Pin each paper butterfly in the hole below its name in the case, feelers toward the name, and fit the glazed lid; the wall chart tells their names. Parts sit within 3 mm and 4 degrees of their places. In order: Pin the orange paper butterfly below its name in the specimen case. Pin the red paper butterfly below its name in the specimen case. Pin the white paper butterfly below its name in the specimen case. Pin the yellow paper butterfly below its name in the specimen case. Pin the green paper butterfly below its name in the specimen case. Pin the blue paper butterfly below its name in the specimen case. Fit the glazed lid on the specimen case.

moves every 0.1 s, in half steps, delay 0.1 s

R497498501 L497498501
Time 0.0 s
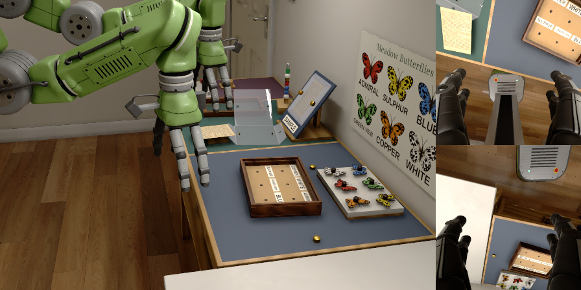C526 R482603442500600500458500591126t518426647i518574647m482574647r482426647e408563446 L496603535500600500542500409126t518574647i518426647m482426647r482574647e420555536

R505498503501500498500t500506500i500494500m500494500r500506500 L496498505500496500500
R514500507502500496500t500512500i500489500m500489500r500511500e512500499 L494498513500488500500
R535502515503502495500t500511500i500489500m500489500r500511500e525502499 L490500524500472500500
R556502523505502489500t500509499i500490499m500490499r500510499e541510498 L484500537500454500500e496504507
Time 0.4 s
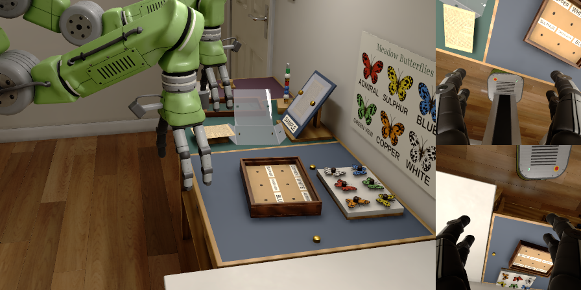C526 R484603443501600501458500591114t518435647i518565647m482565647r482435647e409563446 L495603537500600500547500412126t518574647i518426647m482426647r482574647e420555536

R578502532505502485500t500506500i500489500m500489500r500511500e527508500 L479500552500438500500e486512520
R597502539506502483500t500505500i500489500m500489500r500511500 L475498566500428500500
R608502544509504482500t500506500i500488500m500488500r500512500 L471498577500422500500
R611502546507504481500t500507500i500489500m500489500r500511500 L468500584500420500500
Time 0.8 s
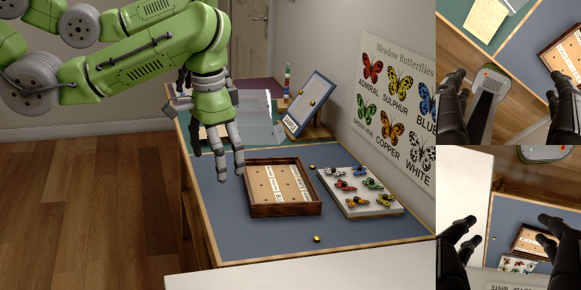C526 R502604450511599505460500592093t518443647i518552647m482552647r482448647e420564446 L491603548500600500582500442126t518574647i518426647m482426647r482574647e417558540

R609504545508504479500t500508500i500489500m500489500r500511500 L467500591500420500500
R609504542508504479500t500508500i500488500m500488500r500512500 L465500590500422500500
R599502539507502481500t500508500i500488500m500488500r500512500 L465500590500420500500
R585502535505502485500t500509500i500488500m500488500r500512500 L465498590502420501500
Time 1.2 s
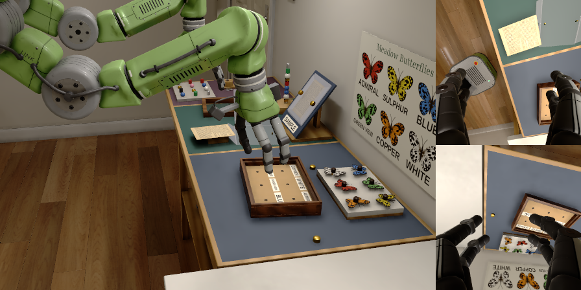C526 R526605460523597509462500593069t518453647i518539647m482539647r482461647e436566448 L484603567501600499600499497126t518574647i518426647m482426647r482574647e413561546

R563502526t500509500i500488500m500488500r500512500 L466498588501422503500
R543500517503502495500t500511500i500488500m500488500r500512500 L465498590499422502500
R522498509t500512500i500487500m500487500r500513500 L465498590500420500500
Rt500512500i500494500m500494500r500506500 L466498588502420501500
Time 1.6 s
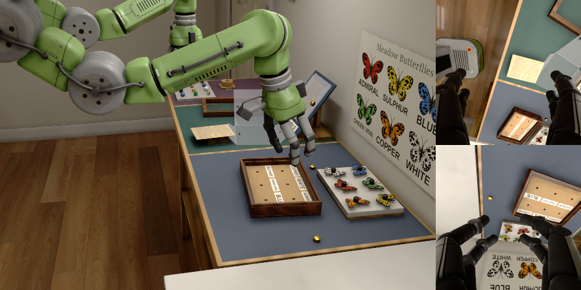C526 R539606465528595511463500593043t518465647i518525647m482525647r482475647e446565450 L478603586500600499585500553126t518574647i518426647m482426647r482574647e411562553

R498498499t500512500i500494500m500494500r500506500 L465500590502422501500
Rt500512500 L467498591502422501500
Rt500507498i500486496m500486496r500514496e504518502 L468498584500422500500
Rt500502500i500498500m500498500r500502500 L471498577500424500500
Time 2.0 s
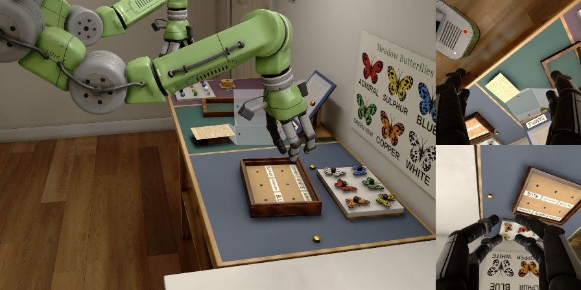C526 R539605465529595511463500593021t518480647i518517647m482517647r482483647e447565450 L471603605500600499542500591126t518574647i518426647m482426647r482574647e410562561

Rt500504499i500495498m500495498r500505498 L474498567502434501500
Rt500502501i500505502m500505502r500495502 L477498556502448501500
Ri500504501m500504501r500496501 L483498539502466501500
L488498525502484501500
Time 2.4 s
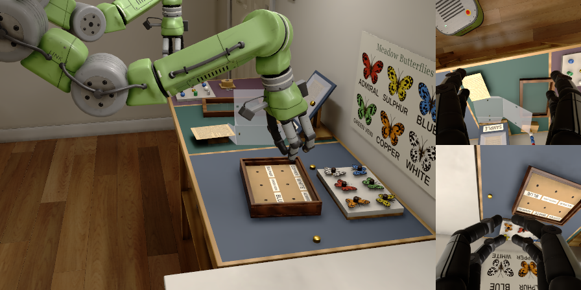C526 R539606465529595511463500593015t518484647i518515646m482515646r482485646e447566450 L466603619500600499497501600126t518574647i518426647m482426647r482574647e410560570

L494498513501494498500
hold
hold
hold
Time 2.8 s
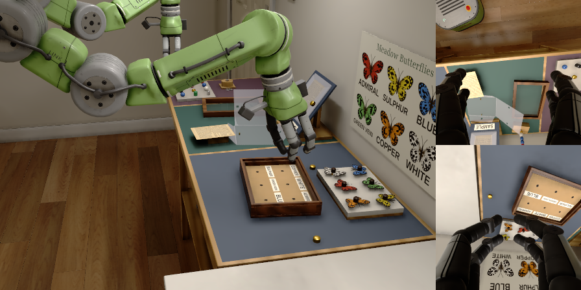C526 R539606465529595511463500593016t518484647i518516647m482516647r482484647e447566450 L465603621501600500495500600126t518574647i518426647m482426647r482574647e410560571

hold
L496498498
R496498498
L495496497
R496498498
hold
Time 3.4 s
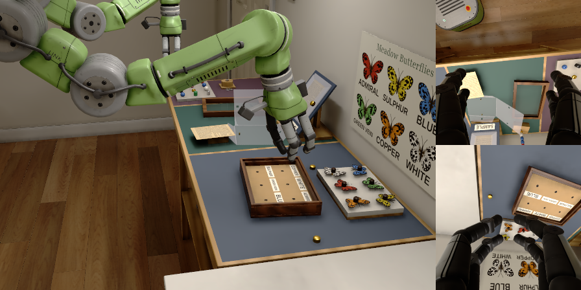C526 R539605465529595511463500593016t518484647i518516647m482516647r482484647e447566450 L465603621501600500495500600126t518574647i518426647m482426647r482574647e410560570

hold
hold
B503500500
B510500500
B520499500
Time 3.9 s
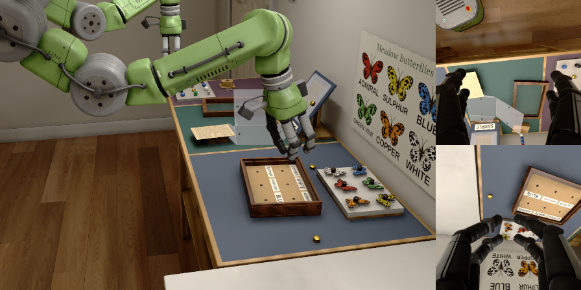C526 R540605465529595511463500593016t518484647i518516647m482516647r482484647e448566450 L466602621501600500495500600126t518574647i518426647m482426647r482574647e411560571

B530498500
B539498500
L508504502 B545498500
B549498500
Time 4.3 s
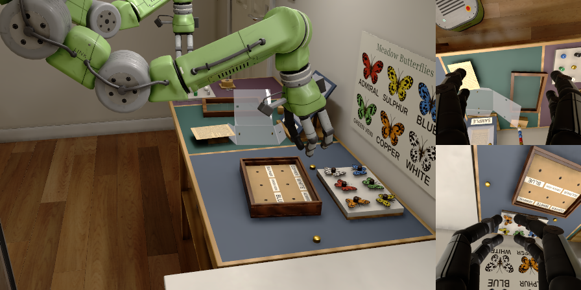C526 R551605470529595511463500593016t518484647i518516647m482516647r482484647e458566454 L478602626501600500495500600126t518574647i518426647m482426647r482574647e420560575

B549498500
B548498500
B545498500
B540498500
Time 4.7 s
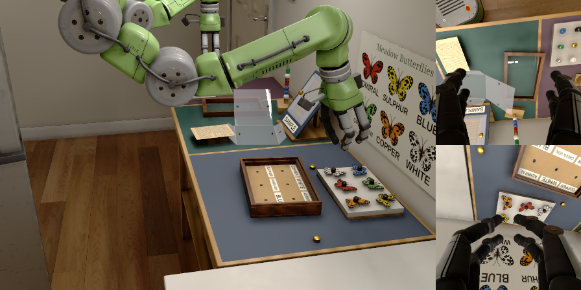C526 R571606478528595511463500593016t518484647i518516647m482516647r482484647e477566462 L498603634500600500495500600126t518574647i518426647m482426647r482574647e439560583

B532498500
B523499500
B513500500
L493494496500500500500
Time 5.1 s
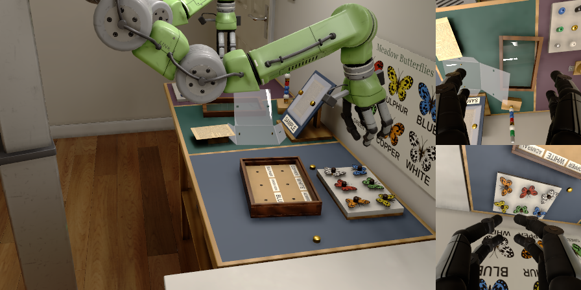C526 R583606483528595511463500593016t518484647i518516647m482516647r482484647e489566467 L509603638500600500495500600126t518574647i518426647m482426647r482574647e452561588

hold
hold
hold
hold
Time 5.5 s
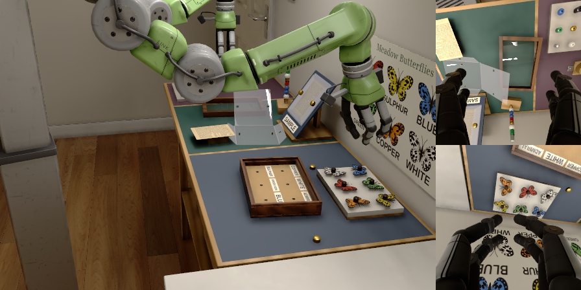C526 R582605482529595511464500593016t518484647i518516647m482516647r482484647e490566467 L508602638501600500495500600126t518574647i518426647m482426647r482574647e453560588

hold
hold
hold
hold
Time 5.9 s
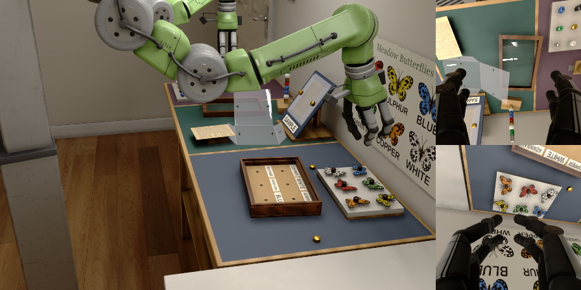C526 R583606483528595511463500593016t518484647i518516647m482516647r482484647e491566468 L510603639500600500495500600126t518574647i518426647m482426647r482574647e454560588

hold
hold
R500508500e504506502 L498506499e504506502
R500522500e504520502 L500522500e504520502
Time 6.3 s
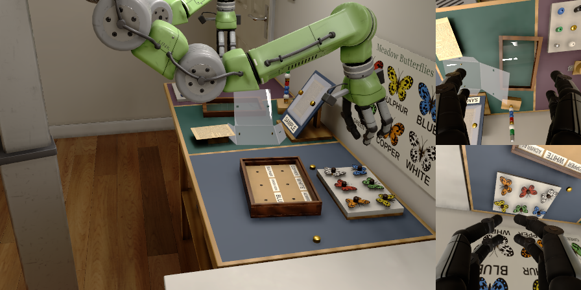C526 R583606483529595511463500593016t518484647i518516647m482516647r482484647e491567467 L509603638500600500495500600126t518574647i518426647m482426647r482574647e454561588

R500538500e502536501 L500538500e502536501
R498548499e502546501 L500548500e502544501
R498552499e500548500 L498552499e500548500
R498548499e502548501 L496548498e500548500
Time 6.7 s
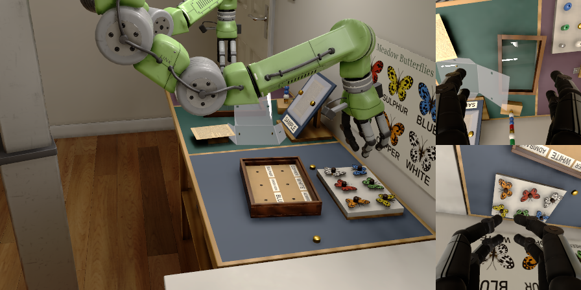C526 R583614483528595511463500593016t518484647i518516647m482516647r482484647e491573467 L509612639500600500495500600126t518574647i518426647m482426647r482574647e454567588

R498546499e502546501 L496546498e502548501
R496546498e502546501 L498546499e502546501
R498544499e502546501 L499544497e502544501
R498538499e504544500 L499538497e504542502
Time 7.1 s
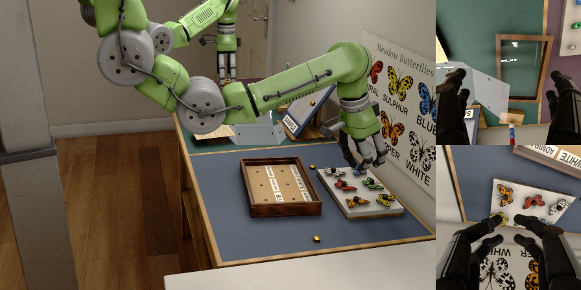C526 R583625483529595511463500593016t518484647i518516647m482516647r482484647e490583467 L509622639500600500495500600126t518574647i518426647m482426647r482574647e453577588

R498526499e506538501 L498528499e504536502
R498510499 Le503518504
hold
hold
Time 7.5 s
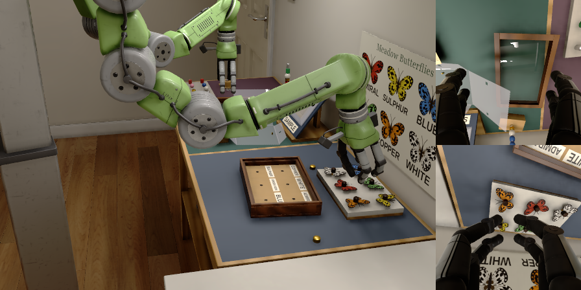C526 R583629483529595511464500593016t518484647i518516647m482516647r482484647e491590468 L509627639500600500495500600126t518574647i518426647m482426647r482574647e454584588

hold
hold
R501510498
R502520496
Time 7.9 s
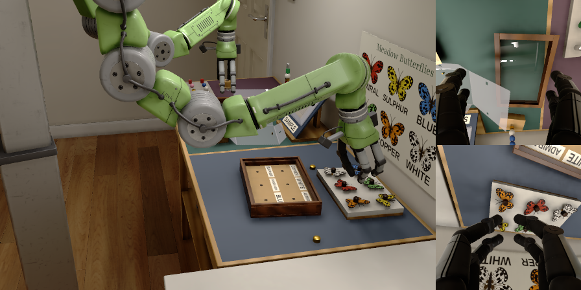C526 R583629483529595511463500593016t518484647i518516647m482516647r482484647e491590468 L509627639500600500495500600126t518574647i518426647m482426647r482574647e454584589

R503532495
R504540493
R503536495
R500526496
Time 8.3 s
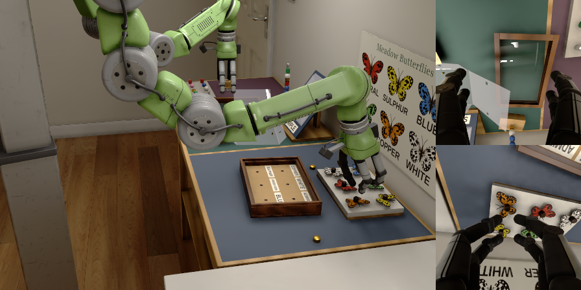C526 R584637482528595511463500593017t518484647i518516647m482516647r482484647e491592467 L509627639500600500495500600126t518574647i518426647m482426647r482574647e454584589

R499512497
R498504499
hold
hold
R497508501
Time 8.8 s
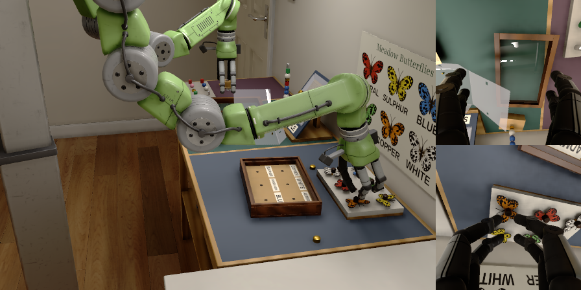C526 R584639482528595511464500593017t518484647i518516647m482516647r482484647e490592467 L509627639500600500495500600126t518574647i518426647m482426647r482574647e454584589

R497516501500498500500
R497518501500496500500
R498512499
R498508499
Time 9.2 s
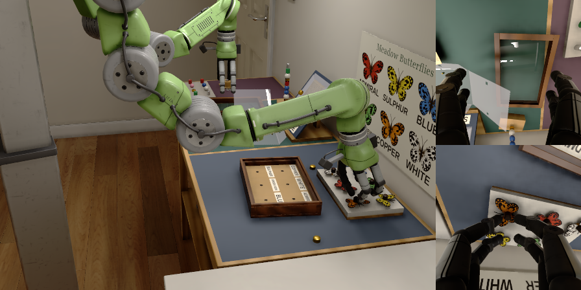C526 R584642482528595512462500592017t518484647i518516647m482516647r482484647e490593467 L509627639500600500495500600126t518574647i518426647m482426647r482574647e454584589

hold
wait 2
Rt500505500i500495500m500495500r500505500
hold
Rt500501499i500498499m500498499r500502499
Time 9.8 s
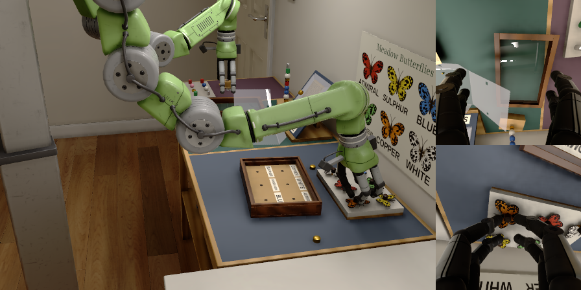C526 R584643482528595512462500592012t518486647i518515647m482515647r482485647e490593467 L509627639500600500495500600126t518574647i518426647m482426647r482574647e454584589

Rt500504498i500493497m500493497r500507497
R498494499t500505498
R498488499
R498478499
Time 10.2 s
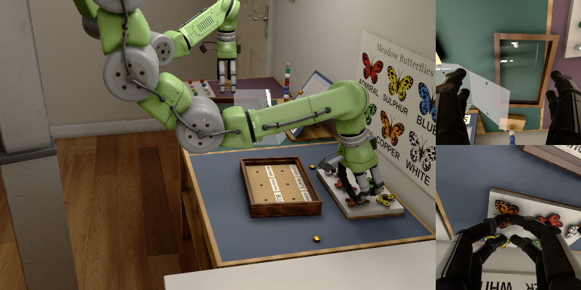C526 R584643482528595512462500592008t518488646i518512646m482509645r482491645e490593467 L509627639500600500495500600126t518574647i518426647m482426647r482574647e454584589

R498470499
R493462505500494500500
R486456515500484500500
R466464537500468500500
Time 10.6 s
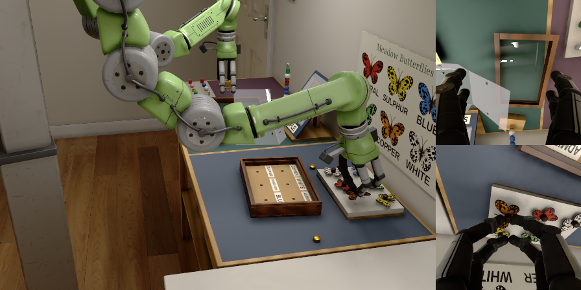C526 R583636483528595512459500591008t518488646i518512646m482507644r482493644e490592467 L509627639500600500495500600126t518574647i518426647m482426647r482574647e454584589

R445480562500452500500
R427496580502440501500
R420498590502432501500
R418500591500428500500
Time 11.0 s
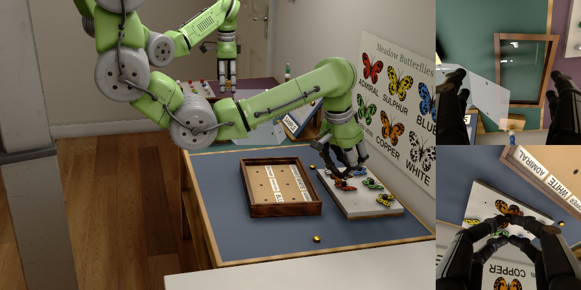C526 R571633497522595522430500571008t518488646i518512646m482507644r482493644e483593469 L509627639500600500495500600126t518574647i518426647m482426647r482574647e454584589

R418500591500428500500
R417500588501428503500
R418500585501430503500
R432508571502440501500
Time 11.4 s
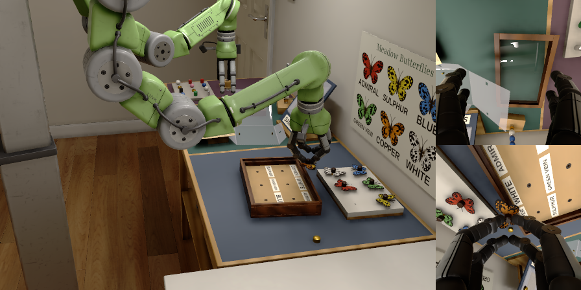C526 R554632516508595529404500527008t518488646i518512646m482507644r482493644e478592472 L509627639500600500495500600126t518574647i518426647m482426647r482574647e454584589

R449524551502452501500
R468530529502468501500
R485530513502482501500
R497522501
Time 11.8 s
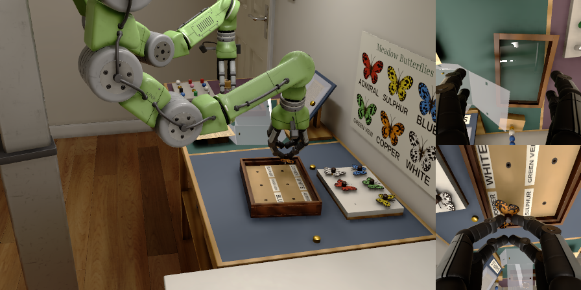C526 R544637526499595531400500496008t518488646i518512646m482507644r482493644e477593474 L509627639500600500495500600126t518574647i518426647m482426647r482574647e454584589

hold
R499500497500500500500
hold
hold
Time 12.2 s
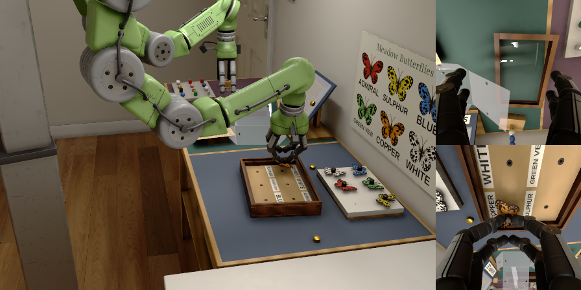C526 R544639526498595531400500494008t518488646i518512646m482507644r482493644e477593474 L509627639500600500495500600126t518574647i518426647m482426647r482574647e454584589

R494502499498502499500
R491502500498504499500
R493506501
R496508498
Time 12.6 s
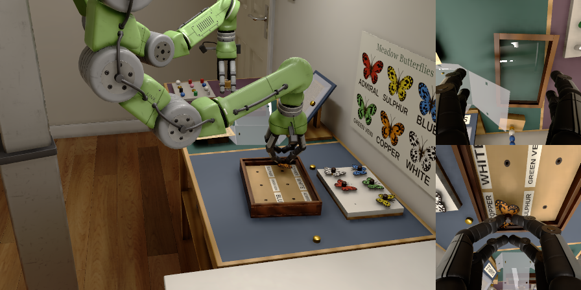C526 R543640526499595530400500496008t518488646i518512646m482507644r482493644e476594473 L509627639500600500495500600126t518574647i518426647m482426647r482574647e454584589

R498510499
R499510497
hold
hold
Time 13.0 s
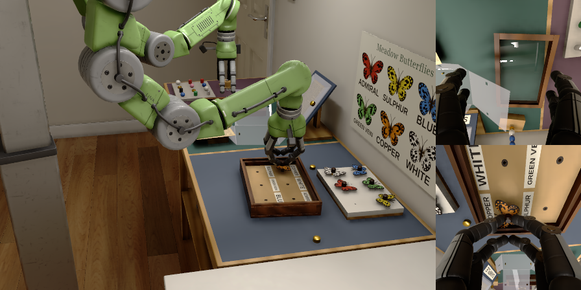C526 R543642526499595530400500496008t518488646i518512646m482507644r482493644e475594473 L509627639500600500495500600126t518574647i518426647m482426647r482574647e454584589

hold
R500506500499500502500
R500514500498500504500
hold
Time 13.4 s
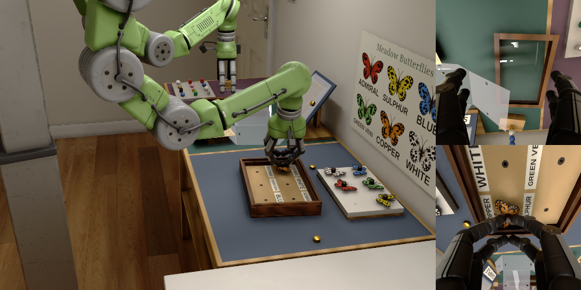C526 R543643526498595530400499496008t518488646i518512646m482507644r482493644e476594473 L509627639500600500495500600126t518574647i518426647m482426647r482574647e454584589

hold
hold
Rt500503499i500496499
Rt500501500i500499500
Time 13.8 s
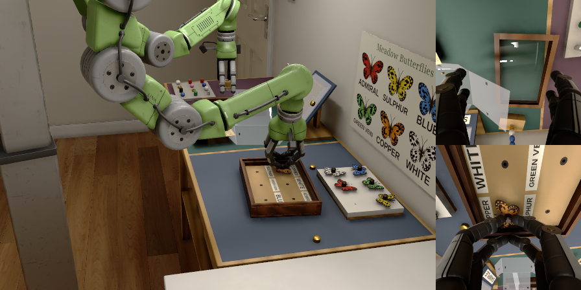C526 R543644526497596529400498496008t518488646i518512646m482507644r482493644e476594474 L509627639500600500495500600126t518574647i518426647m482426647r482574647e454584589

Rt500499500i500501500m500501500r500499500
Rt500499500i500501500m500502500r500498500
Rt500498500i500502500m500503500r500497500
Rt500498500i500502500m500503500r500497500
hold
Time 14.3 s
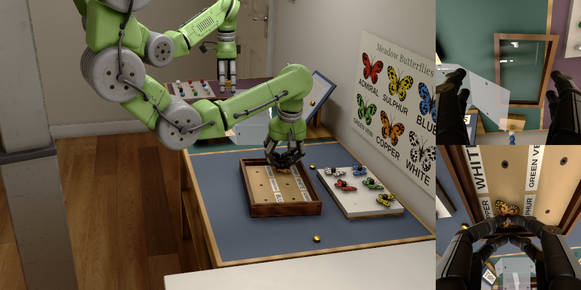C526 R543644526497596529400498496011t518487646i518514646m482509644r482491644e476594474 L509627639500600500495500600126t518574647i518426647m482426647r482574647e454584589

Rt500499500m500503501r500497501
Rt500499500m500504502r500496502
R499484497t500499500i500501500m500504502r500496502
R501468498t500499500m500503501r500496501
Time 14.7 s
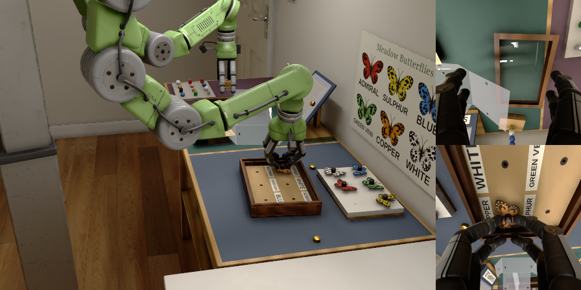C526 R543644526497596529400498496014t518485646i518515646m482512645r482488645e476594474 L509627639500600500495500600126t518574647i518426647m482426647r482574647e454584589

R507454495m500502501r500497501
R519448485499494502500
R550466462496482500500m500501500
R580488441492468498500m500501500
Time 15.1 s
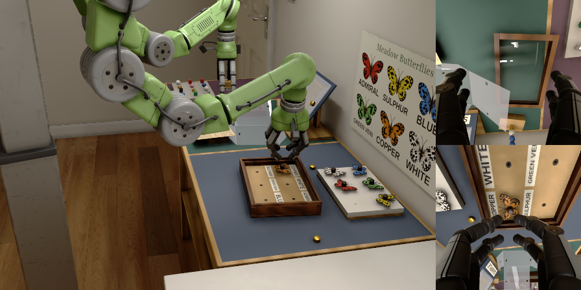C526 R546635524496596529400498493016t518484646i518516646m482516647r482484646e482590475 L509627639500600500495500600126t518574647i518426647m482426647r482574647e454584589

R596504427490452497500
R600506422489444495500
R592508427490446493500
R575510439491458491500
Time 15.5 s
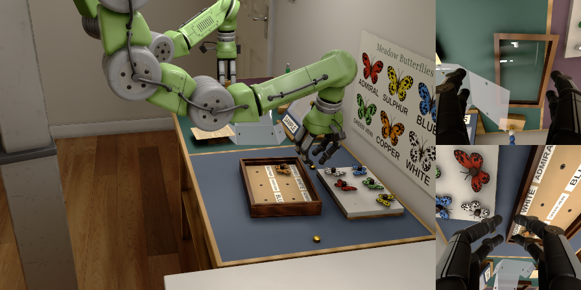C526 R564635511490597521407498464016t518484646i518516646m482516646r482484647e496584476 L509627639500600500495500600126t518574647i518426647m482426647r482574647e454584589

R549516459495474493500
R524520478497488496500
R508516493 L496498498
R501506498499500497500
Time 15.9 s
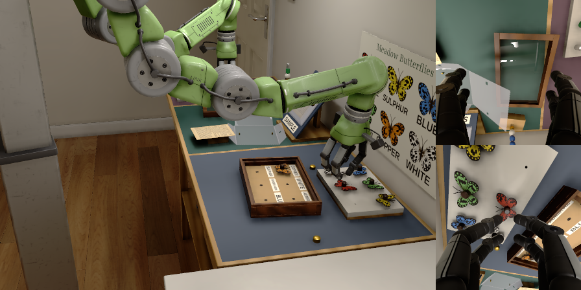C526 R575639502489598515416499445016t518484646i518516646m482516646r482484647e506579475 L509627639500600500495500600126t518574647i518426647m482426647r482574647e454584588

R498500499
hold
R498500499
R498508499
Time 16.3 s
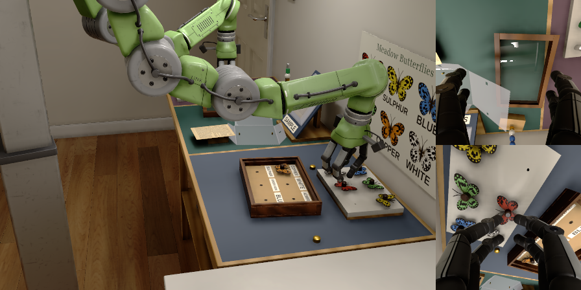C526 R576640502490598515416500445016t518484646i518516646m482516646r482484647e506579475 L509627639500600500495500600126t518574647i518426647m482426647r482574647e454584588

R498516499501502498500
R498518499
R496516498
hold
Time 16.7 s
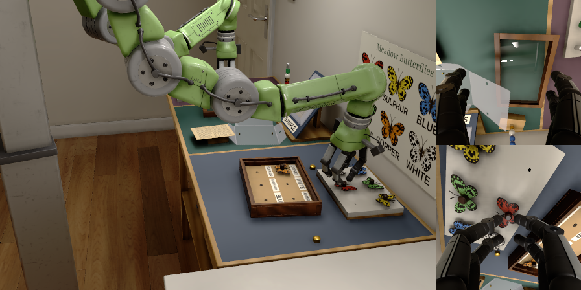C526 R576643502491598515416500446016t518484646i518516646m482516646r482484647e506580475 L509627638500600500495500600126t518574647i518426647m482426647r482574647e454584588

hold
hold
Rt500505500i500496500m500495500r500505500
hold
Ri500496500
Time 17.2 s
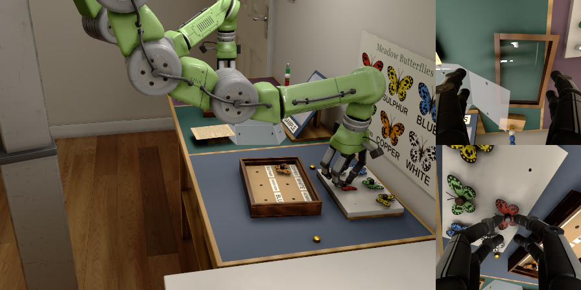C526 R576644502491598515416501446015t518485647i518516646m482516647r482484647e506581475 L509627638500600500495500600126t518574647i518426647m482426647r482574647e454584588

Rt500502499i500497499m500497499r500503499
Rt500504498i500494497m500495497r500506497
Rm500495498
R498494499t500505498i500494498m500495498r500505498
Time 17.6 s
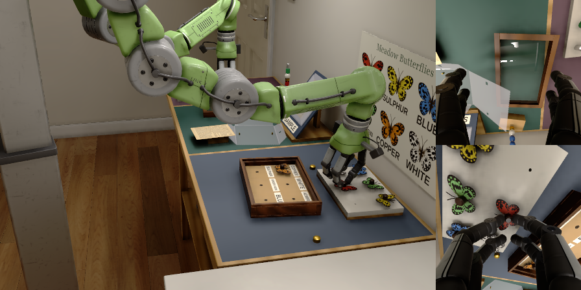C526 R576644502491598515416501446009t518488646i518513646m482510645r482490646e506581475 L509627639500600500495500600126t518574647i518426647m482426647r482574647e454584588

R498486499
R499476497m500498500
R499466497
R488460497500506500500
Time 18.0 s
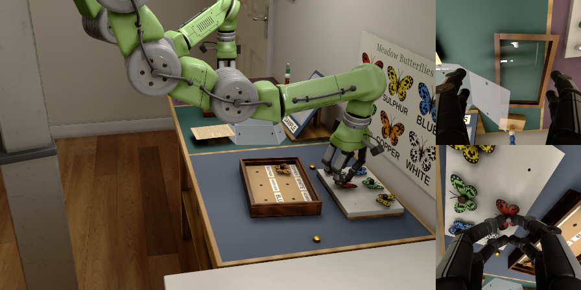C526 R576641502491598515416501446008t518489646i518513646m482507644r482493644e506580475 L509627639500600500495500600126t518574647i518426647m482426647r482574647e454584588

R475458492500512500500
R448468483499522502500
R417484473499534502500
R397496465500542500500
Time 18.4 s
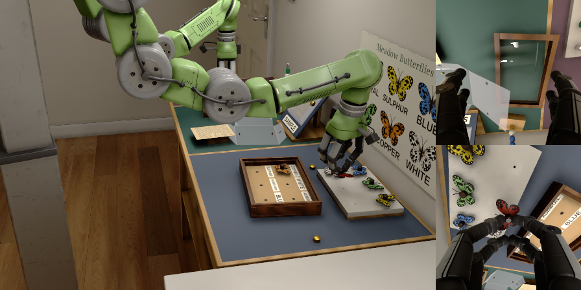C526 R569633499493599516410501456008t518489646i518513646m482507645r482493644e495583472 L509627639500600500495500600126t518574647i518426647m482426647r482574647e454584588

R391500462502546501500
R404508469501542503500
R429524476501534503500
R459534484499522502500
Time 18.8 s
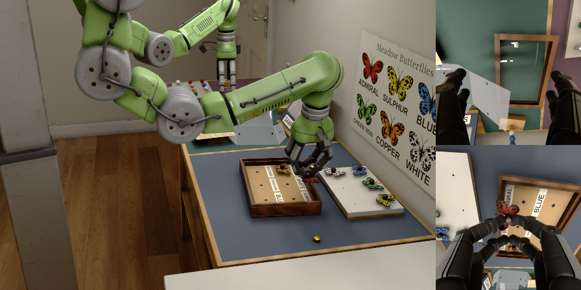C526 R550633493498598518401502483008t518489646i518513646m482507645r482493644e477589468 L509627638500600500495500600126t518574647i518426647m482426647r482574647e454584589

R483536494499512502500
R496524498
R498512499
hold
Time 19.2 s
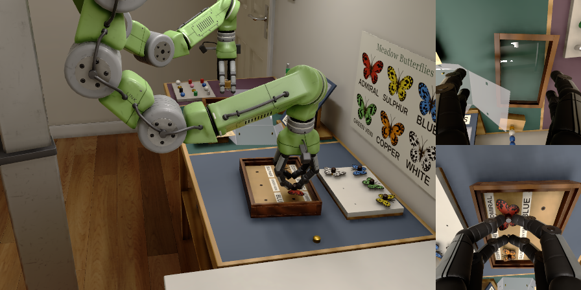C526 R545640492500598518400501494008t518489646i518513646m482507645r482493644e471592467 L509627639500600500495500600126t518574647i518426647m482426647r482574647e454584589

hold
hold
R501502498497500505500
R503506499496500509500
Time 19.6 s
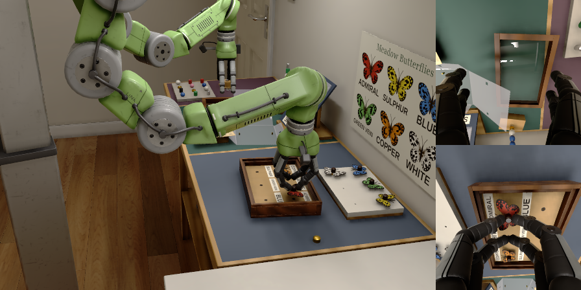C526 R545640492500598518400501494008t518489646i518513646m482507645r482493644e470593466 L509627638500600500495500600126t518574647i518426647m482426647r482574647e454584588

R502508501
R498512499
hold
hold
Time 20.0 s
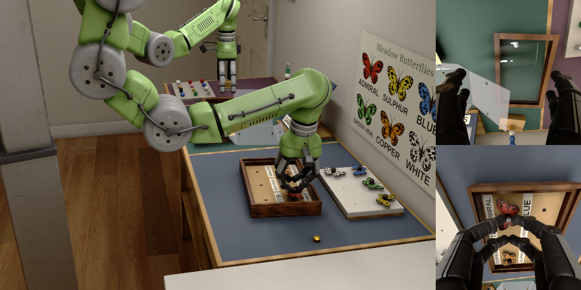C526 R545642492495599516400496494008t518489646i518513646m482507645r482493644e473592467 L509627639500600500495500600126t518574647i518426647m482426647r482574647e454584589

hold
hold
R501508498501500503500
R501516498500500504500
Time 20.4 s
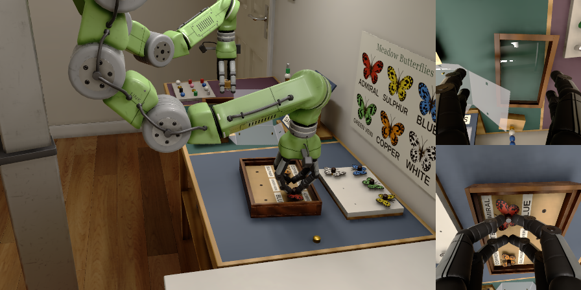C526 R545642492495599516400496494008t518489646i518513646m482507645r482493644e473592467 L509627638500600500495500600126t518574647i518426647m482426647r482574647e454584589

R501512498500500504500
hold
R498500499
hold
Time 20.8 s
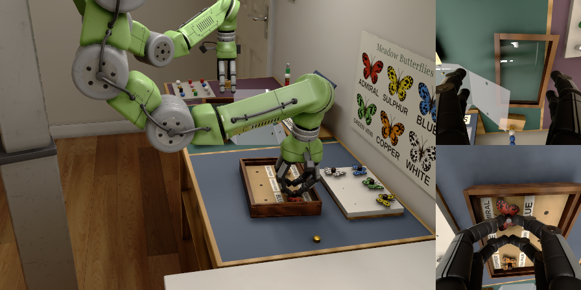C526 R546644491493598516400494494008t518489646i518513646m482507645r482493644e475592467 L509627639500600500495500600126t518574647i518426647m482426647r482574647e454584589

Rt500503499i500495498
Rt500501500i500498500m500499500r500501500
Rt500499500i500501500m500501500r500499500
Rt500499500i500502500m500502500r500498500
Rt500498500i500502500m500502500r500498500
Rt500497500i500503500m500503500r500497500
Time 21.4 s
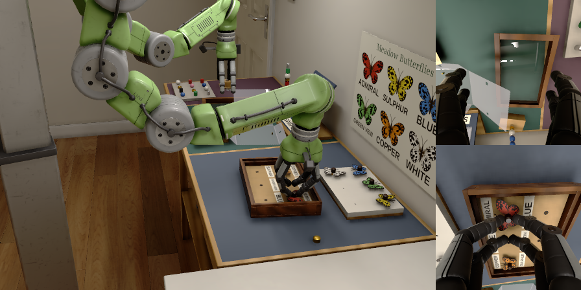C526 R545644491493599516400494494010t518487646i518514646m482508645r482492645e474592467 L509627639500600500495500600126t518574647i518426647m482426647r482574647e454584589

hold
Ri500501500m500505501r500495501
Rt500499500m500505501r500495501
R498490499m500505501r500495501
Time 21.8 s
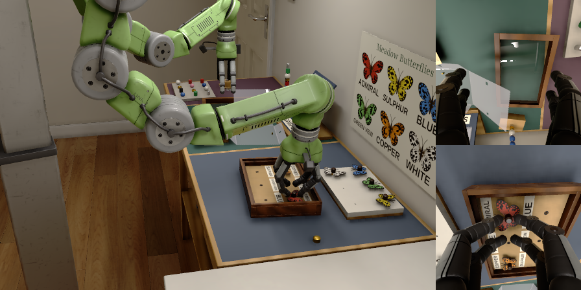C526 R545645492493598516400494494016t518485646i518517646m482511645r482489645e474592467 L509627639500600500495500600126t518574647i518426647m482426647r482574647e454584589

R498480499r500497501
R500464500500498500500r500498501
R502454501500494500500
R510458512501484498500
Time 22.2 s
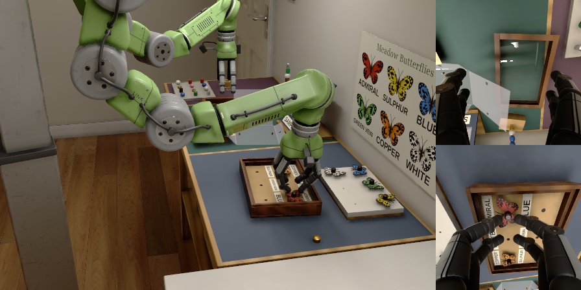C526 R546639492493599516400494493016t518484646i518517646m482516646r482484646e475590467 L509627638500600500495500600126t518574647i518426647m482426647r482574647e454584588

R520472523501472498500
R540486542501456498500
R556498559502442496500
R564504565504436497500
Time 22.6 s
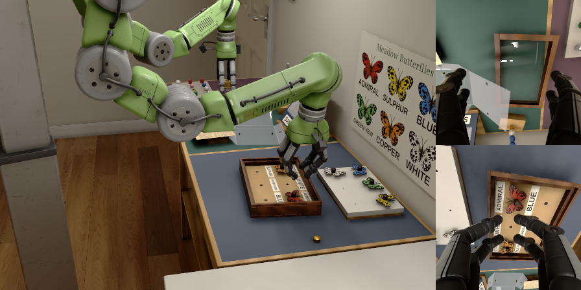C526 R552634498490599514405495469016t518484646i518517646m482516646r482484646e486586472 L509627638500600500495500600126t518574647i518426647m482426647r482574647e454584589

R564504565504434497500
R561502561504434495500
R555502556504436495500
R547506545504448495500
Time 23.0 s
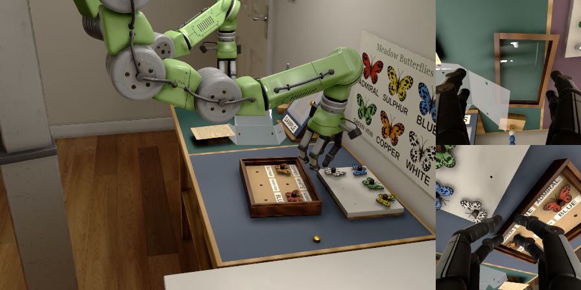C526 R563636510486598511426497433016t518484646i518517646m482516646r482484646e499580478 L509627639500600500495500600126t518574647i518426647m482426647r482574647e454584588

R537512534504462495500
R522516519504478497500
R509516509501490498500
R502510501501496498500
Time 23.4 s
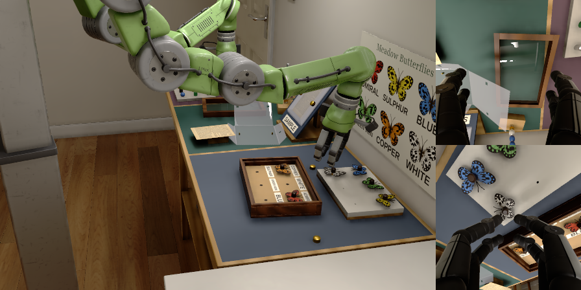C526 R572638518484598509449499414016t518484646i518517646m482516646r482484646e509574484 L509627639500600500495500600126t518574647i518426647m482426647r482574647e453584588

hold
hold
R498498499
R498500499500502500500
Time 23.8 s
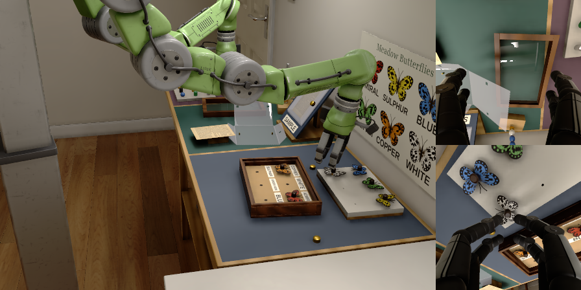C526 R572640518485598509451500413016t518484646i518517646m482516646r482484646e509574484 L509627639500600500495500600126t518574647i518426647m482426647r482574647e453584588

R500508500500506500500
R500516500500510500500
R498518499501508498500
R496516498
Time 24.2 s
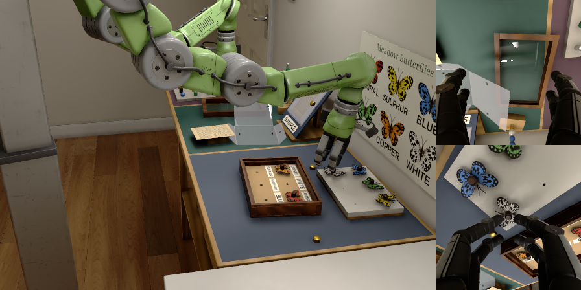C526 R572642518485598509446500416016t518484646i518517646m482516646r482484646e509575484 L509627639500600500495500600126t518574647i518426647m482426647r482574647e454584588

hold
hold
hold
Rt500504500i500496500m500496500r500504500
hold
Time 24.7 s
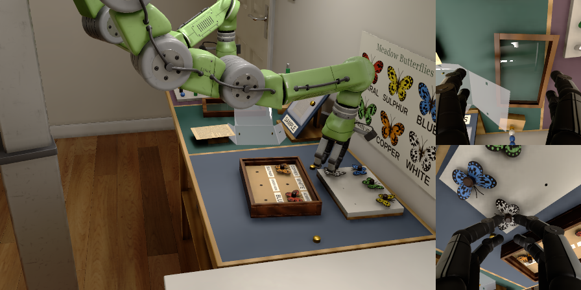C526 R572644518486598510446500416016t518484646i518516646m482516646r482484646e509576484 L509627639500600500495500600126t518574647i518426647m482426647r482574647e454584588

Rt500504500i500496500r500504500
Ri500497499r500503499
Rt500504499i500494498m500495498r500506498
Rt500504498
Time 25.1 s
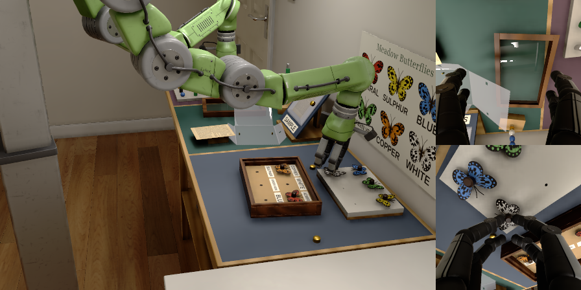C526 R572644518486598510446500416009t518488647i518513646m482512646r482488646e509576484 L509627639500600500495500600126t518574647i518426647m482426647r482574647e454584588

R498496499t500505498i500493498m500495498r500505498
R498490499r500503499
R499480497
R499474497500502500500
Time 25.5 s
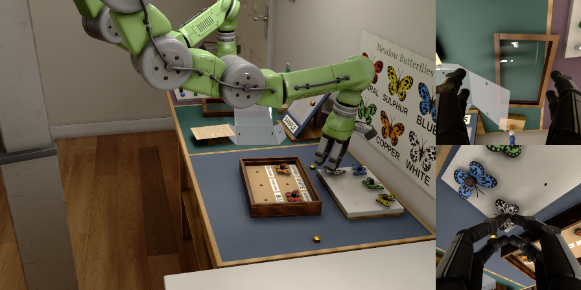C526 R572642518486598510446500416008t518488646i518513646m482508644r482493644e509576484 L509627639500600500495500600126t518574647i518426647m482426647r482574647e454584588

R496466498500508500500
R488460497499516502500
R473462491499530502500
R452474483500546500500
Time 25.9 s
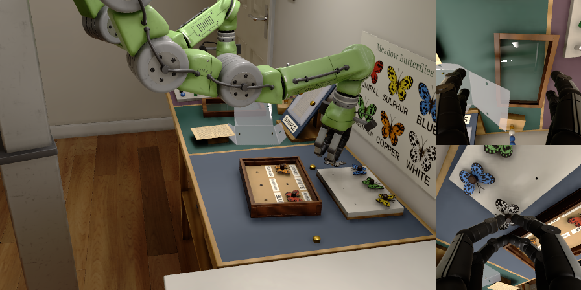C526 R570634518487598511436500423008t518488646i518513646m482508644r482493644e506576483 L509627639500600500495500600126t518574647i518426647m482426647r482574647e454584588

R429490476500558500500
R412496470500564500500
R409500469499566502500
R415504469501566503500
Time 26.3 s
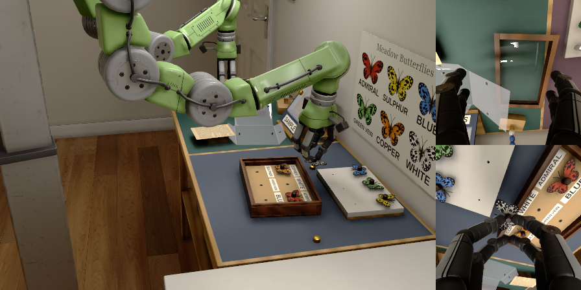C526 R556633513493599515412501453008t518488646i518513646m482508644r482493644e492583477 L509627639500600500495500600126t518574647i518426647m482426647r482574647e454584588

R434514476501560503500
R457528483501548503500
R478534491499532502500
R491530496499516502500
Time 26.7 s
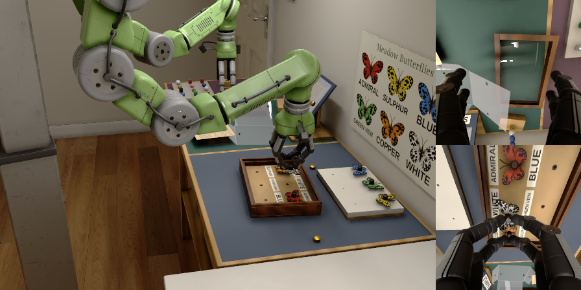C526 R545637509499598518401500490008t518488646i518513646m482508644r482493644e476591471 L509627638500600500495500600126t518574647i518426647m482426647r482574647e454584589

R496520498
hold
hold
hold
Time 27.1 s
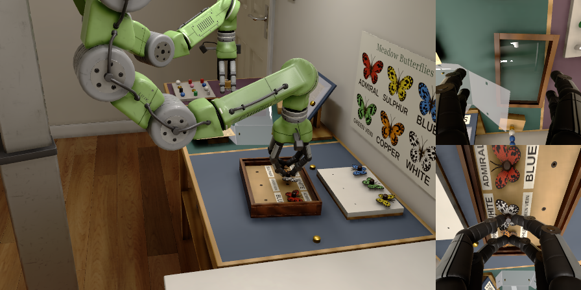C526 R544640509499598517400500494008t518488646i518513646m482508644r482493644e474593471 L509627639500600500495500600126t518574647i518426647m482426647r482574647e454584589

R499502497499504502500
R501506498500506504500
R501510498
R498510499
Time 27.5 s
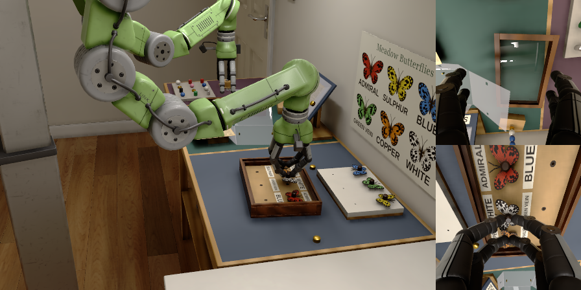C526 R544641509497598517400498497008t518488646i518513646m482508644r482493644e475593471 L509627639500600500495500600126t518574647i518426647m482426647r482574647e454584588

R496508498
hold
hold
hold
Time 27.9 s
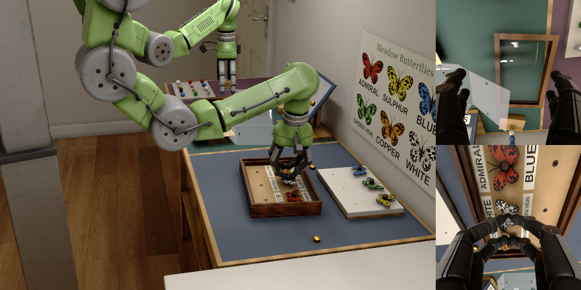C526 R544642509497598517400498497008t518488646i518513646m482508644r482493644e475593471 L509627639500600500495500600126t518574647i518426647m482426647r482574647e454584588

R500506500
R500512500
hold
R499502497
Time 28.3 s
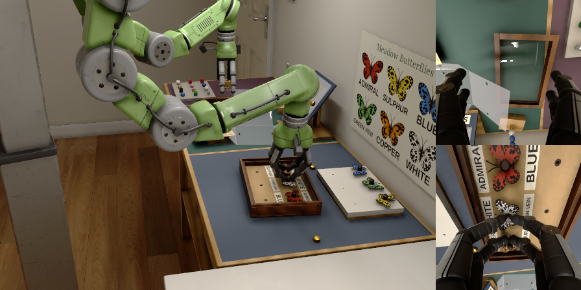C526 R544644509497598517400498497008t518488646i518513646m482508644r482493644e475594471 L509627639500600500495500600126t518574647i518426647m482426647r482574647e454584588

hold
hold
Rt500503499i500495498r500501500
Rt500501500i500498500m500499500
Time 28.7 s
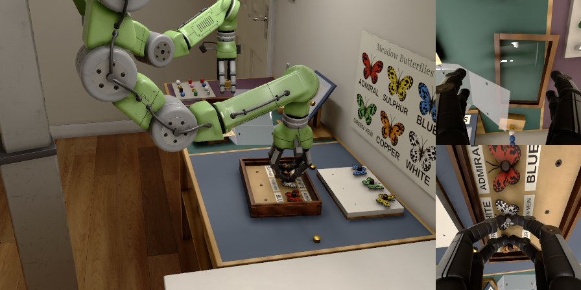C526 R544644509497598517400498497008t518488646i518513646m482508644r482493644e475594471 L509627639500600500495500600126t518574647i518426647m482426647r482574647e454584588

Rt500499500i500501500m500501500r500499500
Rt500499500m500502500
R498500499t500498500i500502500m500503500r500497500
Rt500497500i500503500m500503500r500497500
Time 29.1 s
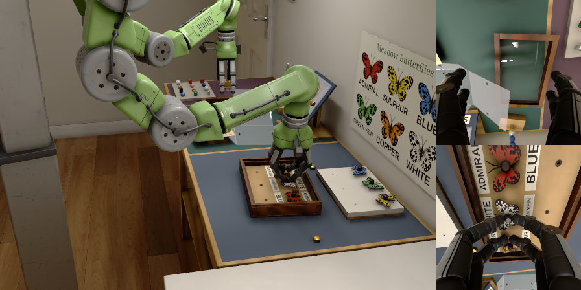C526 R544644509497598517400498497011t518487647i518514647m482509644r482492645e475594471 L509627639500600500495500600126t518574647i518426647m482426647r482574647e454584588

Rr500497500
Rm500503501r500496501
R498496499m500504502r500495502
R498488499m500504502r500495502
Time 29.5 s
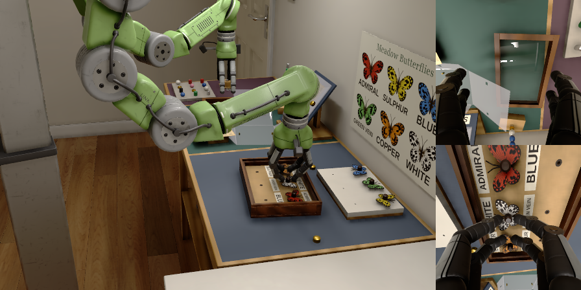C526 R544644509497598517400498497016t518484647i518516647m482512645r482489645e475594471 L509627639500600500495500600126t518574647i518426647m482426647r482574647e454584588

R498478499m500503501
R501464498500502500500m500502500
R506452496500506500500t500499500m500502500e512478503 Le502502501
R524458487500518500500r500499500
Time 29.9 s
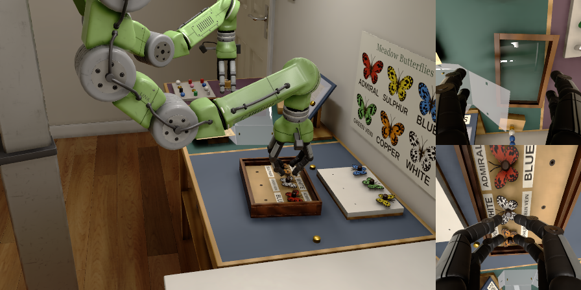C526 R545637509498598518400498498016t518484647i518517647m482516646r482485647e476591471 L509627639500600500495500600126t518574647i518426647m482426647r482574647e454584589

R549474477502532501500
R577490466505548498500
R598498459506562496500
R605502454506570496500
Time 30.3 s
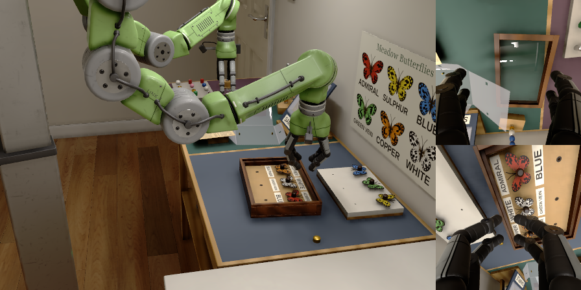C526 R560634503504598520405498530017t518483647i518517647m482517646r482484647e484590471 L509627639500600500495500600126t518574647i518426647m482426647r482574647e454584589

R606502452507572495500
R604500451506574492500
R602500452504574491500
R597500452504574491500
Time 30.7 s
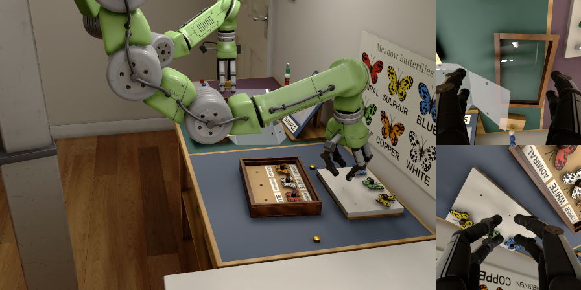C526 R582635493518597518433498574017t518483647i518517647m482517646r482484647e496588470 L509627638500600500495500600126t518574647i518426647m482426647r482574647e454585589

R592502454502570492500
R578506463502558492500
R561512472501542494500
R536516482500526496500
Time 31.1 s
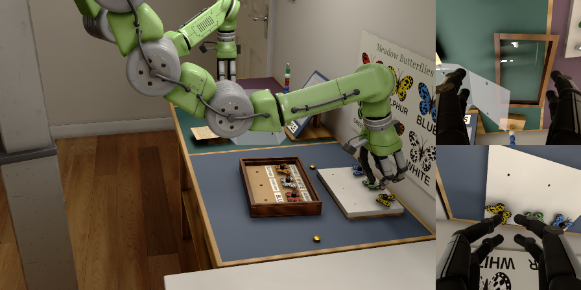C526 R598636486527596511466499594017t518483647i518517647m482517646r482484647e504586470 L509627638500600500495500600126t518574647i518426647m482426647r482574647e454585589

R515516492500512496500
R502510496499504497500
hold
hold
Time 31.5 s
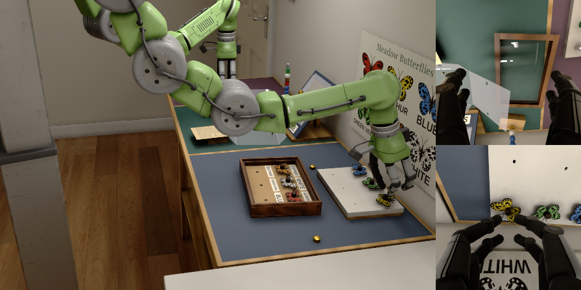C526 R602639484529595508474500596017t518483647i518517647m482517646r482484647e507585470 L509627638500600500495500600126t518574647i518426647m482426647r482574647e454585588

hold
R497510501500506500500
R497518501501510498500
R498518499
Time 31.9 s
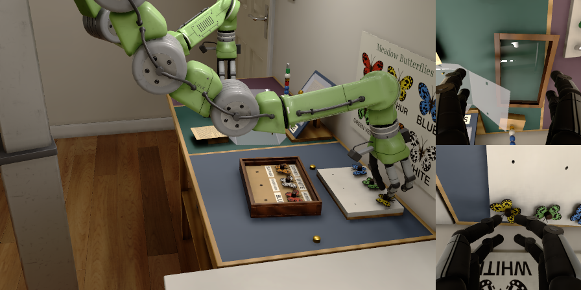C526 R602641484530595507477500597017t518483647i518517647m482517646r482484647e506585470 L509627638500600500495500600126t518574647i518426647m482426647r482574647e454585589

R498512499
R498508499
hold
hold
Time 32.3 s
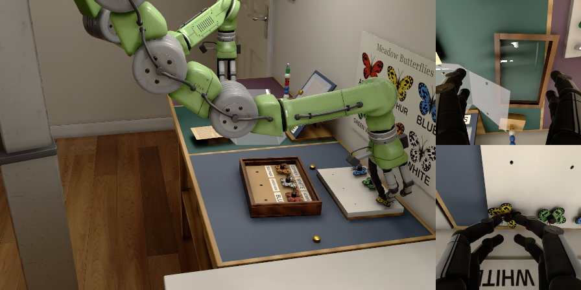C526 R602643484531595507478500598017t518483647i518516647m482517646r482484647e506586470 L509627638500600500495500600126t518574647i518426647m482426647r482574647e454585589

Rt500503500i500497500m500498500r500503500
Rt500505500i500495500m500496500r500505500
hold
Rt500501500i500499500m500498500r500501500
Rt500503498i500496498m500496498r500504498
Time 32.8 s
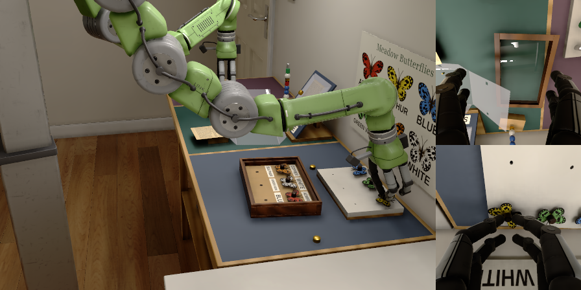C526 R602643484530595507478500598010t518487647i518513647m482513646r482488647e506586470 L509627638500600500495500600126t518574647i518426647m482426647r482574647e454585589

Rt500504498i500494497m500495498r500505497
R498498499t500505498i500493497m500495498r500506497
R498490499t500503500i500496499m500498500r500502500
R498480499t500503499
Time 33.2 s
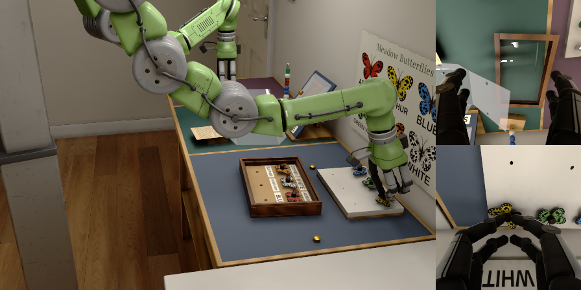C526 R602643484530595507478500598008t518488646i518512646m482509644r482493644e506586470 L509627638500600500495500600126t518574647i518426647m482426647r482574647e454585589

R498466499
R495456502
R476456513500496500500
R449466526499490502500
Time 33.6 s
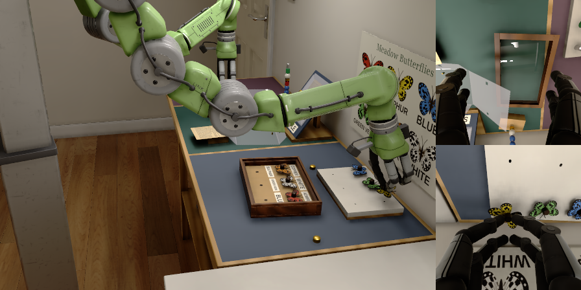C526 R601636484531595507478500597008t518488646i518512646m482509645r482492645e506585470 L509627638500600500495500600126t518574647i518426647m482426647r482574647e454585589

R419480543500484500500
R395490555500478500500
R383498561500472500500
R382500564499470502500
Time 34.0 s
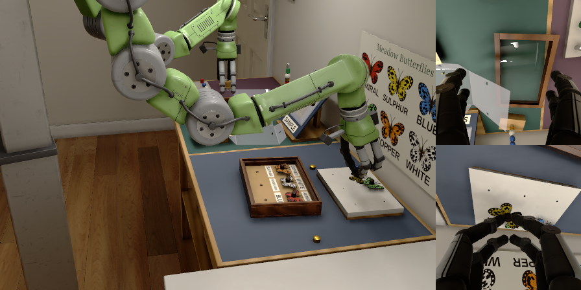C526 R581632496530595512463500593008t518488646i518512646m482509645r482492645e489592471 L509627638500600500495500600126t518574647i518426647m482426647r482574647e454585589

R382502564501470503500t500504499i500494498m500499499r500502499
R384500564501470503500i500493498m500498499
R382500563502468501500r500502499
R382500564502468501500
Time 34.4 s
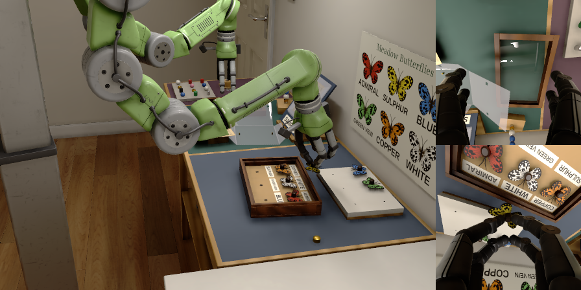C526 R559632508527595517446500584008t518488646i518512646m482508644r482493645e476595471 L509627639500600500495500600126t518574647i518426647m482426647r482574647e454584589

R382502563502470501500
R389502559501472503500
R407514548501476503500
R431528535501482503500
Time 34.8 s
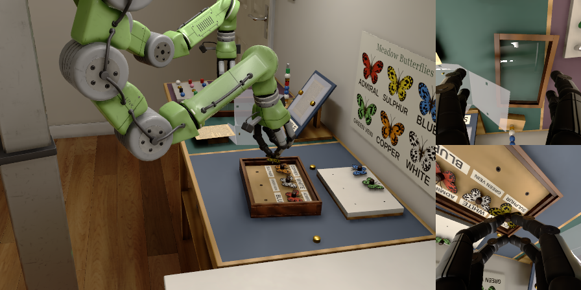C526 R534633521522595522429500570008t518488647i518512646m482508644r482493644e460597466 L509627639500600500495500600126t518574647i518426647m482426647r482574647e454584589

R462536519502488501500
R486530506i500495498m500500501
R496518500i500496498m500501500r500500501
hold
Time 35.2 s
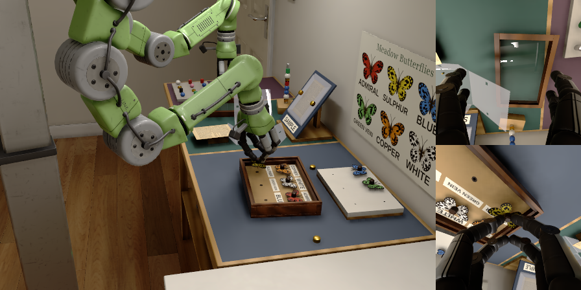C526 R529639524521595524425500566008t518488646i518512646m482508645r482493644e457599464 L509627639500600500495500600126t518574647i518426647m482426647r482574647e454584589

hold
Rt500503499r500500499
R498500499
R500504500495500502500
R500506500492502503500
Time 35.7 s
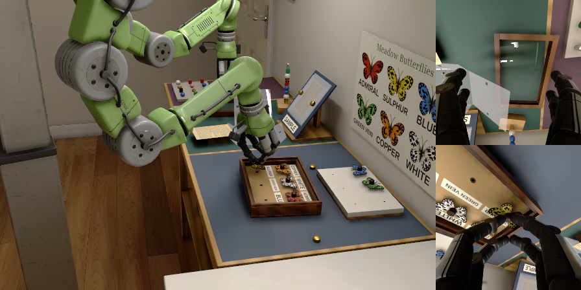C526 R529640524520595523425500566008t518488646i518512646m482509644r482493644e457599464 L509627639500600500495500600126t518574647i518426647m482426647r482574647e454584589

R500508500
R498512499
R499510497
hold
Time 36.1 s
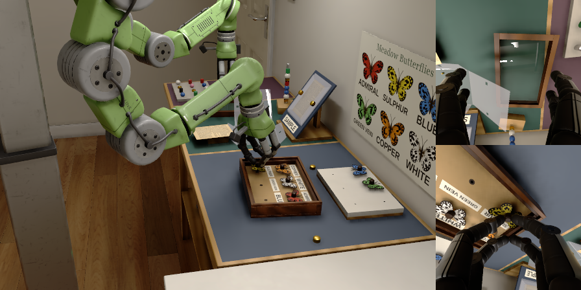C526 R529642524519596520426501567008t518488647i518512646m482509644r482493644e458599465 L509627639500600500495500600126t518574647i518426647m482426647r482574647e454584589

hold
hold
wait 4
R499506497499500497500
R499512497500500496500
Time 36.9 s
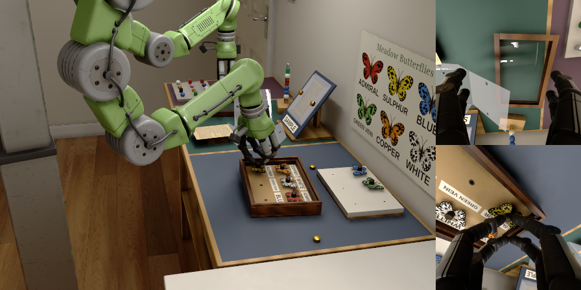C526 R529642524520596520426501567008t518488647i518512646m482509644r482493644e458599465 L509627639500600500495500600126t518574647i518426647m482426647r482574647e454584589

R496510498
hold
hold
hold
Rt500502499i500498499
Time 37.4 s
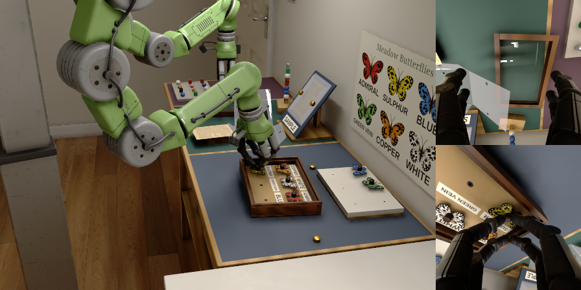C526 R529643524521596520426502567009t518487647i518513646m482509644r482493644e457599464 L509627639500600500495500600126t518574647i518426647m482426647r482574647e454584589

Rt500500501i500500501
Rt500499500i500501500m500501500r500499500
Rt500498500i500502500m500502500r500498500
Rt500497499i500503499m500503500r500497500
Ri500503500r500497500
Rt500498500
Rt500498500i500502500
R499494497t500498501i500502501
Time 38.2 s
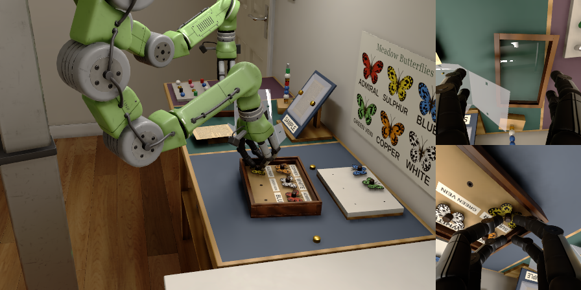C526 R529644524521596520426502567014t518484646i518515646m482512644r482490644e457599464 L509627639500600500495500600126t518574647i518426647m482426647r482574647e454584589

R499482497i500502501
R504464497500502500500i500501501m500501501r500497501
R508450497t500501500m500503502r500496502
R529452492500508500500m500504502r500495502
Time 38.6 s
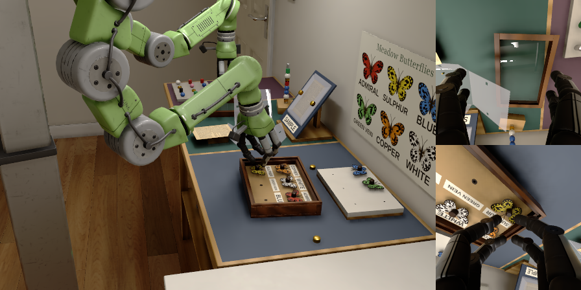C526 R530639524521596520426502568018t518483647i518517647m482512645r482488645e457599464 L509627639500600500495500600126t518574647i518426647m482426647r482574647e454584589

R559472480501516498500
R591490469503528499500
R610498462504538497500
R618502460504546497500m500501500r500499500
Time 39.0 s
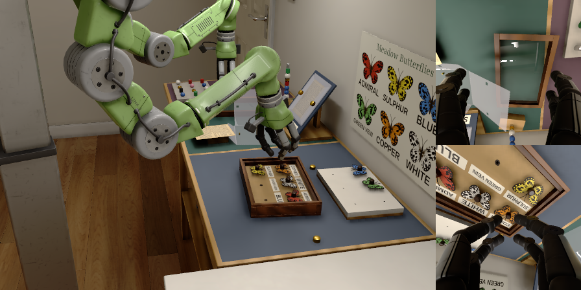C526 R544634520524595518437501578017t518484647i518517647m482516646r482485646e464597469 L509627639500600500495500600126t518574647i518426647m482426647r482574647e454584589

R619502458503548495500
R617502457503550495500
R617502457503552495500
R617500457501550494500
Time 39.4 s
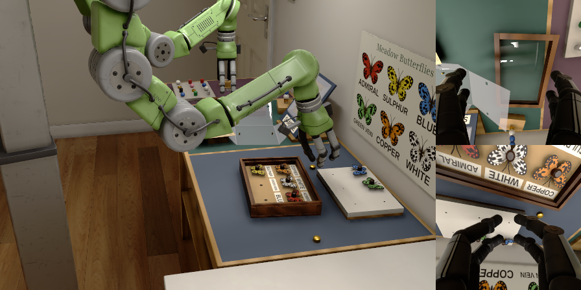C526 R569635511531594510467500595017t518484647i518517647m482516646r482484646e479596474 L509627639500600500495500600126t518574647i518426647m482426647r482574647e454585589

R616500459501548494500
R605504462501544494500
R588506470501536494500
R562512479500524496500
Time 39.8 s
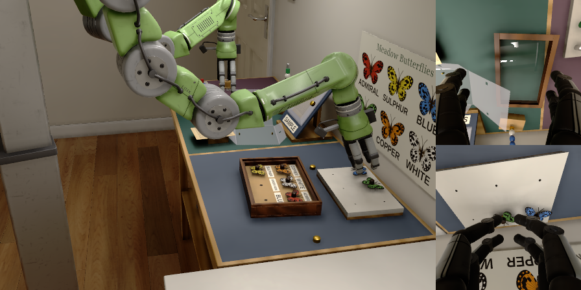C526 R595636502536593499502500600017t518484647i518517647m482516646r482484646e499588478 L509627639500600500495500600126t518574647i518426647m482426647r482574647e454585588

R535516488
R512516493501504498500
R502508496
hold
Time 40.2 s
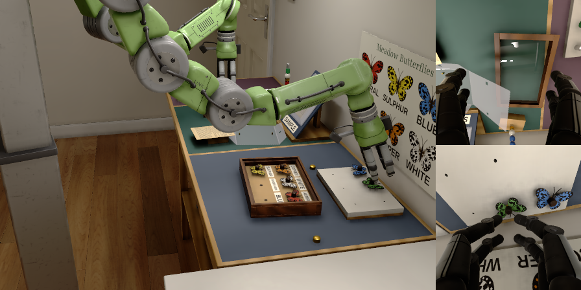C526 R600639500536593497508500600017t518484647i518517647m482516646r482484646e503587478 L509627639500600500495500600126t518574647i518426647m482426647r482574647e454585588

hold
hold
hold
R497508501
R497516501499500497500
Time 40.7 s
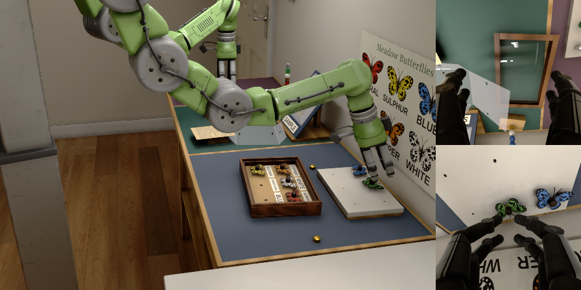C526 R600639500537593497508500600017t518484647i518517647m482516646r482484646e503587478 L509627639500600500495500600126t518574647i518426647m482426647r482574647e454585589

R497518501
R497514501
R498508499
hold
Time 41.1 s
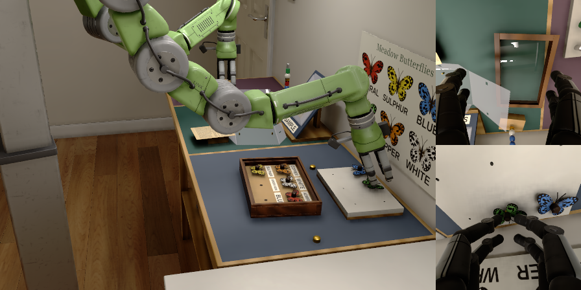C526 R600643501538593497508500600017t518484647i518517647m482516646r482484646e502588479 L509627639500600500495500600126t518574647i518426647m482426647r482574647e454585588

hold
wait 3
Rt500505500i500496500m500496500r500504500
Ri500495500m500495500
Ri500495500r500504500
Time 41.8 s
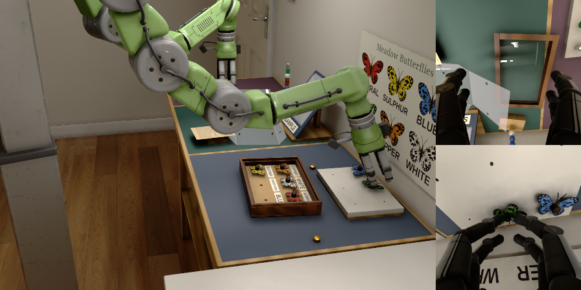C526 R600643501538593497508500600013t518486647i518515647m482515647r482485646e502588479 L509627639500600500495500600126t518574647i518426647m482426647r482574647e454585589

Rt500502499i500497499m500497499r500502499
Rt500504498i500495498m500496498r500504498
hold
R498496499t500505498m500497499r500503499
R498488499t500504499
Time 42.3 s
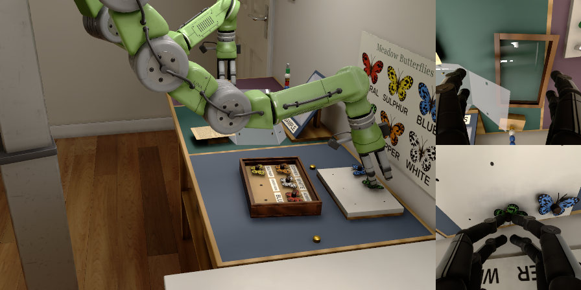C526 R600643501538593497508500600008t518488646i518513646m482509645r482491645e502588479 L509627639500600500495500600126t518574647i518426647m482426647r482574647e454585589

R498476499
R498462499
R487456498500502500500
R462458499500504500500
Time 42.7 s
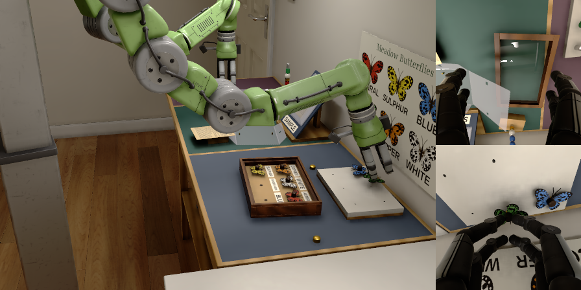C526 R599637501538592497508500600008t518488647i518513646m482508645r482492644e502587479 L509627639500600500495500600126t518574647i518426647m482426647r482574647e454585589

R430470501500506500500
R399484502500508500500
R377494505500512500500
R369500505499514502500
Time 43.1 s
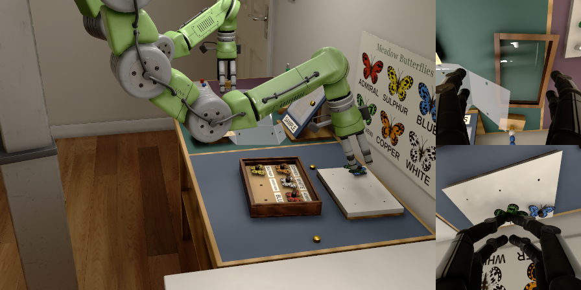C526 R580632501538592495514500599008t518488647i518513646m482508645r482492644e487594476 L509627639500600500495500600126t518574647i518426647m482426647r482574647e454585589

R367500504499514502500t500505498i500494498m500499500r500501500
R368502502499514502500i500493498m500498500r500502500
R368502502499514502500
R369502503499514502500
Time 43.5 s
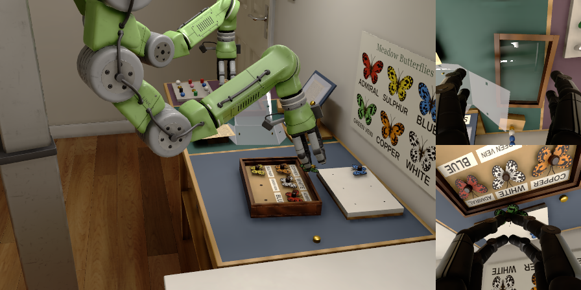C526 R556632502538592491523500597008t518488647i518513646m482507645r482492645e471598472 L509627639500600500495500600126t518574647i518426647m482426647r482574647e454584589

R381506502501514503500m500499499
R403518502501510503500
R436530500499508502500
R467536499
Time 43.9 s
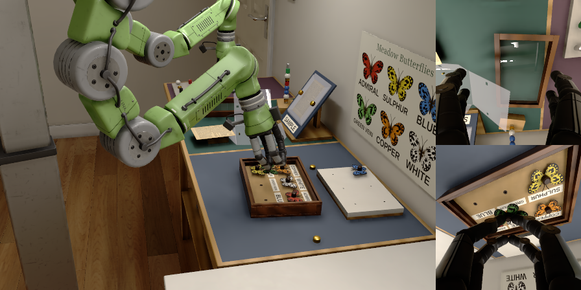C526 R532635502536592488531500595008t518488647i518512647m482507644r482493645e454599462 L509627639500600500495500600126t518574647i518426647m482426647r482574647e454584589

R489530499t500504499i500495498m500501500r500499500
R496516498
R498504499
hold
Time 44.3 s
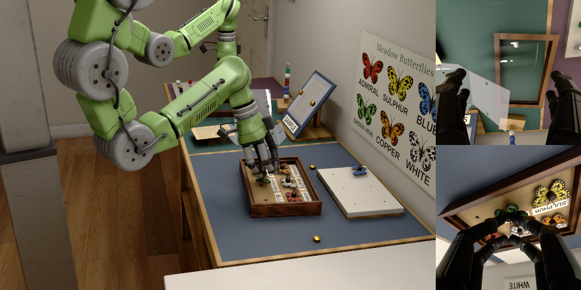C526 R531639503536593487532501595008t518488647i518513647m482508644r482492645e453600460 L509627639500600500495500600126t518574647i518426647m482426647r482574647e454584589

hold
R496496498498500495500
R496492500496502489500
R493488501492502480500
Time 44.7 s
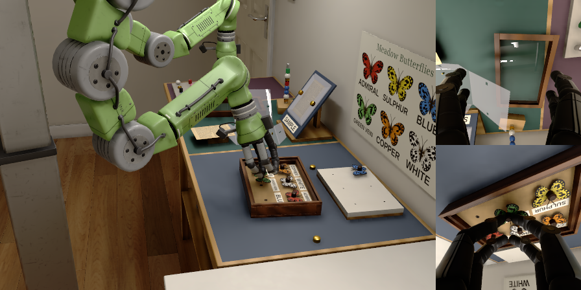C526 R531638503539591486532501595008t518488647i518513647m482508644r482492645e452600460 L509627639500600500495500600126t518574647i518426647m482426647r482574647e454584589

R491486500485502472500
R491486500480502463500
R491488500478502458500
R491494500478502458500
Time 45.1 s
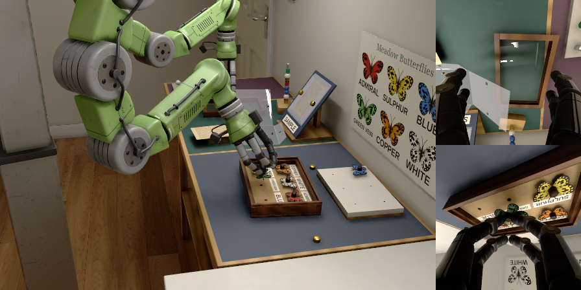C526 R530635503559576474534505594008t518488647i518513647m482508644r482492645e451600455 L509627639500600500495500600126t518574647i518426647m482426647r482574647e454584589

R493498501478504458500
R491506505478504458500
R488510505477502460500
R488512505480502468500
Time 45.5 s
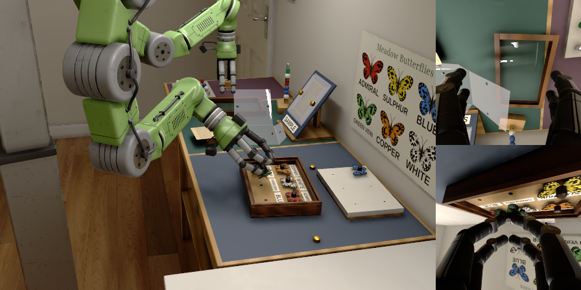C526 R529635503576554463538509592008t518488647i518513647m482508644r482492645e453601454 L509627639500600500495500600126t518574647i518426647m482426647r482574647e454584589

R489510504487502476500
R493508501494500486500
R496506498496500494500
hold
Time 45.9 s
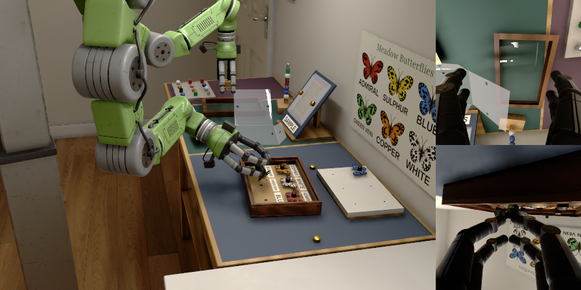C526 R528637504583538459540510591008t518488647i518513647m482508644r482492645e454602456 L509627639500600500495500600126t518574647i518426647m482426647r482574647e454584589

hold
hold
R498504499502506496500
R496506498504510491500
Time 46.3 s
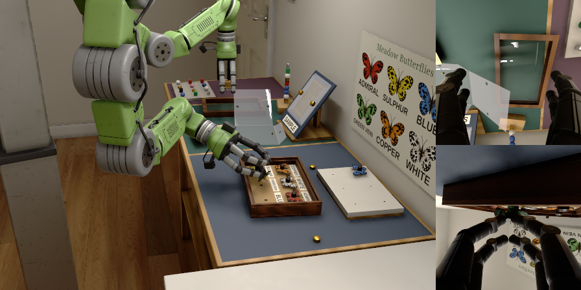C526 R528637504583538458541511591008t518488647i518513647m482508644r482492645e455602456 L509627639500600500495500600126t518574647i518426647m482426647r482574647e454584589

R497510496502508492500
R499512497
R499508497500502500500
hold
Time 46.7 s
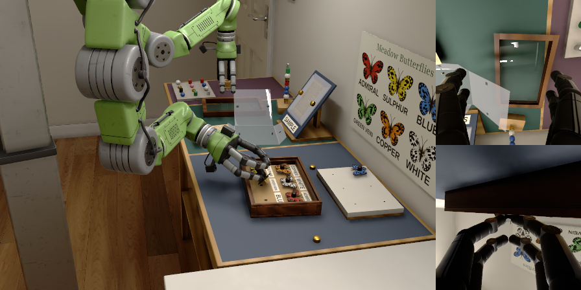C526 R527639504582535454546508589008t518488647i518513647m482508644r482492645e455603459 L509627639500600500495500600126t518574647i518426647m482426647r482574647e454584589

hold
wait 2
R500498500502500501500
R501496498505498507500
R502494496509498513500
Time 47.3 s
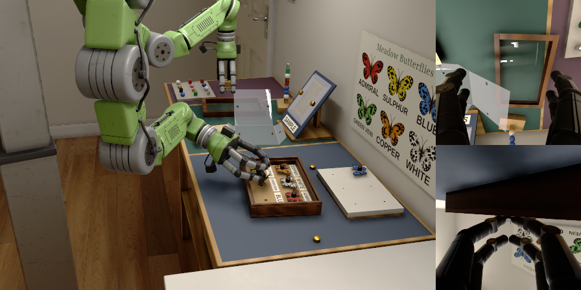C526 R527639504582535454546508588008t518488647i518513647m482508644r482492645e455603459 L509627639500600500495500600126t518574647i518426647m482426647r482574647e454584589

R503494495514496522500
R505492494519496529500
R506492492522496537500
R508490493524496541500
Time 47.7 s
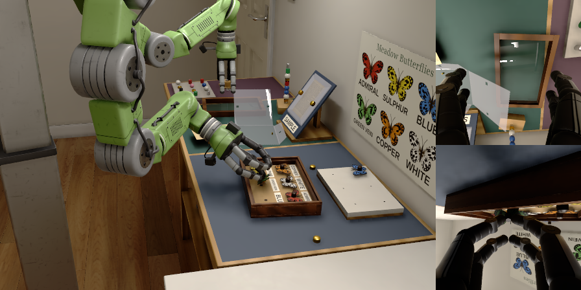C526 R528639503576551460543506590008t518488647i518513647m482508644r482492645e454602456 L509627639500600500495500600126t518574647i518426647m482426647r482574647e454584589

R507492495524494541500
R507492495523494540500
R510496494521494539500
R510498494521496539500
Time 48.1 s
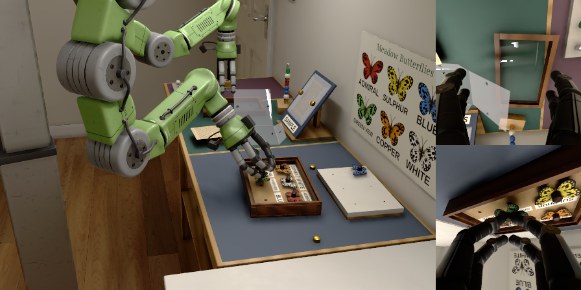C526 R530638503555580476538502593008t518488647i518513647m482508644r482492645e451600456 L509627639500600500495500600126t518574647i518426647m482426647r482574647e454584589

R509500495517496533500
R507500499513496524500
R503502499506498514500
R501502498504500506500
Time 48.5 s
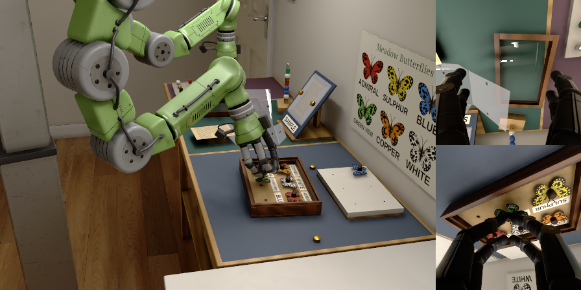C526 R531639502539591486535500594008t518488647i518513647m482508644r482492645e452600460 L509627639500600500495500600126t518574647i518426647m482426647r482574647e454584589

hold
hold
hold
R499502497499500502500
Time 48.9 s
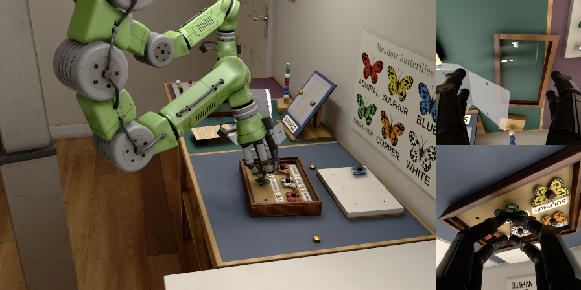C526 R531639502536592488535499594008t518488647i518513647m482508644r482492645e453600460 L509627639500600500495500600126t518574647i518426647m482426647r482574647e454584589

R499504497
R499508497
R496512498
hold
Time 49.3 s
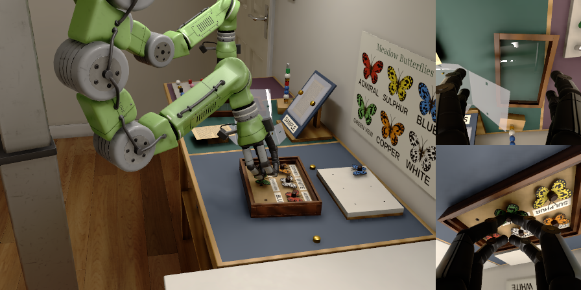C526 R531641502535593487535500594008t518488647i518513647m482508644r482492645e453600460 L509627639500600500495500600126t518574647i518426647m482426647r482574647e454584589

R498502499
hold
hold
R499506497
R499514497
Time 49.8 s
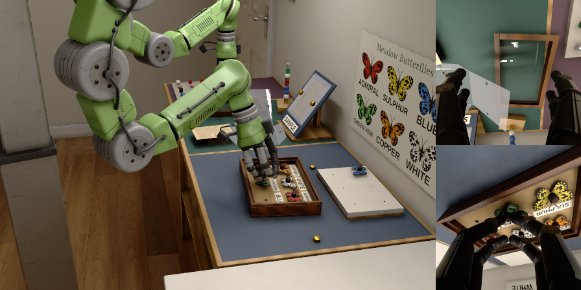C526 R531641502535593487535500594008t518488647i518513647m482508644r482492645e453600460 L509627639500600500495500600126t518574647i518426647m482426647r482574647e454584589

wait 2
R498500499
hold
Rt500503499i500496499
Rt500501500i500499500
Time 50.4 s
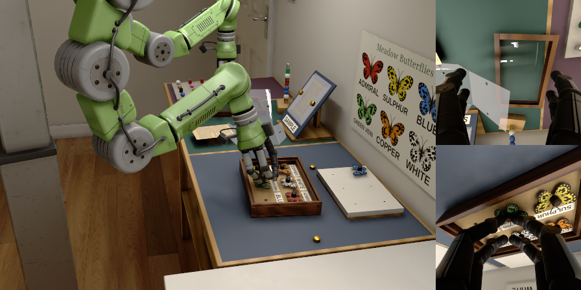C526 R531643502535593487535500594008t518488647i518513646m482508644r482492645e452601460 L509627639500600500495500600126t518574647i518426647m482426647r482574647e454584589

Rt500499500i500501500
Rt500498500i500501500m500502500r500498500
Rt500498500i500502500m500503500r500497500
Rt500497500i500503500m500504500r500496500
Rt500496500i500504500
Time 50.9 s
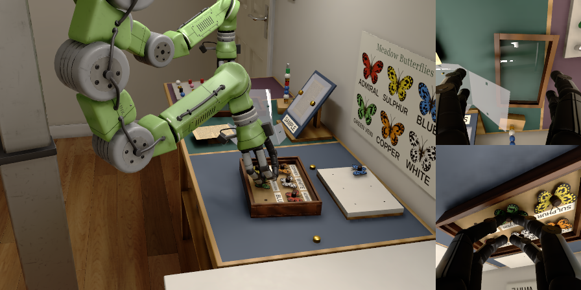C526 R531643502535593487535500594011t518487647i518514647m482509644r482490645e452601460 L509627639500600500495500600126t518574647i518426647m482426647r482574647e454584589

Ri500504500
R499498497t500497500
R499486497i500503500
R501472498i500501500
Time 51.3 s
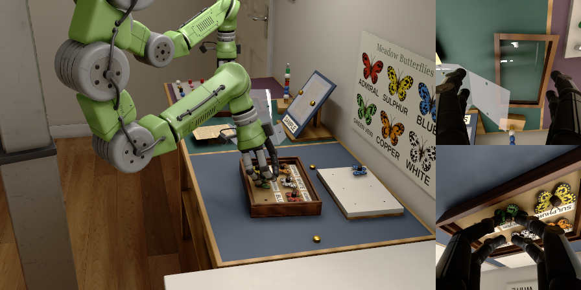C526 R531643502535593487535500594019t518483647i518518646m482512644r482488645e452600460 L509627639500600500495500600126t518574647i518426647m482426647r482574647e454584589

R508454502t500501500i500498500m500502501r500498501
R521448503500498500500m500503501r500497501
R556464512500492500500m500504502
R594486522501484503500r500498501
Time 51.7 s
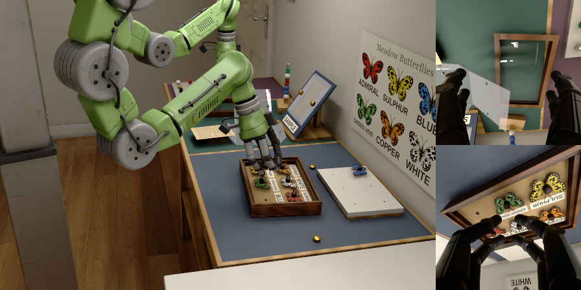C526 R533635503535593488534500594018t518483647i518517646m482513645r482486645e455599462 L509627639500600500495500600126t518574647i518426647m482426647r482574647e454584589

R620500528501476503500r500498501
R630502530501470503500
R630504530502466501500
R630502530502464501500
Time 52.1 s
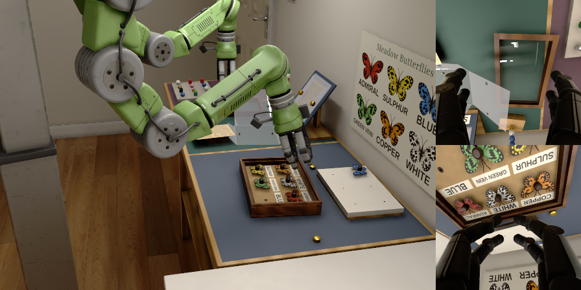C526 R556634508534594493519500598017t518483647i518516646m482516646r482484646e472598473 L509627639500600500495500600126t518574647i518426647m482426647r482574647e454584589

R625502530502464501500
R624502529502466501500
R612506526500472500500
R593508523501478498500
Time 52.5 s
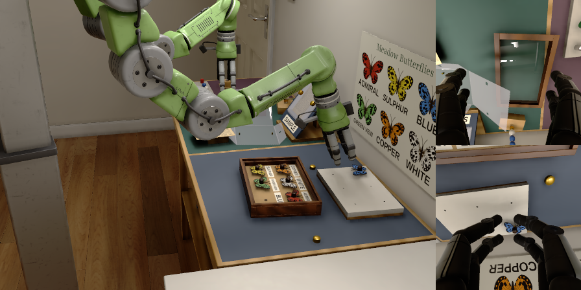C526 R586635516533594503492500600017t518483647i518516646m482516647r482484647e498588483 L509627639500600500495500600126t518574647i518426647m482426647r482574647e454585588

R559514516501486498500
R530520508
R508514502
hold
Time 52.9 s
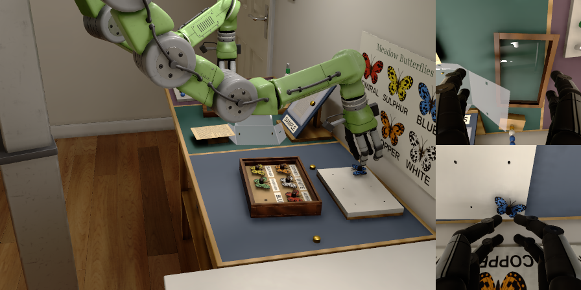C526 R597638519532595505484500599017t518483647i518516646m482516647r482484647e506584485 L509627639500600500495500600126t518574647i518426647m482426647r482574647e454585588

hold
R498500499
R498502499
R498510499
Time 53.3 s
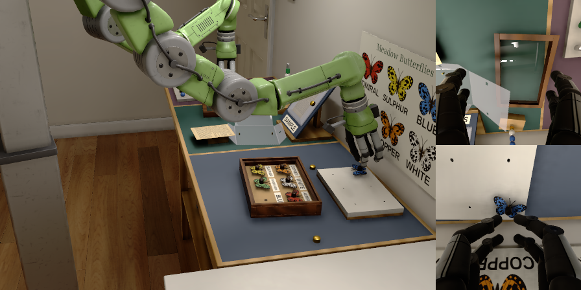C526 R597639519533594505484500599017t518483647i518516646m482516647r482484647e506584485 L509627639500600500495500600126t518574647i518426647m482426647r482574647e454585589

R498518499
R498518499
R498512499
R496506498
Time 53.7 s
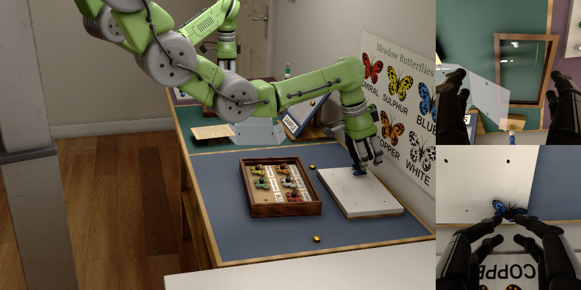C526 R597642519533594505484500599017t518483647i518516646m482516647r482484647e506584485 L509627639500600500495500600126t518574647i518426647m482426647r482574647e454585588

hold
hold
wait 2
Rt500506500i500496500m500495500r500505500
hold
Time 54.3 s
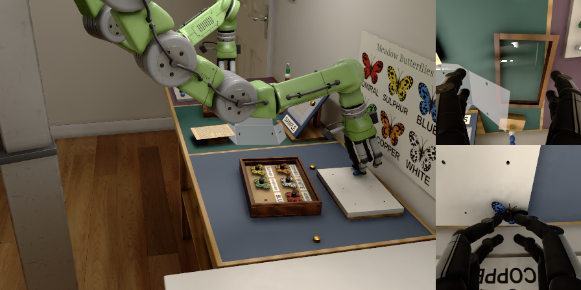C526 R597643519533594505484500599017t518483647i518516646m482516647r482484647e505585485 L509627639500600500495500600126t518574647i518426647m482426647r482574647e454585588

Ri500496500
Rt500502499i500497499m500497499r500503499
Rt500504498i500494498m500495498r500505498
Rt500506497i500492497m500494497r500506497
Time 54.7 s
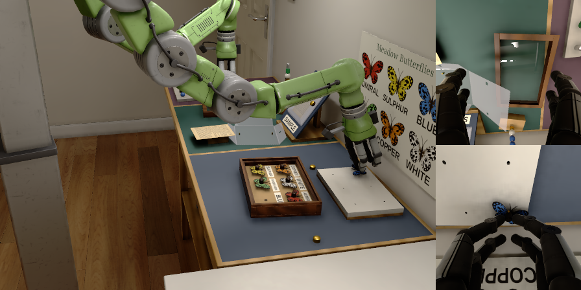C526 R597643519533594505484500599009t518488647i518513647m482511646r482488646e505585485 L509627639500600500495500600126t518574647i518426647m482426647r482574647e454585588

R498498499t500506498m500495498r500505498
R498494499t500505498i500494498m500498499r500502499
R498488499t500504499i500495499m500500501r500500501
R500484500
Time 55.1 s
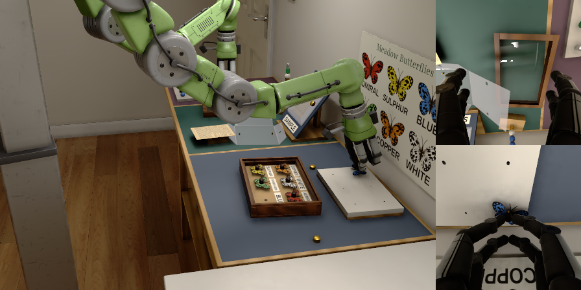C526 R597643519533594505484500599008t518489647i518513646m482507644r482493644e505585485 L509627639500600500495500600126t518574647i518426647m482426647r482574647e454585589

R498480499500492500500
R498476499500480500500i500494498
R496470500502464501500
R489466499502448501500t500503499i500496498m500501500
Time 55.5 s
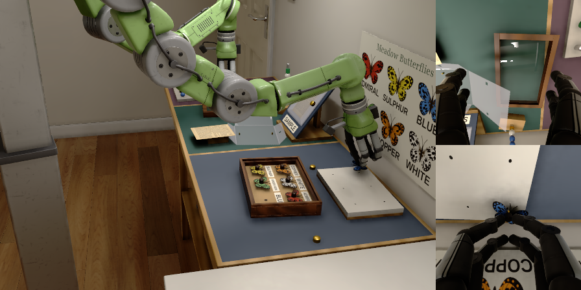C526 R597639519533594507477500597008t518489647i518513647m482507645r482492645e505584485 L509627639500600500495500600126t518574647i518426647m482426647r482574647e454585588

R479468497500434500500r500499500
R467478490500424500500t500502499i500497499m500502500r500498500
R451488483500420500500
R436494475502420501500i500497499
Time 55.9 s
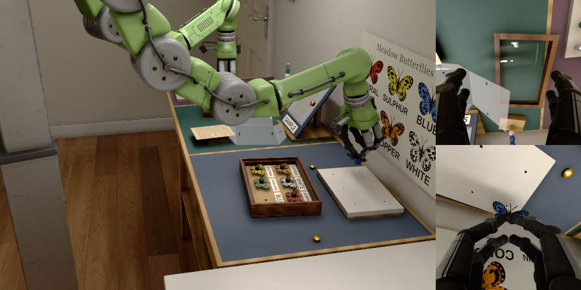C526 R592633519524594523432500573009t518488647i518513647m482509645r482491645e503585479 L509627639500600500495500600126t518574647i518426647m482426647r482574647e454585589

R427498471502420501500t500504499i500494498m500498500r500502500
R425498468500420500500t500505498i500493497m500496499r500504499e474500476 Le504500502
R423500467500418500500i500492497
R423500467500418500500i500493497r500502499
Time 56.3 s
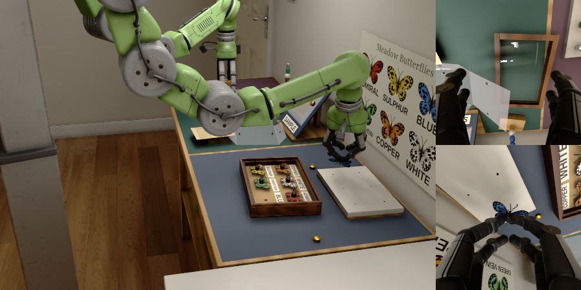C526 R577632513509594533403500524008t518489647i518513646m482507645r482493645e497587474 L509627638500600500495500600126t518574647i518426647m482426647r482574647e454585589

R423502467499418502500t500504499i500495498m500500499r500500499
R424500465499420502500t500503499i500496499m500501500r500499500
R425500463499420502500
R424500460499418502500
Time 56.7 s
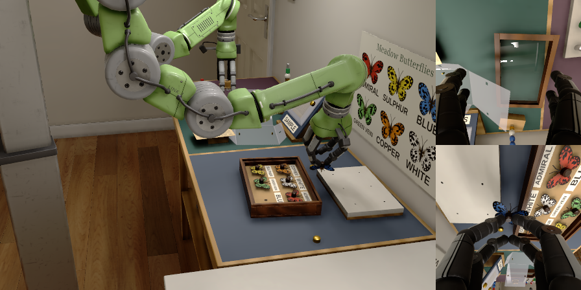C526 R560632506490594532406501467008t518489647i518513647m482508645r482492645e491586471 L509627638500600500495500600126t518574647i518426647m482426647r482574647e454585589

R424500460499418502500i500495498
R425500459499418502500
R425500459497420501500
R425500459497420501500
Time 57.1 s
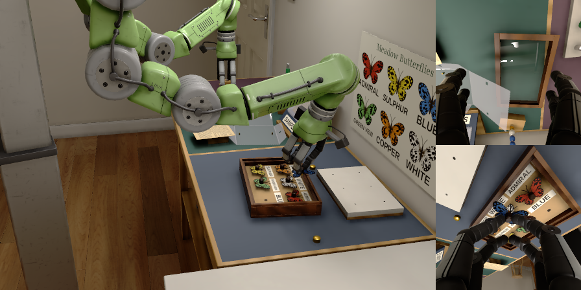C526 R546632499475594523434501425008t518489647i518513647m482508645r482492645e486582470 L509627638500600500495500600126t518574647i518426647m482426647r482574647e454585589

R427502458499418502500
R433502460499418502500
R442506463499420502500
R457514470497422501500
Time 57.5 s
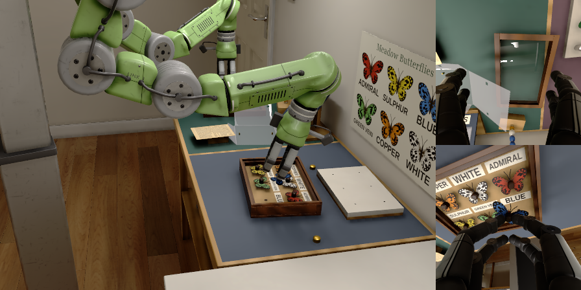C526 R530632489467594503492501400008t518489647i518513647m482508645r482492645e475572469 L509627639500600500495500600126t518574647i518426647m482426647r482574647e454585589

R471522477498430499500
R485528486500444500500
R493526492499464502500e496514503
R498518495500482500500
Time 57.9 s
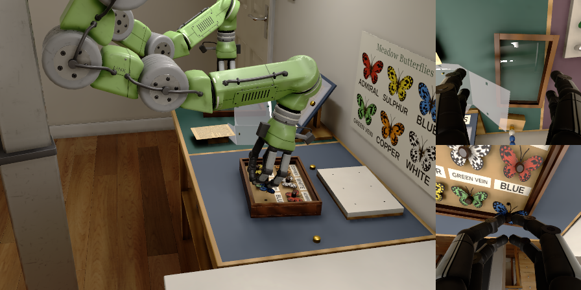C526 R525637485469594488538500407008t518489647i518513647m482508645r482492645e471573469 L509627639500600500495500600126t518574647i518426647m482426647r482574647e454585589

R499510497500494500500
hold
hold
hold
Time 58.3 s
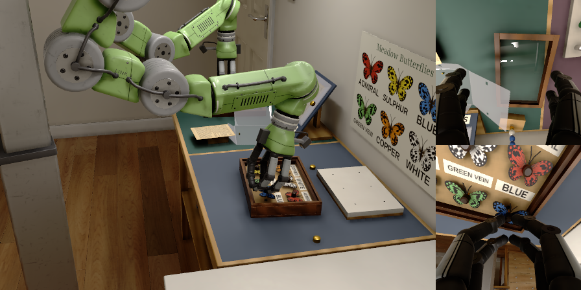C526 R525639485469594486542500409008t518489647i518513647m482508645r482492645e471574469 L509627639500600500495500600126t518574647i518426647m482426647r482574647e454585589

R497502496504498497500
R497506496507496495500
R496512498
R496514498
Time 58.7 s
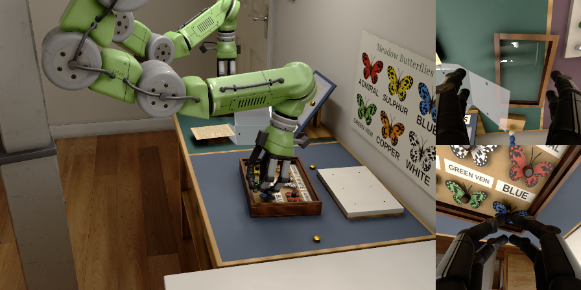C526 R525640485472595488544502410008t518489647i518513647m482508645r482492645e470574468 L509627639500600500495500600126t518574647i518426647m482426647r482574647e454585589

hold
hold
hold
hold
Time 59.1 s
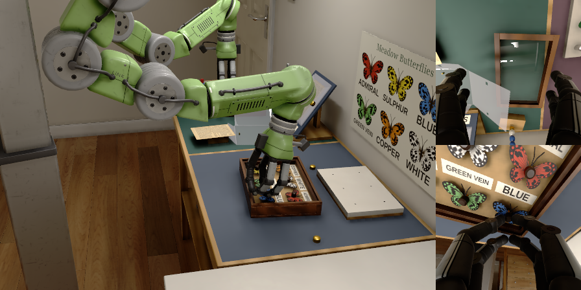C526 R525642485472595488544502410008t518489647i518513647m482508645r482492645e469576468 L509627639500600500495500600126t518574647i518426647m482426647r482574647e454585589

R498506499
R500512500
R501510498
R501504498500500500500
hold
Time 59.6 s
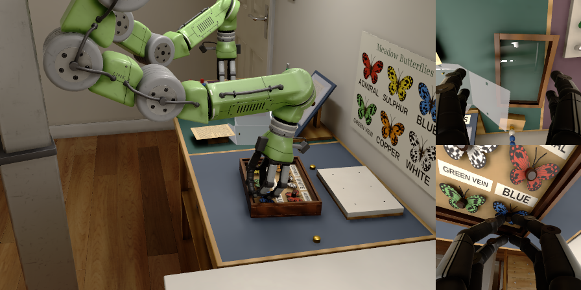C526 R525643485472595488544502410008t518488647i518513646m482508645r482492645e470577468 L509627639500600500495500600126t518574647i518426647m482426647r482574647e454585589

Ri500495499m500499500r500501500
Rt500503499i500496499
Rt500501500i500499500m500499500r500501500
Rt500499500i500501500m500501500r500499500
Rt500498500i500502500m500502500r500498500
Rt500498500i500502500m500503500r500497500
Rt500497500i500503500m500504500r500496500
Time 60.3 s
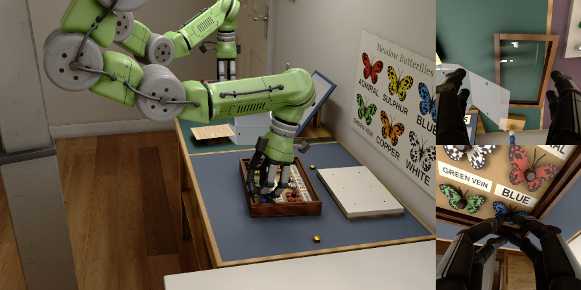C526 R525643485472595488544502410010t518487647i518514646m482509645r482491645e470577468 L509627639500600500495500600126t518574647i518426647m482426647r482574647e454585589

Rt500496500i500504500m500504500r500496500
Rt500496500i500505500
hold
Rt500498500i500504501
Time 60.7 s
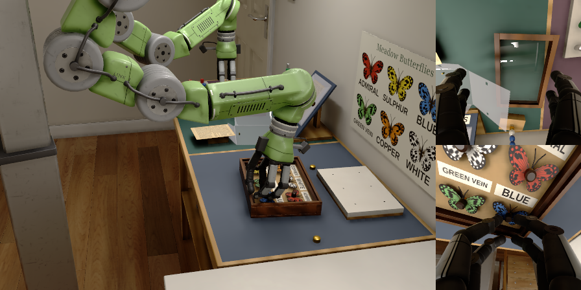C526 R525643485472595488544502410016t518484647i518516646m482512645r482488645e470577468 L509627639500600500495500600126t518574647i518426647m482426647r482574647e454585589

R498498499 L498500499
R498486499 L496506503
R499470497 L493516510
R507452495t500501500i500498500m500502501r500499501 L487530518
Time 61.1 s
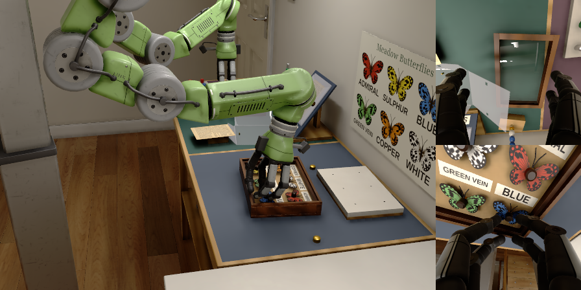C526 R525643485472595488544502410021t518482647i518519647m482513645r482487645e470576468 L509627639500600500495500600126t518574647i518426647m482426647r482574647e454585589

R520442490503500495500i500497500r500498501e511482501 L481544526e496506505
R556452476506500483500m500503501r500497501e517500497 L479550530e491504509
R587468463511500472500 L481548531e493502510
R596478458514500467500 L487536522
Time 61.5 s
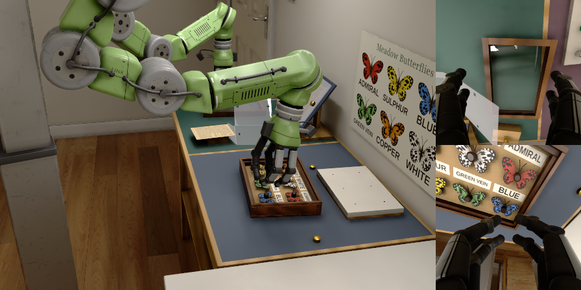C526 R534632482479598492544501410018t518483647i518517647m482515646r482485646e472574467 L505637645500600499495501600126t518574647i518426647m482426647r482574647e452586591

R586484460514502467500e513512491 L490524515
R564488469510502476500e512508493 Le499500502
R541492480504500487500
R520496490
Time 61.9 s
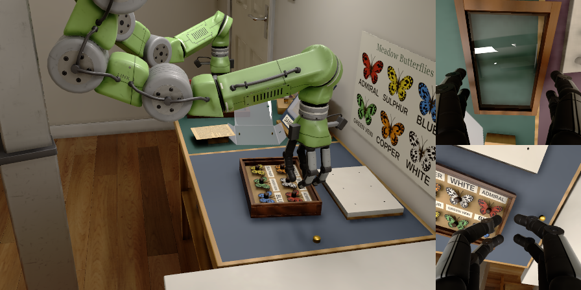C526 R549629475497600500543501410017t518483647i518517647m482516646r482484646e475576466 L504642648500600499495501600126t518574647i518426647m482426647r482574647e451587592

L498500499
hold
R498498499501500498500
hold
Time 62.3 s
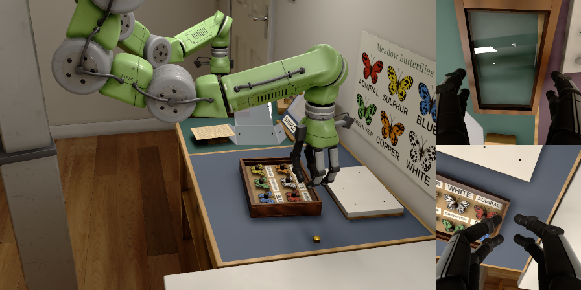C526 R552629474499600500544500410017t518483647i518517647m482516646r482484646e476576466 L504642648500600500495500600126t518574647i518426647m482426647r482574647e451586592

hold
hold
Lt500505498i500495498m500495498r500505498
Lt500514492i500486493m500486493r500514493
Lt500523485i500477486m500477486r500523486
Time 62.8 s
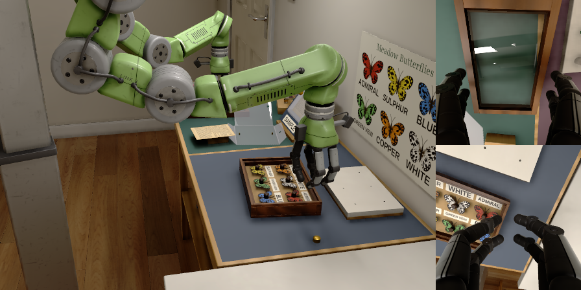C526 R552629474500600500544500410017t518483647i518517647m482516646r482484646e476576466 L504642648500600500495500600126t518577646i518424646m482424646r482576646e451586592

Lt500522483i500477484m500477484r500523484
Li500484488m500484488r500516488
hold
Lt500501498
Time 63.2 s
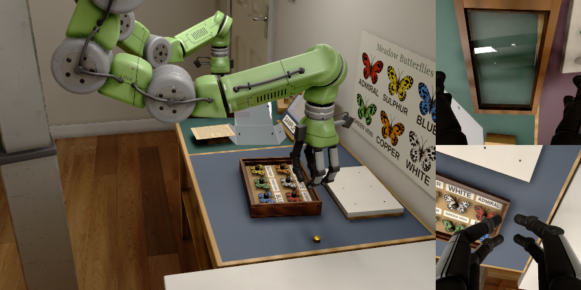C526 R552629474500600500544500410017t518483647i518517647m482516646r482484646e476576466 L504642648500600500495500600126t518600629i518401631m482401631r482599631e451586592

hold
L496498498t500497502i500503502m500503502r500497502
L487498496t500492507i500509505m500509505r500491505
L477498493t500498502i500503502m500503502r500497502
L464504491502502501500t500489507i500515510m500515510r500485510
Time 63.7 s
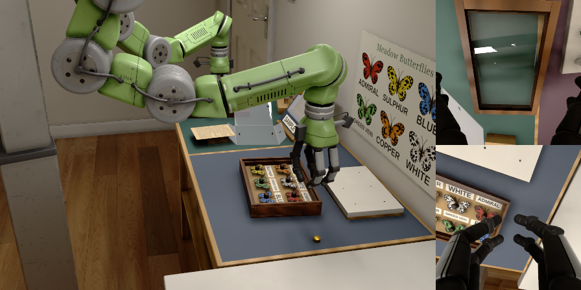C526 R552629474500600500544500410017t518483647i518517647m482516646r482484646e476576466 L503642648500600500495500600126t518598630i518402631m482402631r482598631e450587592

L460512491t500496504i500504502m500504502r500496502
L470530492t500495504
L487540496t500501500i500504501m500504501r500496501
L496538498t500499500i500500499m500500499r500500499
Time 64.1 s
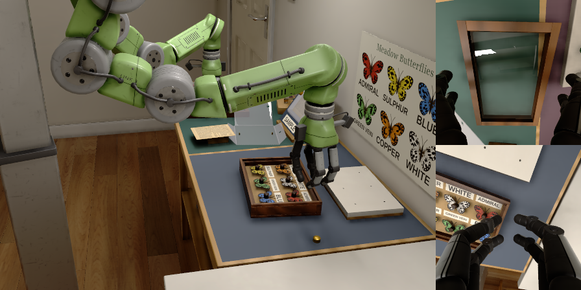C526 R552629474500600500544500410017t518483647i518517647m482516646r482484646e476576466 L496645646500600501496499600126t518591636i518410636m482410636r482590636e446591588

L500526500i500499500m500499500r500501500
hold
L499500497
hold
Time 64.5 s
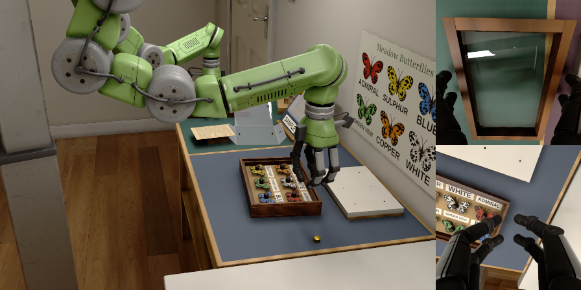C526 R552629474500600500544500410017t518483647i518517647m482516646r482484646e476576466 L496651646500600500496500600126t518590636i518409636m482409636r482591636e445592588

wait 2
R498500499
hold
L500498500
hold
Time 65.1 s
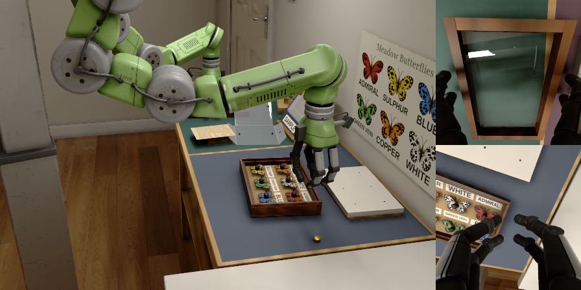C526 R552629474500600500544500410017t518483647i518517647m482516646r482484646e476576466 L496651646500600500496500600126t518590636i518409636m482409636r482591636e445592588

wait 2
Lt500496503i500507505m500507505r500493505
Lt500491507i500513508m500513508r500487508
Lt500490508i500514509m500514509r500486509
Lt500490507i500506504m500506504r500494504
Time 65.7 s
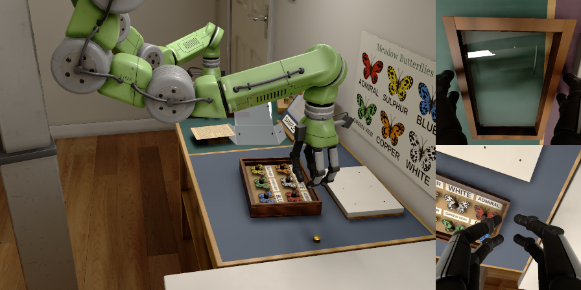C526 R552629474500600500544500410017t518483647i518517647m482516646r482484646e476576466 L496651646500600500496500600126t518584640i518417641m482417641r482584641e445592588

Lt500500499i500505502m500505502r500495502
Lt500494501i500516505m500516505r500484505
Lt500487504i500527508m500526508r500474508
Lt500485505i500528508m500528508r500470509
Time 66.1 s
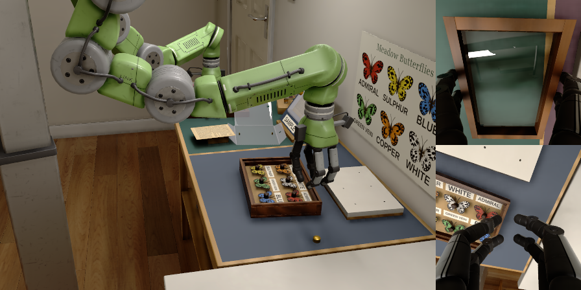C526 R552629474500600500544500410017t518483647i518517647m482516646r482484646e476576466 L496651646500600500496500600126t518582641i518419642m482419642r482583641e445592588

L498494499t500485506i500526508m500526508
L498484499
L483474498r500470509
L459472498
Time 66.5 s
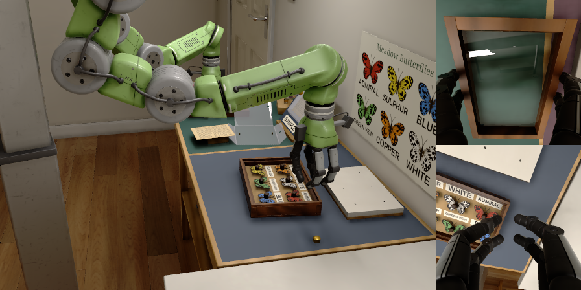C526 R552629474500600500544500410017t518483647i518517647m482516646r482484646e476576466 L495648646500600501496499600126t518582641i518420643m482420643r482582641e445592588

L429474494
L407476495
L404464491
L417440488
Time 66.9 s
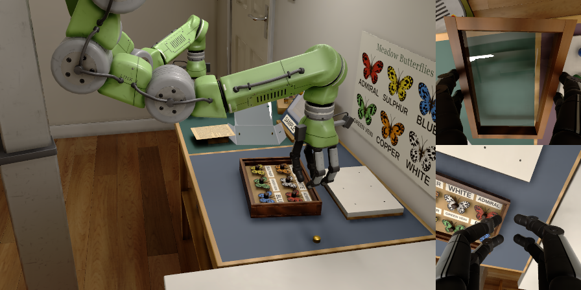C526 R552629474500600500544500410017t518483647i518517647m482516646r482484646e476576466 L481644646500600501496499600126t518582642i518420643m482420643r482582642e438595584

L446432469
L478448436
L507472403
L528488384
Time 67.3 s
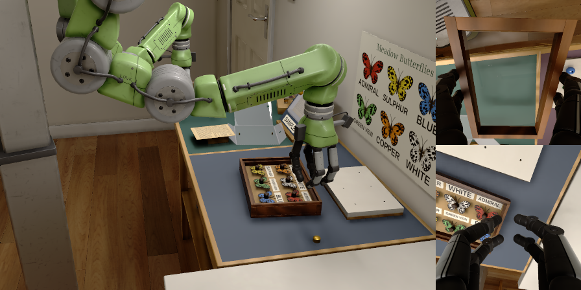C526 R552629474500600500544500410017t518483647i518517647m482516646r482484646e476576466 L472632634500600501496499600126t518582642i518420643m482420643r482582641e430595574

L537496378
L543500376497502501500
L548500379497508501500
L552500381498518499500
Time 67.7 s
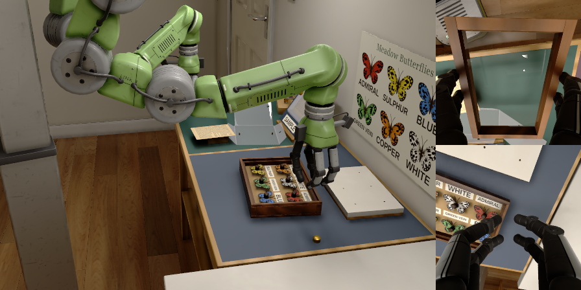C526 R552629474500600500544500410017t518483647i518517647m482516646r482484646e476576466 L481632609499600501498499600126t518582642i518420643m482420643r482582641e426597562

L555500382498530499500
L557500383498542499500m500525507r500469509
L560500382498550499500
L562500383498554499500
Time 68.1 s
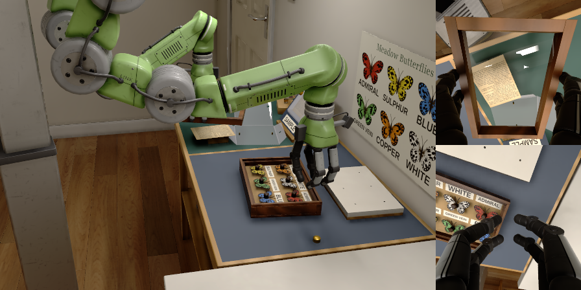C526 R552629474500600500544500410017t518483647i518517647m482516646r482484646e476576466 L493632585500600502525499597126t518582642i518420643m482420643r482582642e426597558

L563498386498554499500
L563498386497554501500
L563498384496554498500
L565498385496554498500
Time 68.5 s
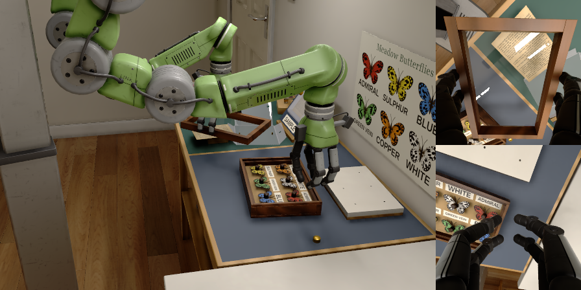C526 R552629474500600500544500410017t518483647i518517647m482516646r482484646e476576466 L504632564499600502556499583126t518582642i518420643m482420643r482582642e432596556

L564498387498556499500
L564496387498556499500
L564496387498554499500
L564496387499554497500
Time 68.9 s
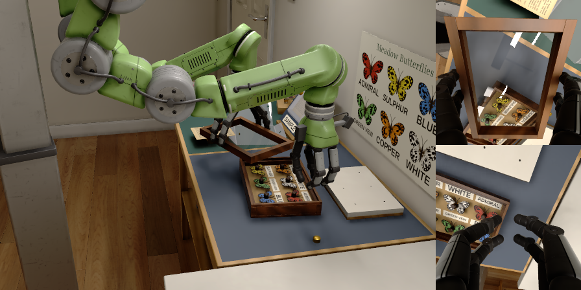C526 R552629474500600500544500410017t518483647i518517647m482516646r482484646e476576466 L518632541499600501583500555126t518582642i518420643m482420643r482582642e444594551

L564498387497554496500
L564498387496552498500t500484505i500524507m500524507
L556506400498546499500
L543520421499538497500
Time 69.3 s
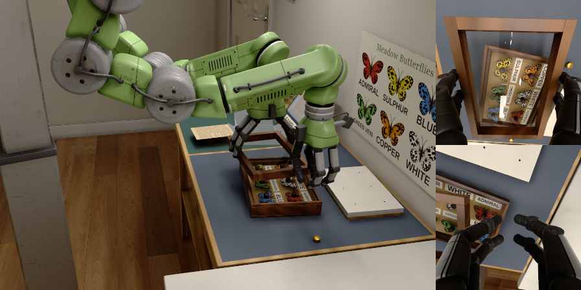C526 R552629474500600500544500410017t518483647i518517647m482516646r482484646e476576466 L532633518499600501598501521126t518582642i518420642m482420642r482582642e459589541

L527532449497526496500i500525508r500468510
L512532475497512496500
L502522492
L498510499498502499500
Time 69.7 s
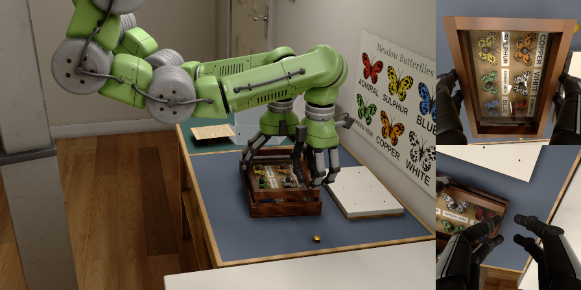C526 R552629474500600500544500410017t518483647i518517647m482516646r482484646e476576466 L537639509500600501600500505126t518581641i518419642m482420642r482582642e465585535

hold
hold
hold
L497498501496500498500
L496498500495498497500
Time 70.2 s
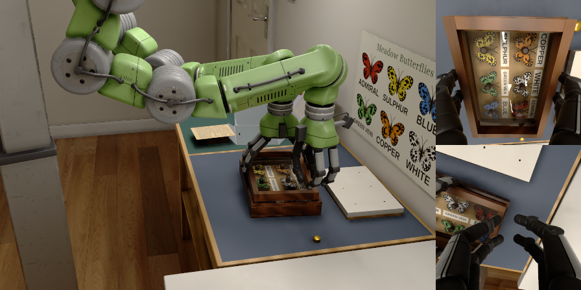C526 R552629474500600500544500410017t518483647i518517647m482516646r482484646e476576466 L537640509500600501600500505126t518581642i518419642m482420642r482582642e465585535

L495500502
hold
L497500501
hold
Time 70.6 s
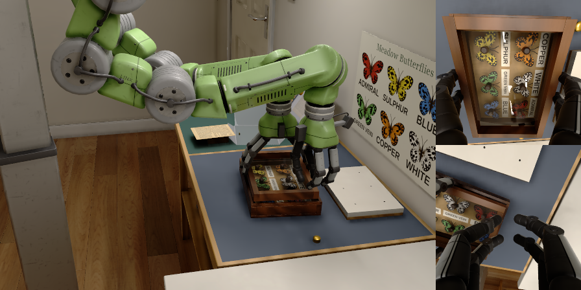C526 R552629474500600500544500410017t518483647i518517647m482516646r482484646e476576466 L537641509501600498600499505126t518581642i518419642m482420642r482582642e464586536

hold
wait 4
L496498503
hold
hold
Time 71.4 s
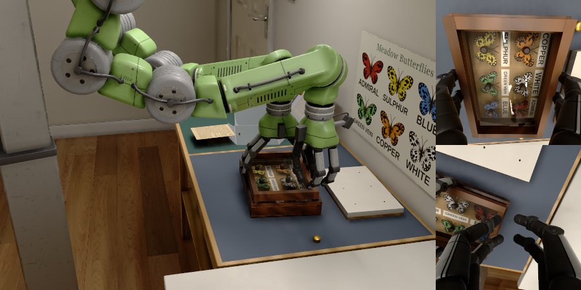C526 R552629474500600500544500410017t518483647i518517647m482516646r482484646e476576466 L537641509501600498600499505126t518581642i518419642m482420642r482582642e464587536

hold
L497500501
L499504502
L499510502m500525508r500469509
L497512501
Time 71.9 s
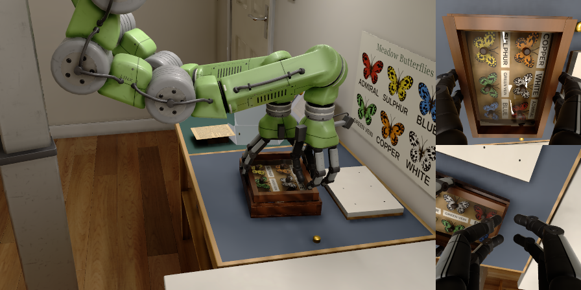C526 R552629474500600500544500410017t518483647i518517647m482516646r482484646e476576466 L537642509501600498600499505126t518581642i518419642m482420642r482582642e464587536

L496508500
hold
L497500501
hold
Lt500489505i500519507m500519507r500477508
Lt500496502i500506503m500506503r500493504
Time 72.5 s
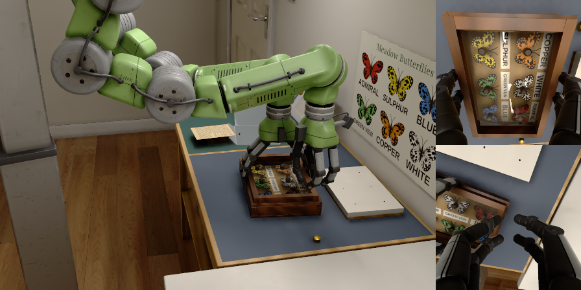C526 R552629474500600500544500410017t518483647i518517647m482516646r482484646e476576466 L537643509501600498600499505126t518583641i518417641m482418642r482583642e464587536

Lt500501500i500499500m500499500r500501500
Lt500501499i500499499m500499499r500501499
Lt500502499i500499499m500499499r500501499
Lt500502498i500498498m500498498r500502498
Lt500506495i500494495m500494495r500506495
Lt500506495i500493495m500493495r500507495
Lt500505497r500505496
hold
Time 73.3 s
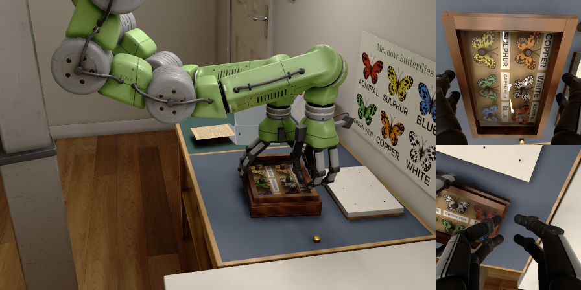C526 R552629474500600500544500410017t518483647i518517647m482516646r482484646e476576466 L537643509501600498600499505126t518588637i518412637m482413637r482588637e464587536

L497496501
L497486501
L498470504
L501446512m500499500
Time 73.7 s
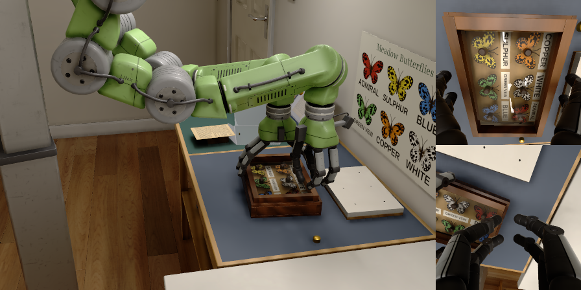C526 R552629474500600500544500410017t518483647i518517647m482516646r482484646e476576466 L537642509501600498600499505126t518591636i518410636m482410636r482591636e464587536

L506428521
L512424535
L514432545
L510450538
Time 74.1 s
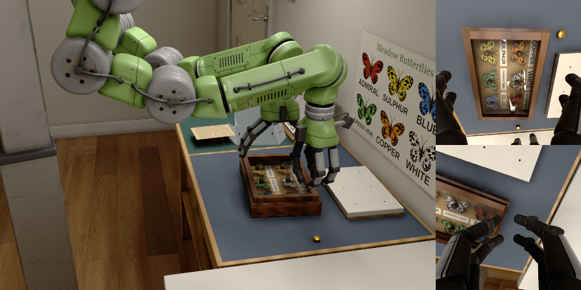C526 R552629474500600500544500410017t518483647i518517647m482516646r482484646e476576466 L539628514501600498600499505126t518591636i518410636m482409636r482591636e467583538

L507468526
L503484512
hold
hold
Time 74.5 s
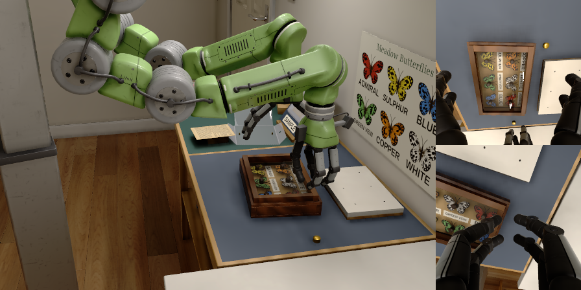C526 R552629474500600500544500410017t518483647i518517647m482516646r482484646e476576466 L541622519501600498600499505126t518591636i518410636m482409636r482591636e468580539

hold
hold
hold
hold
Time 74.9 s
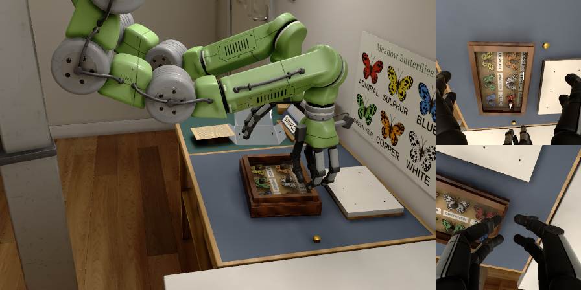C526 R552629474500600500544500410017t518483647i518517647m482516646r482484646e476576466 L541622519501600498600499505126t518591636i518410636m482409636r482591636e468580539

hold
hold
hold
hold
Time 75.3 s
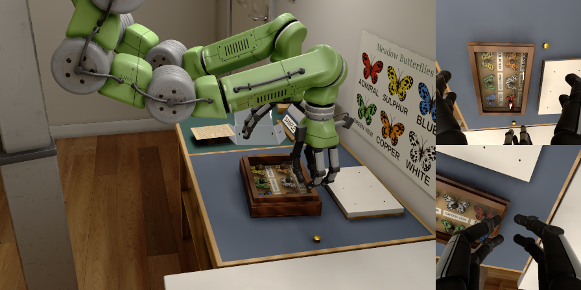C526 R552629474500600500544500410017t518483647i518517647m482516646r482484646e476576466 L541622519501600498600499505126t518591636i518410636m482409636r482591636e468580539

done
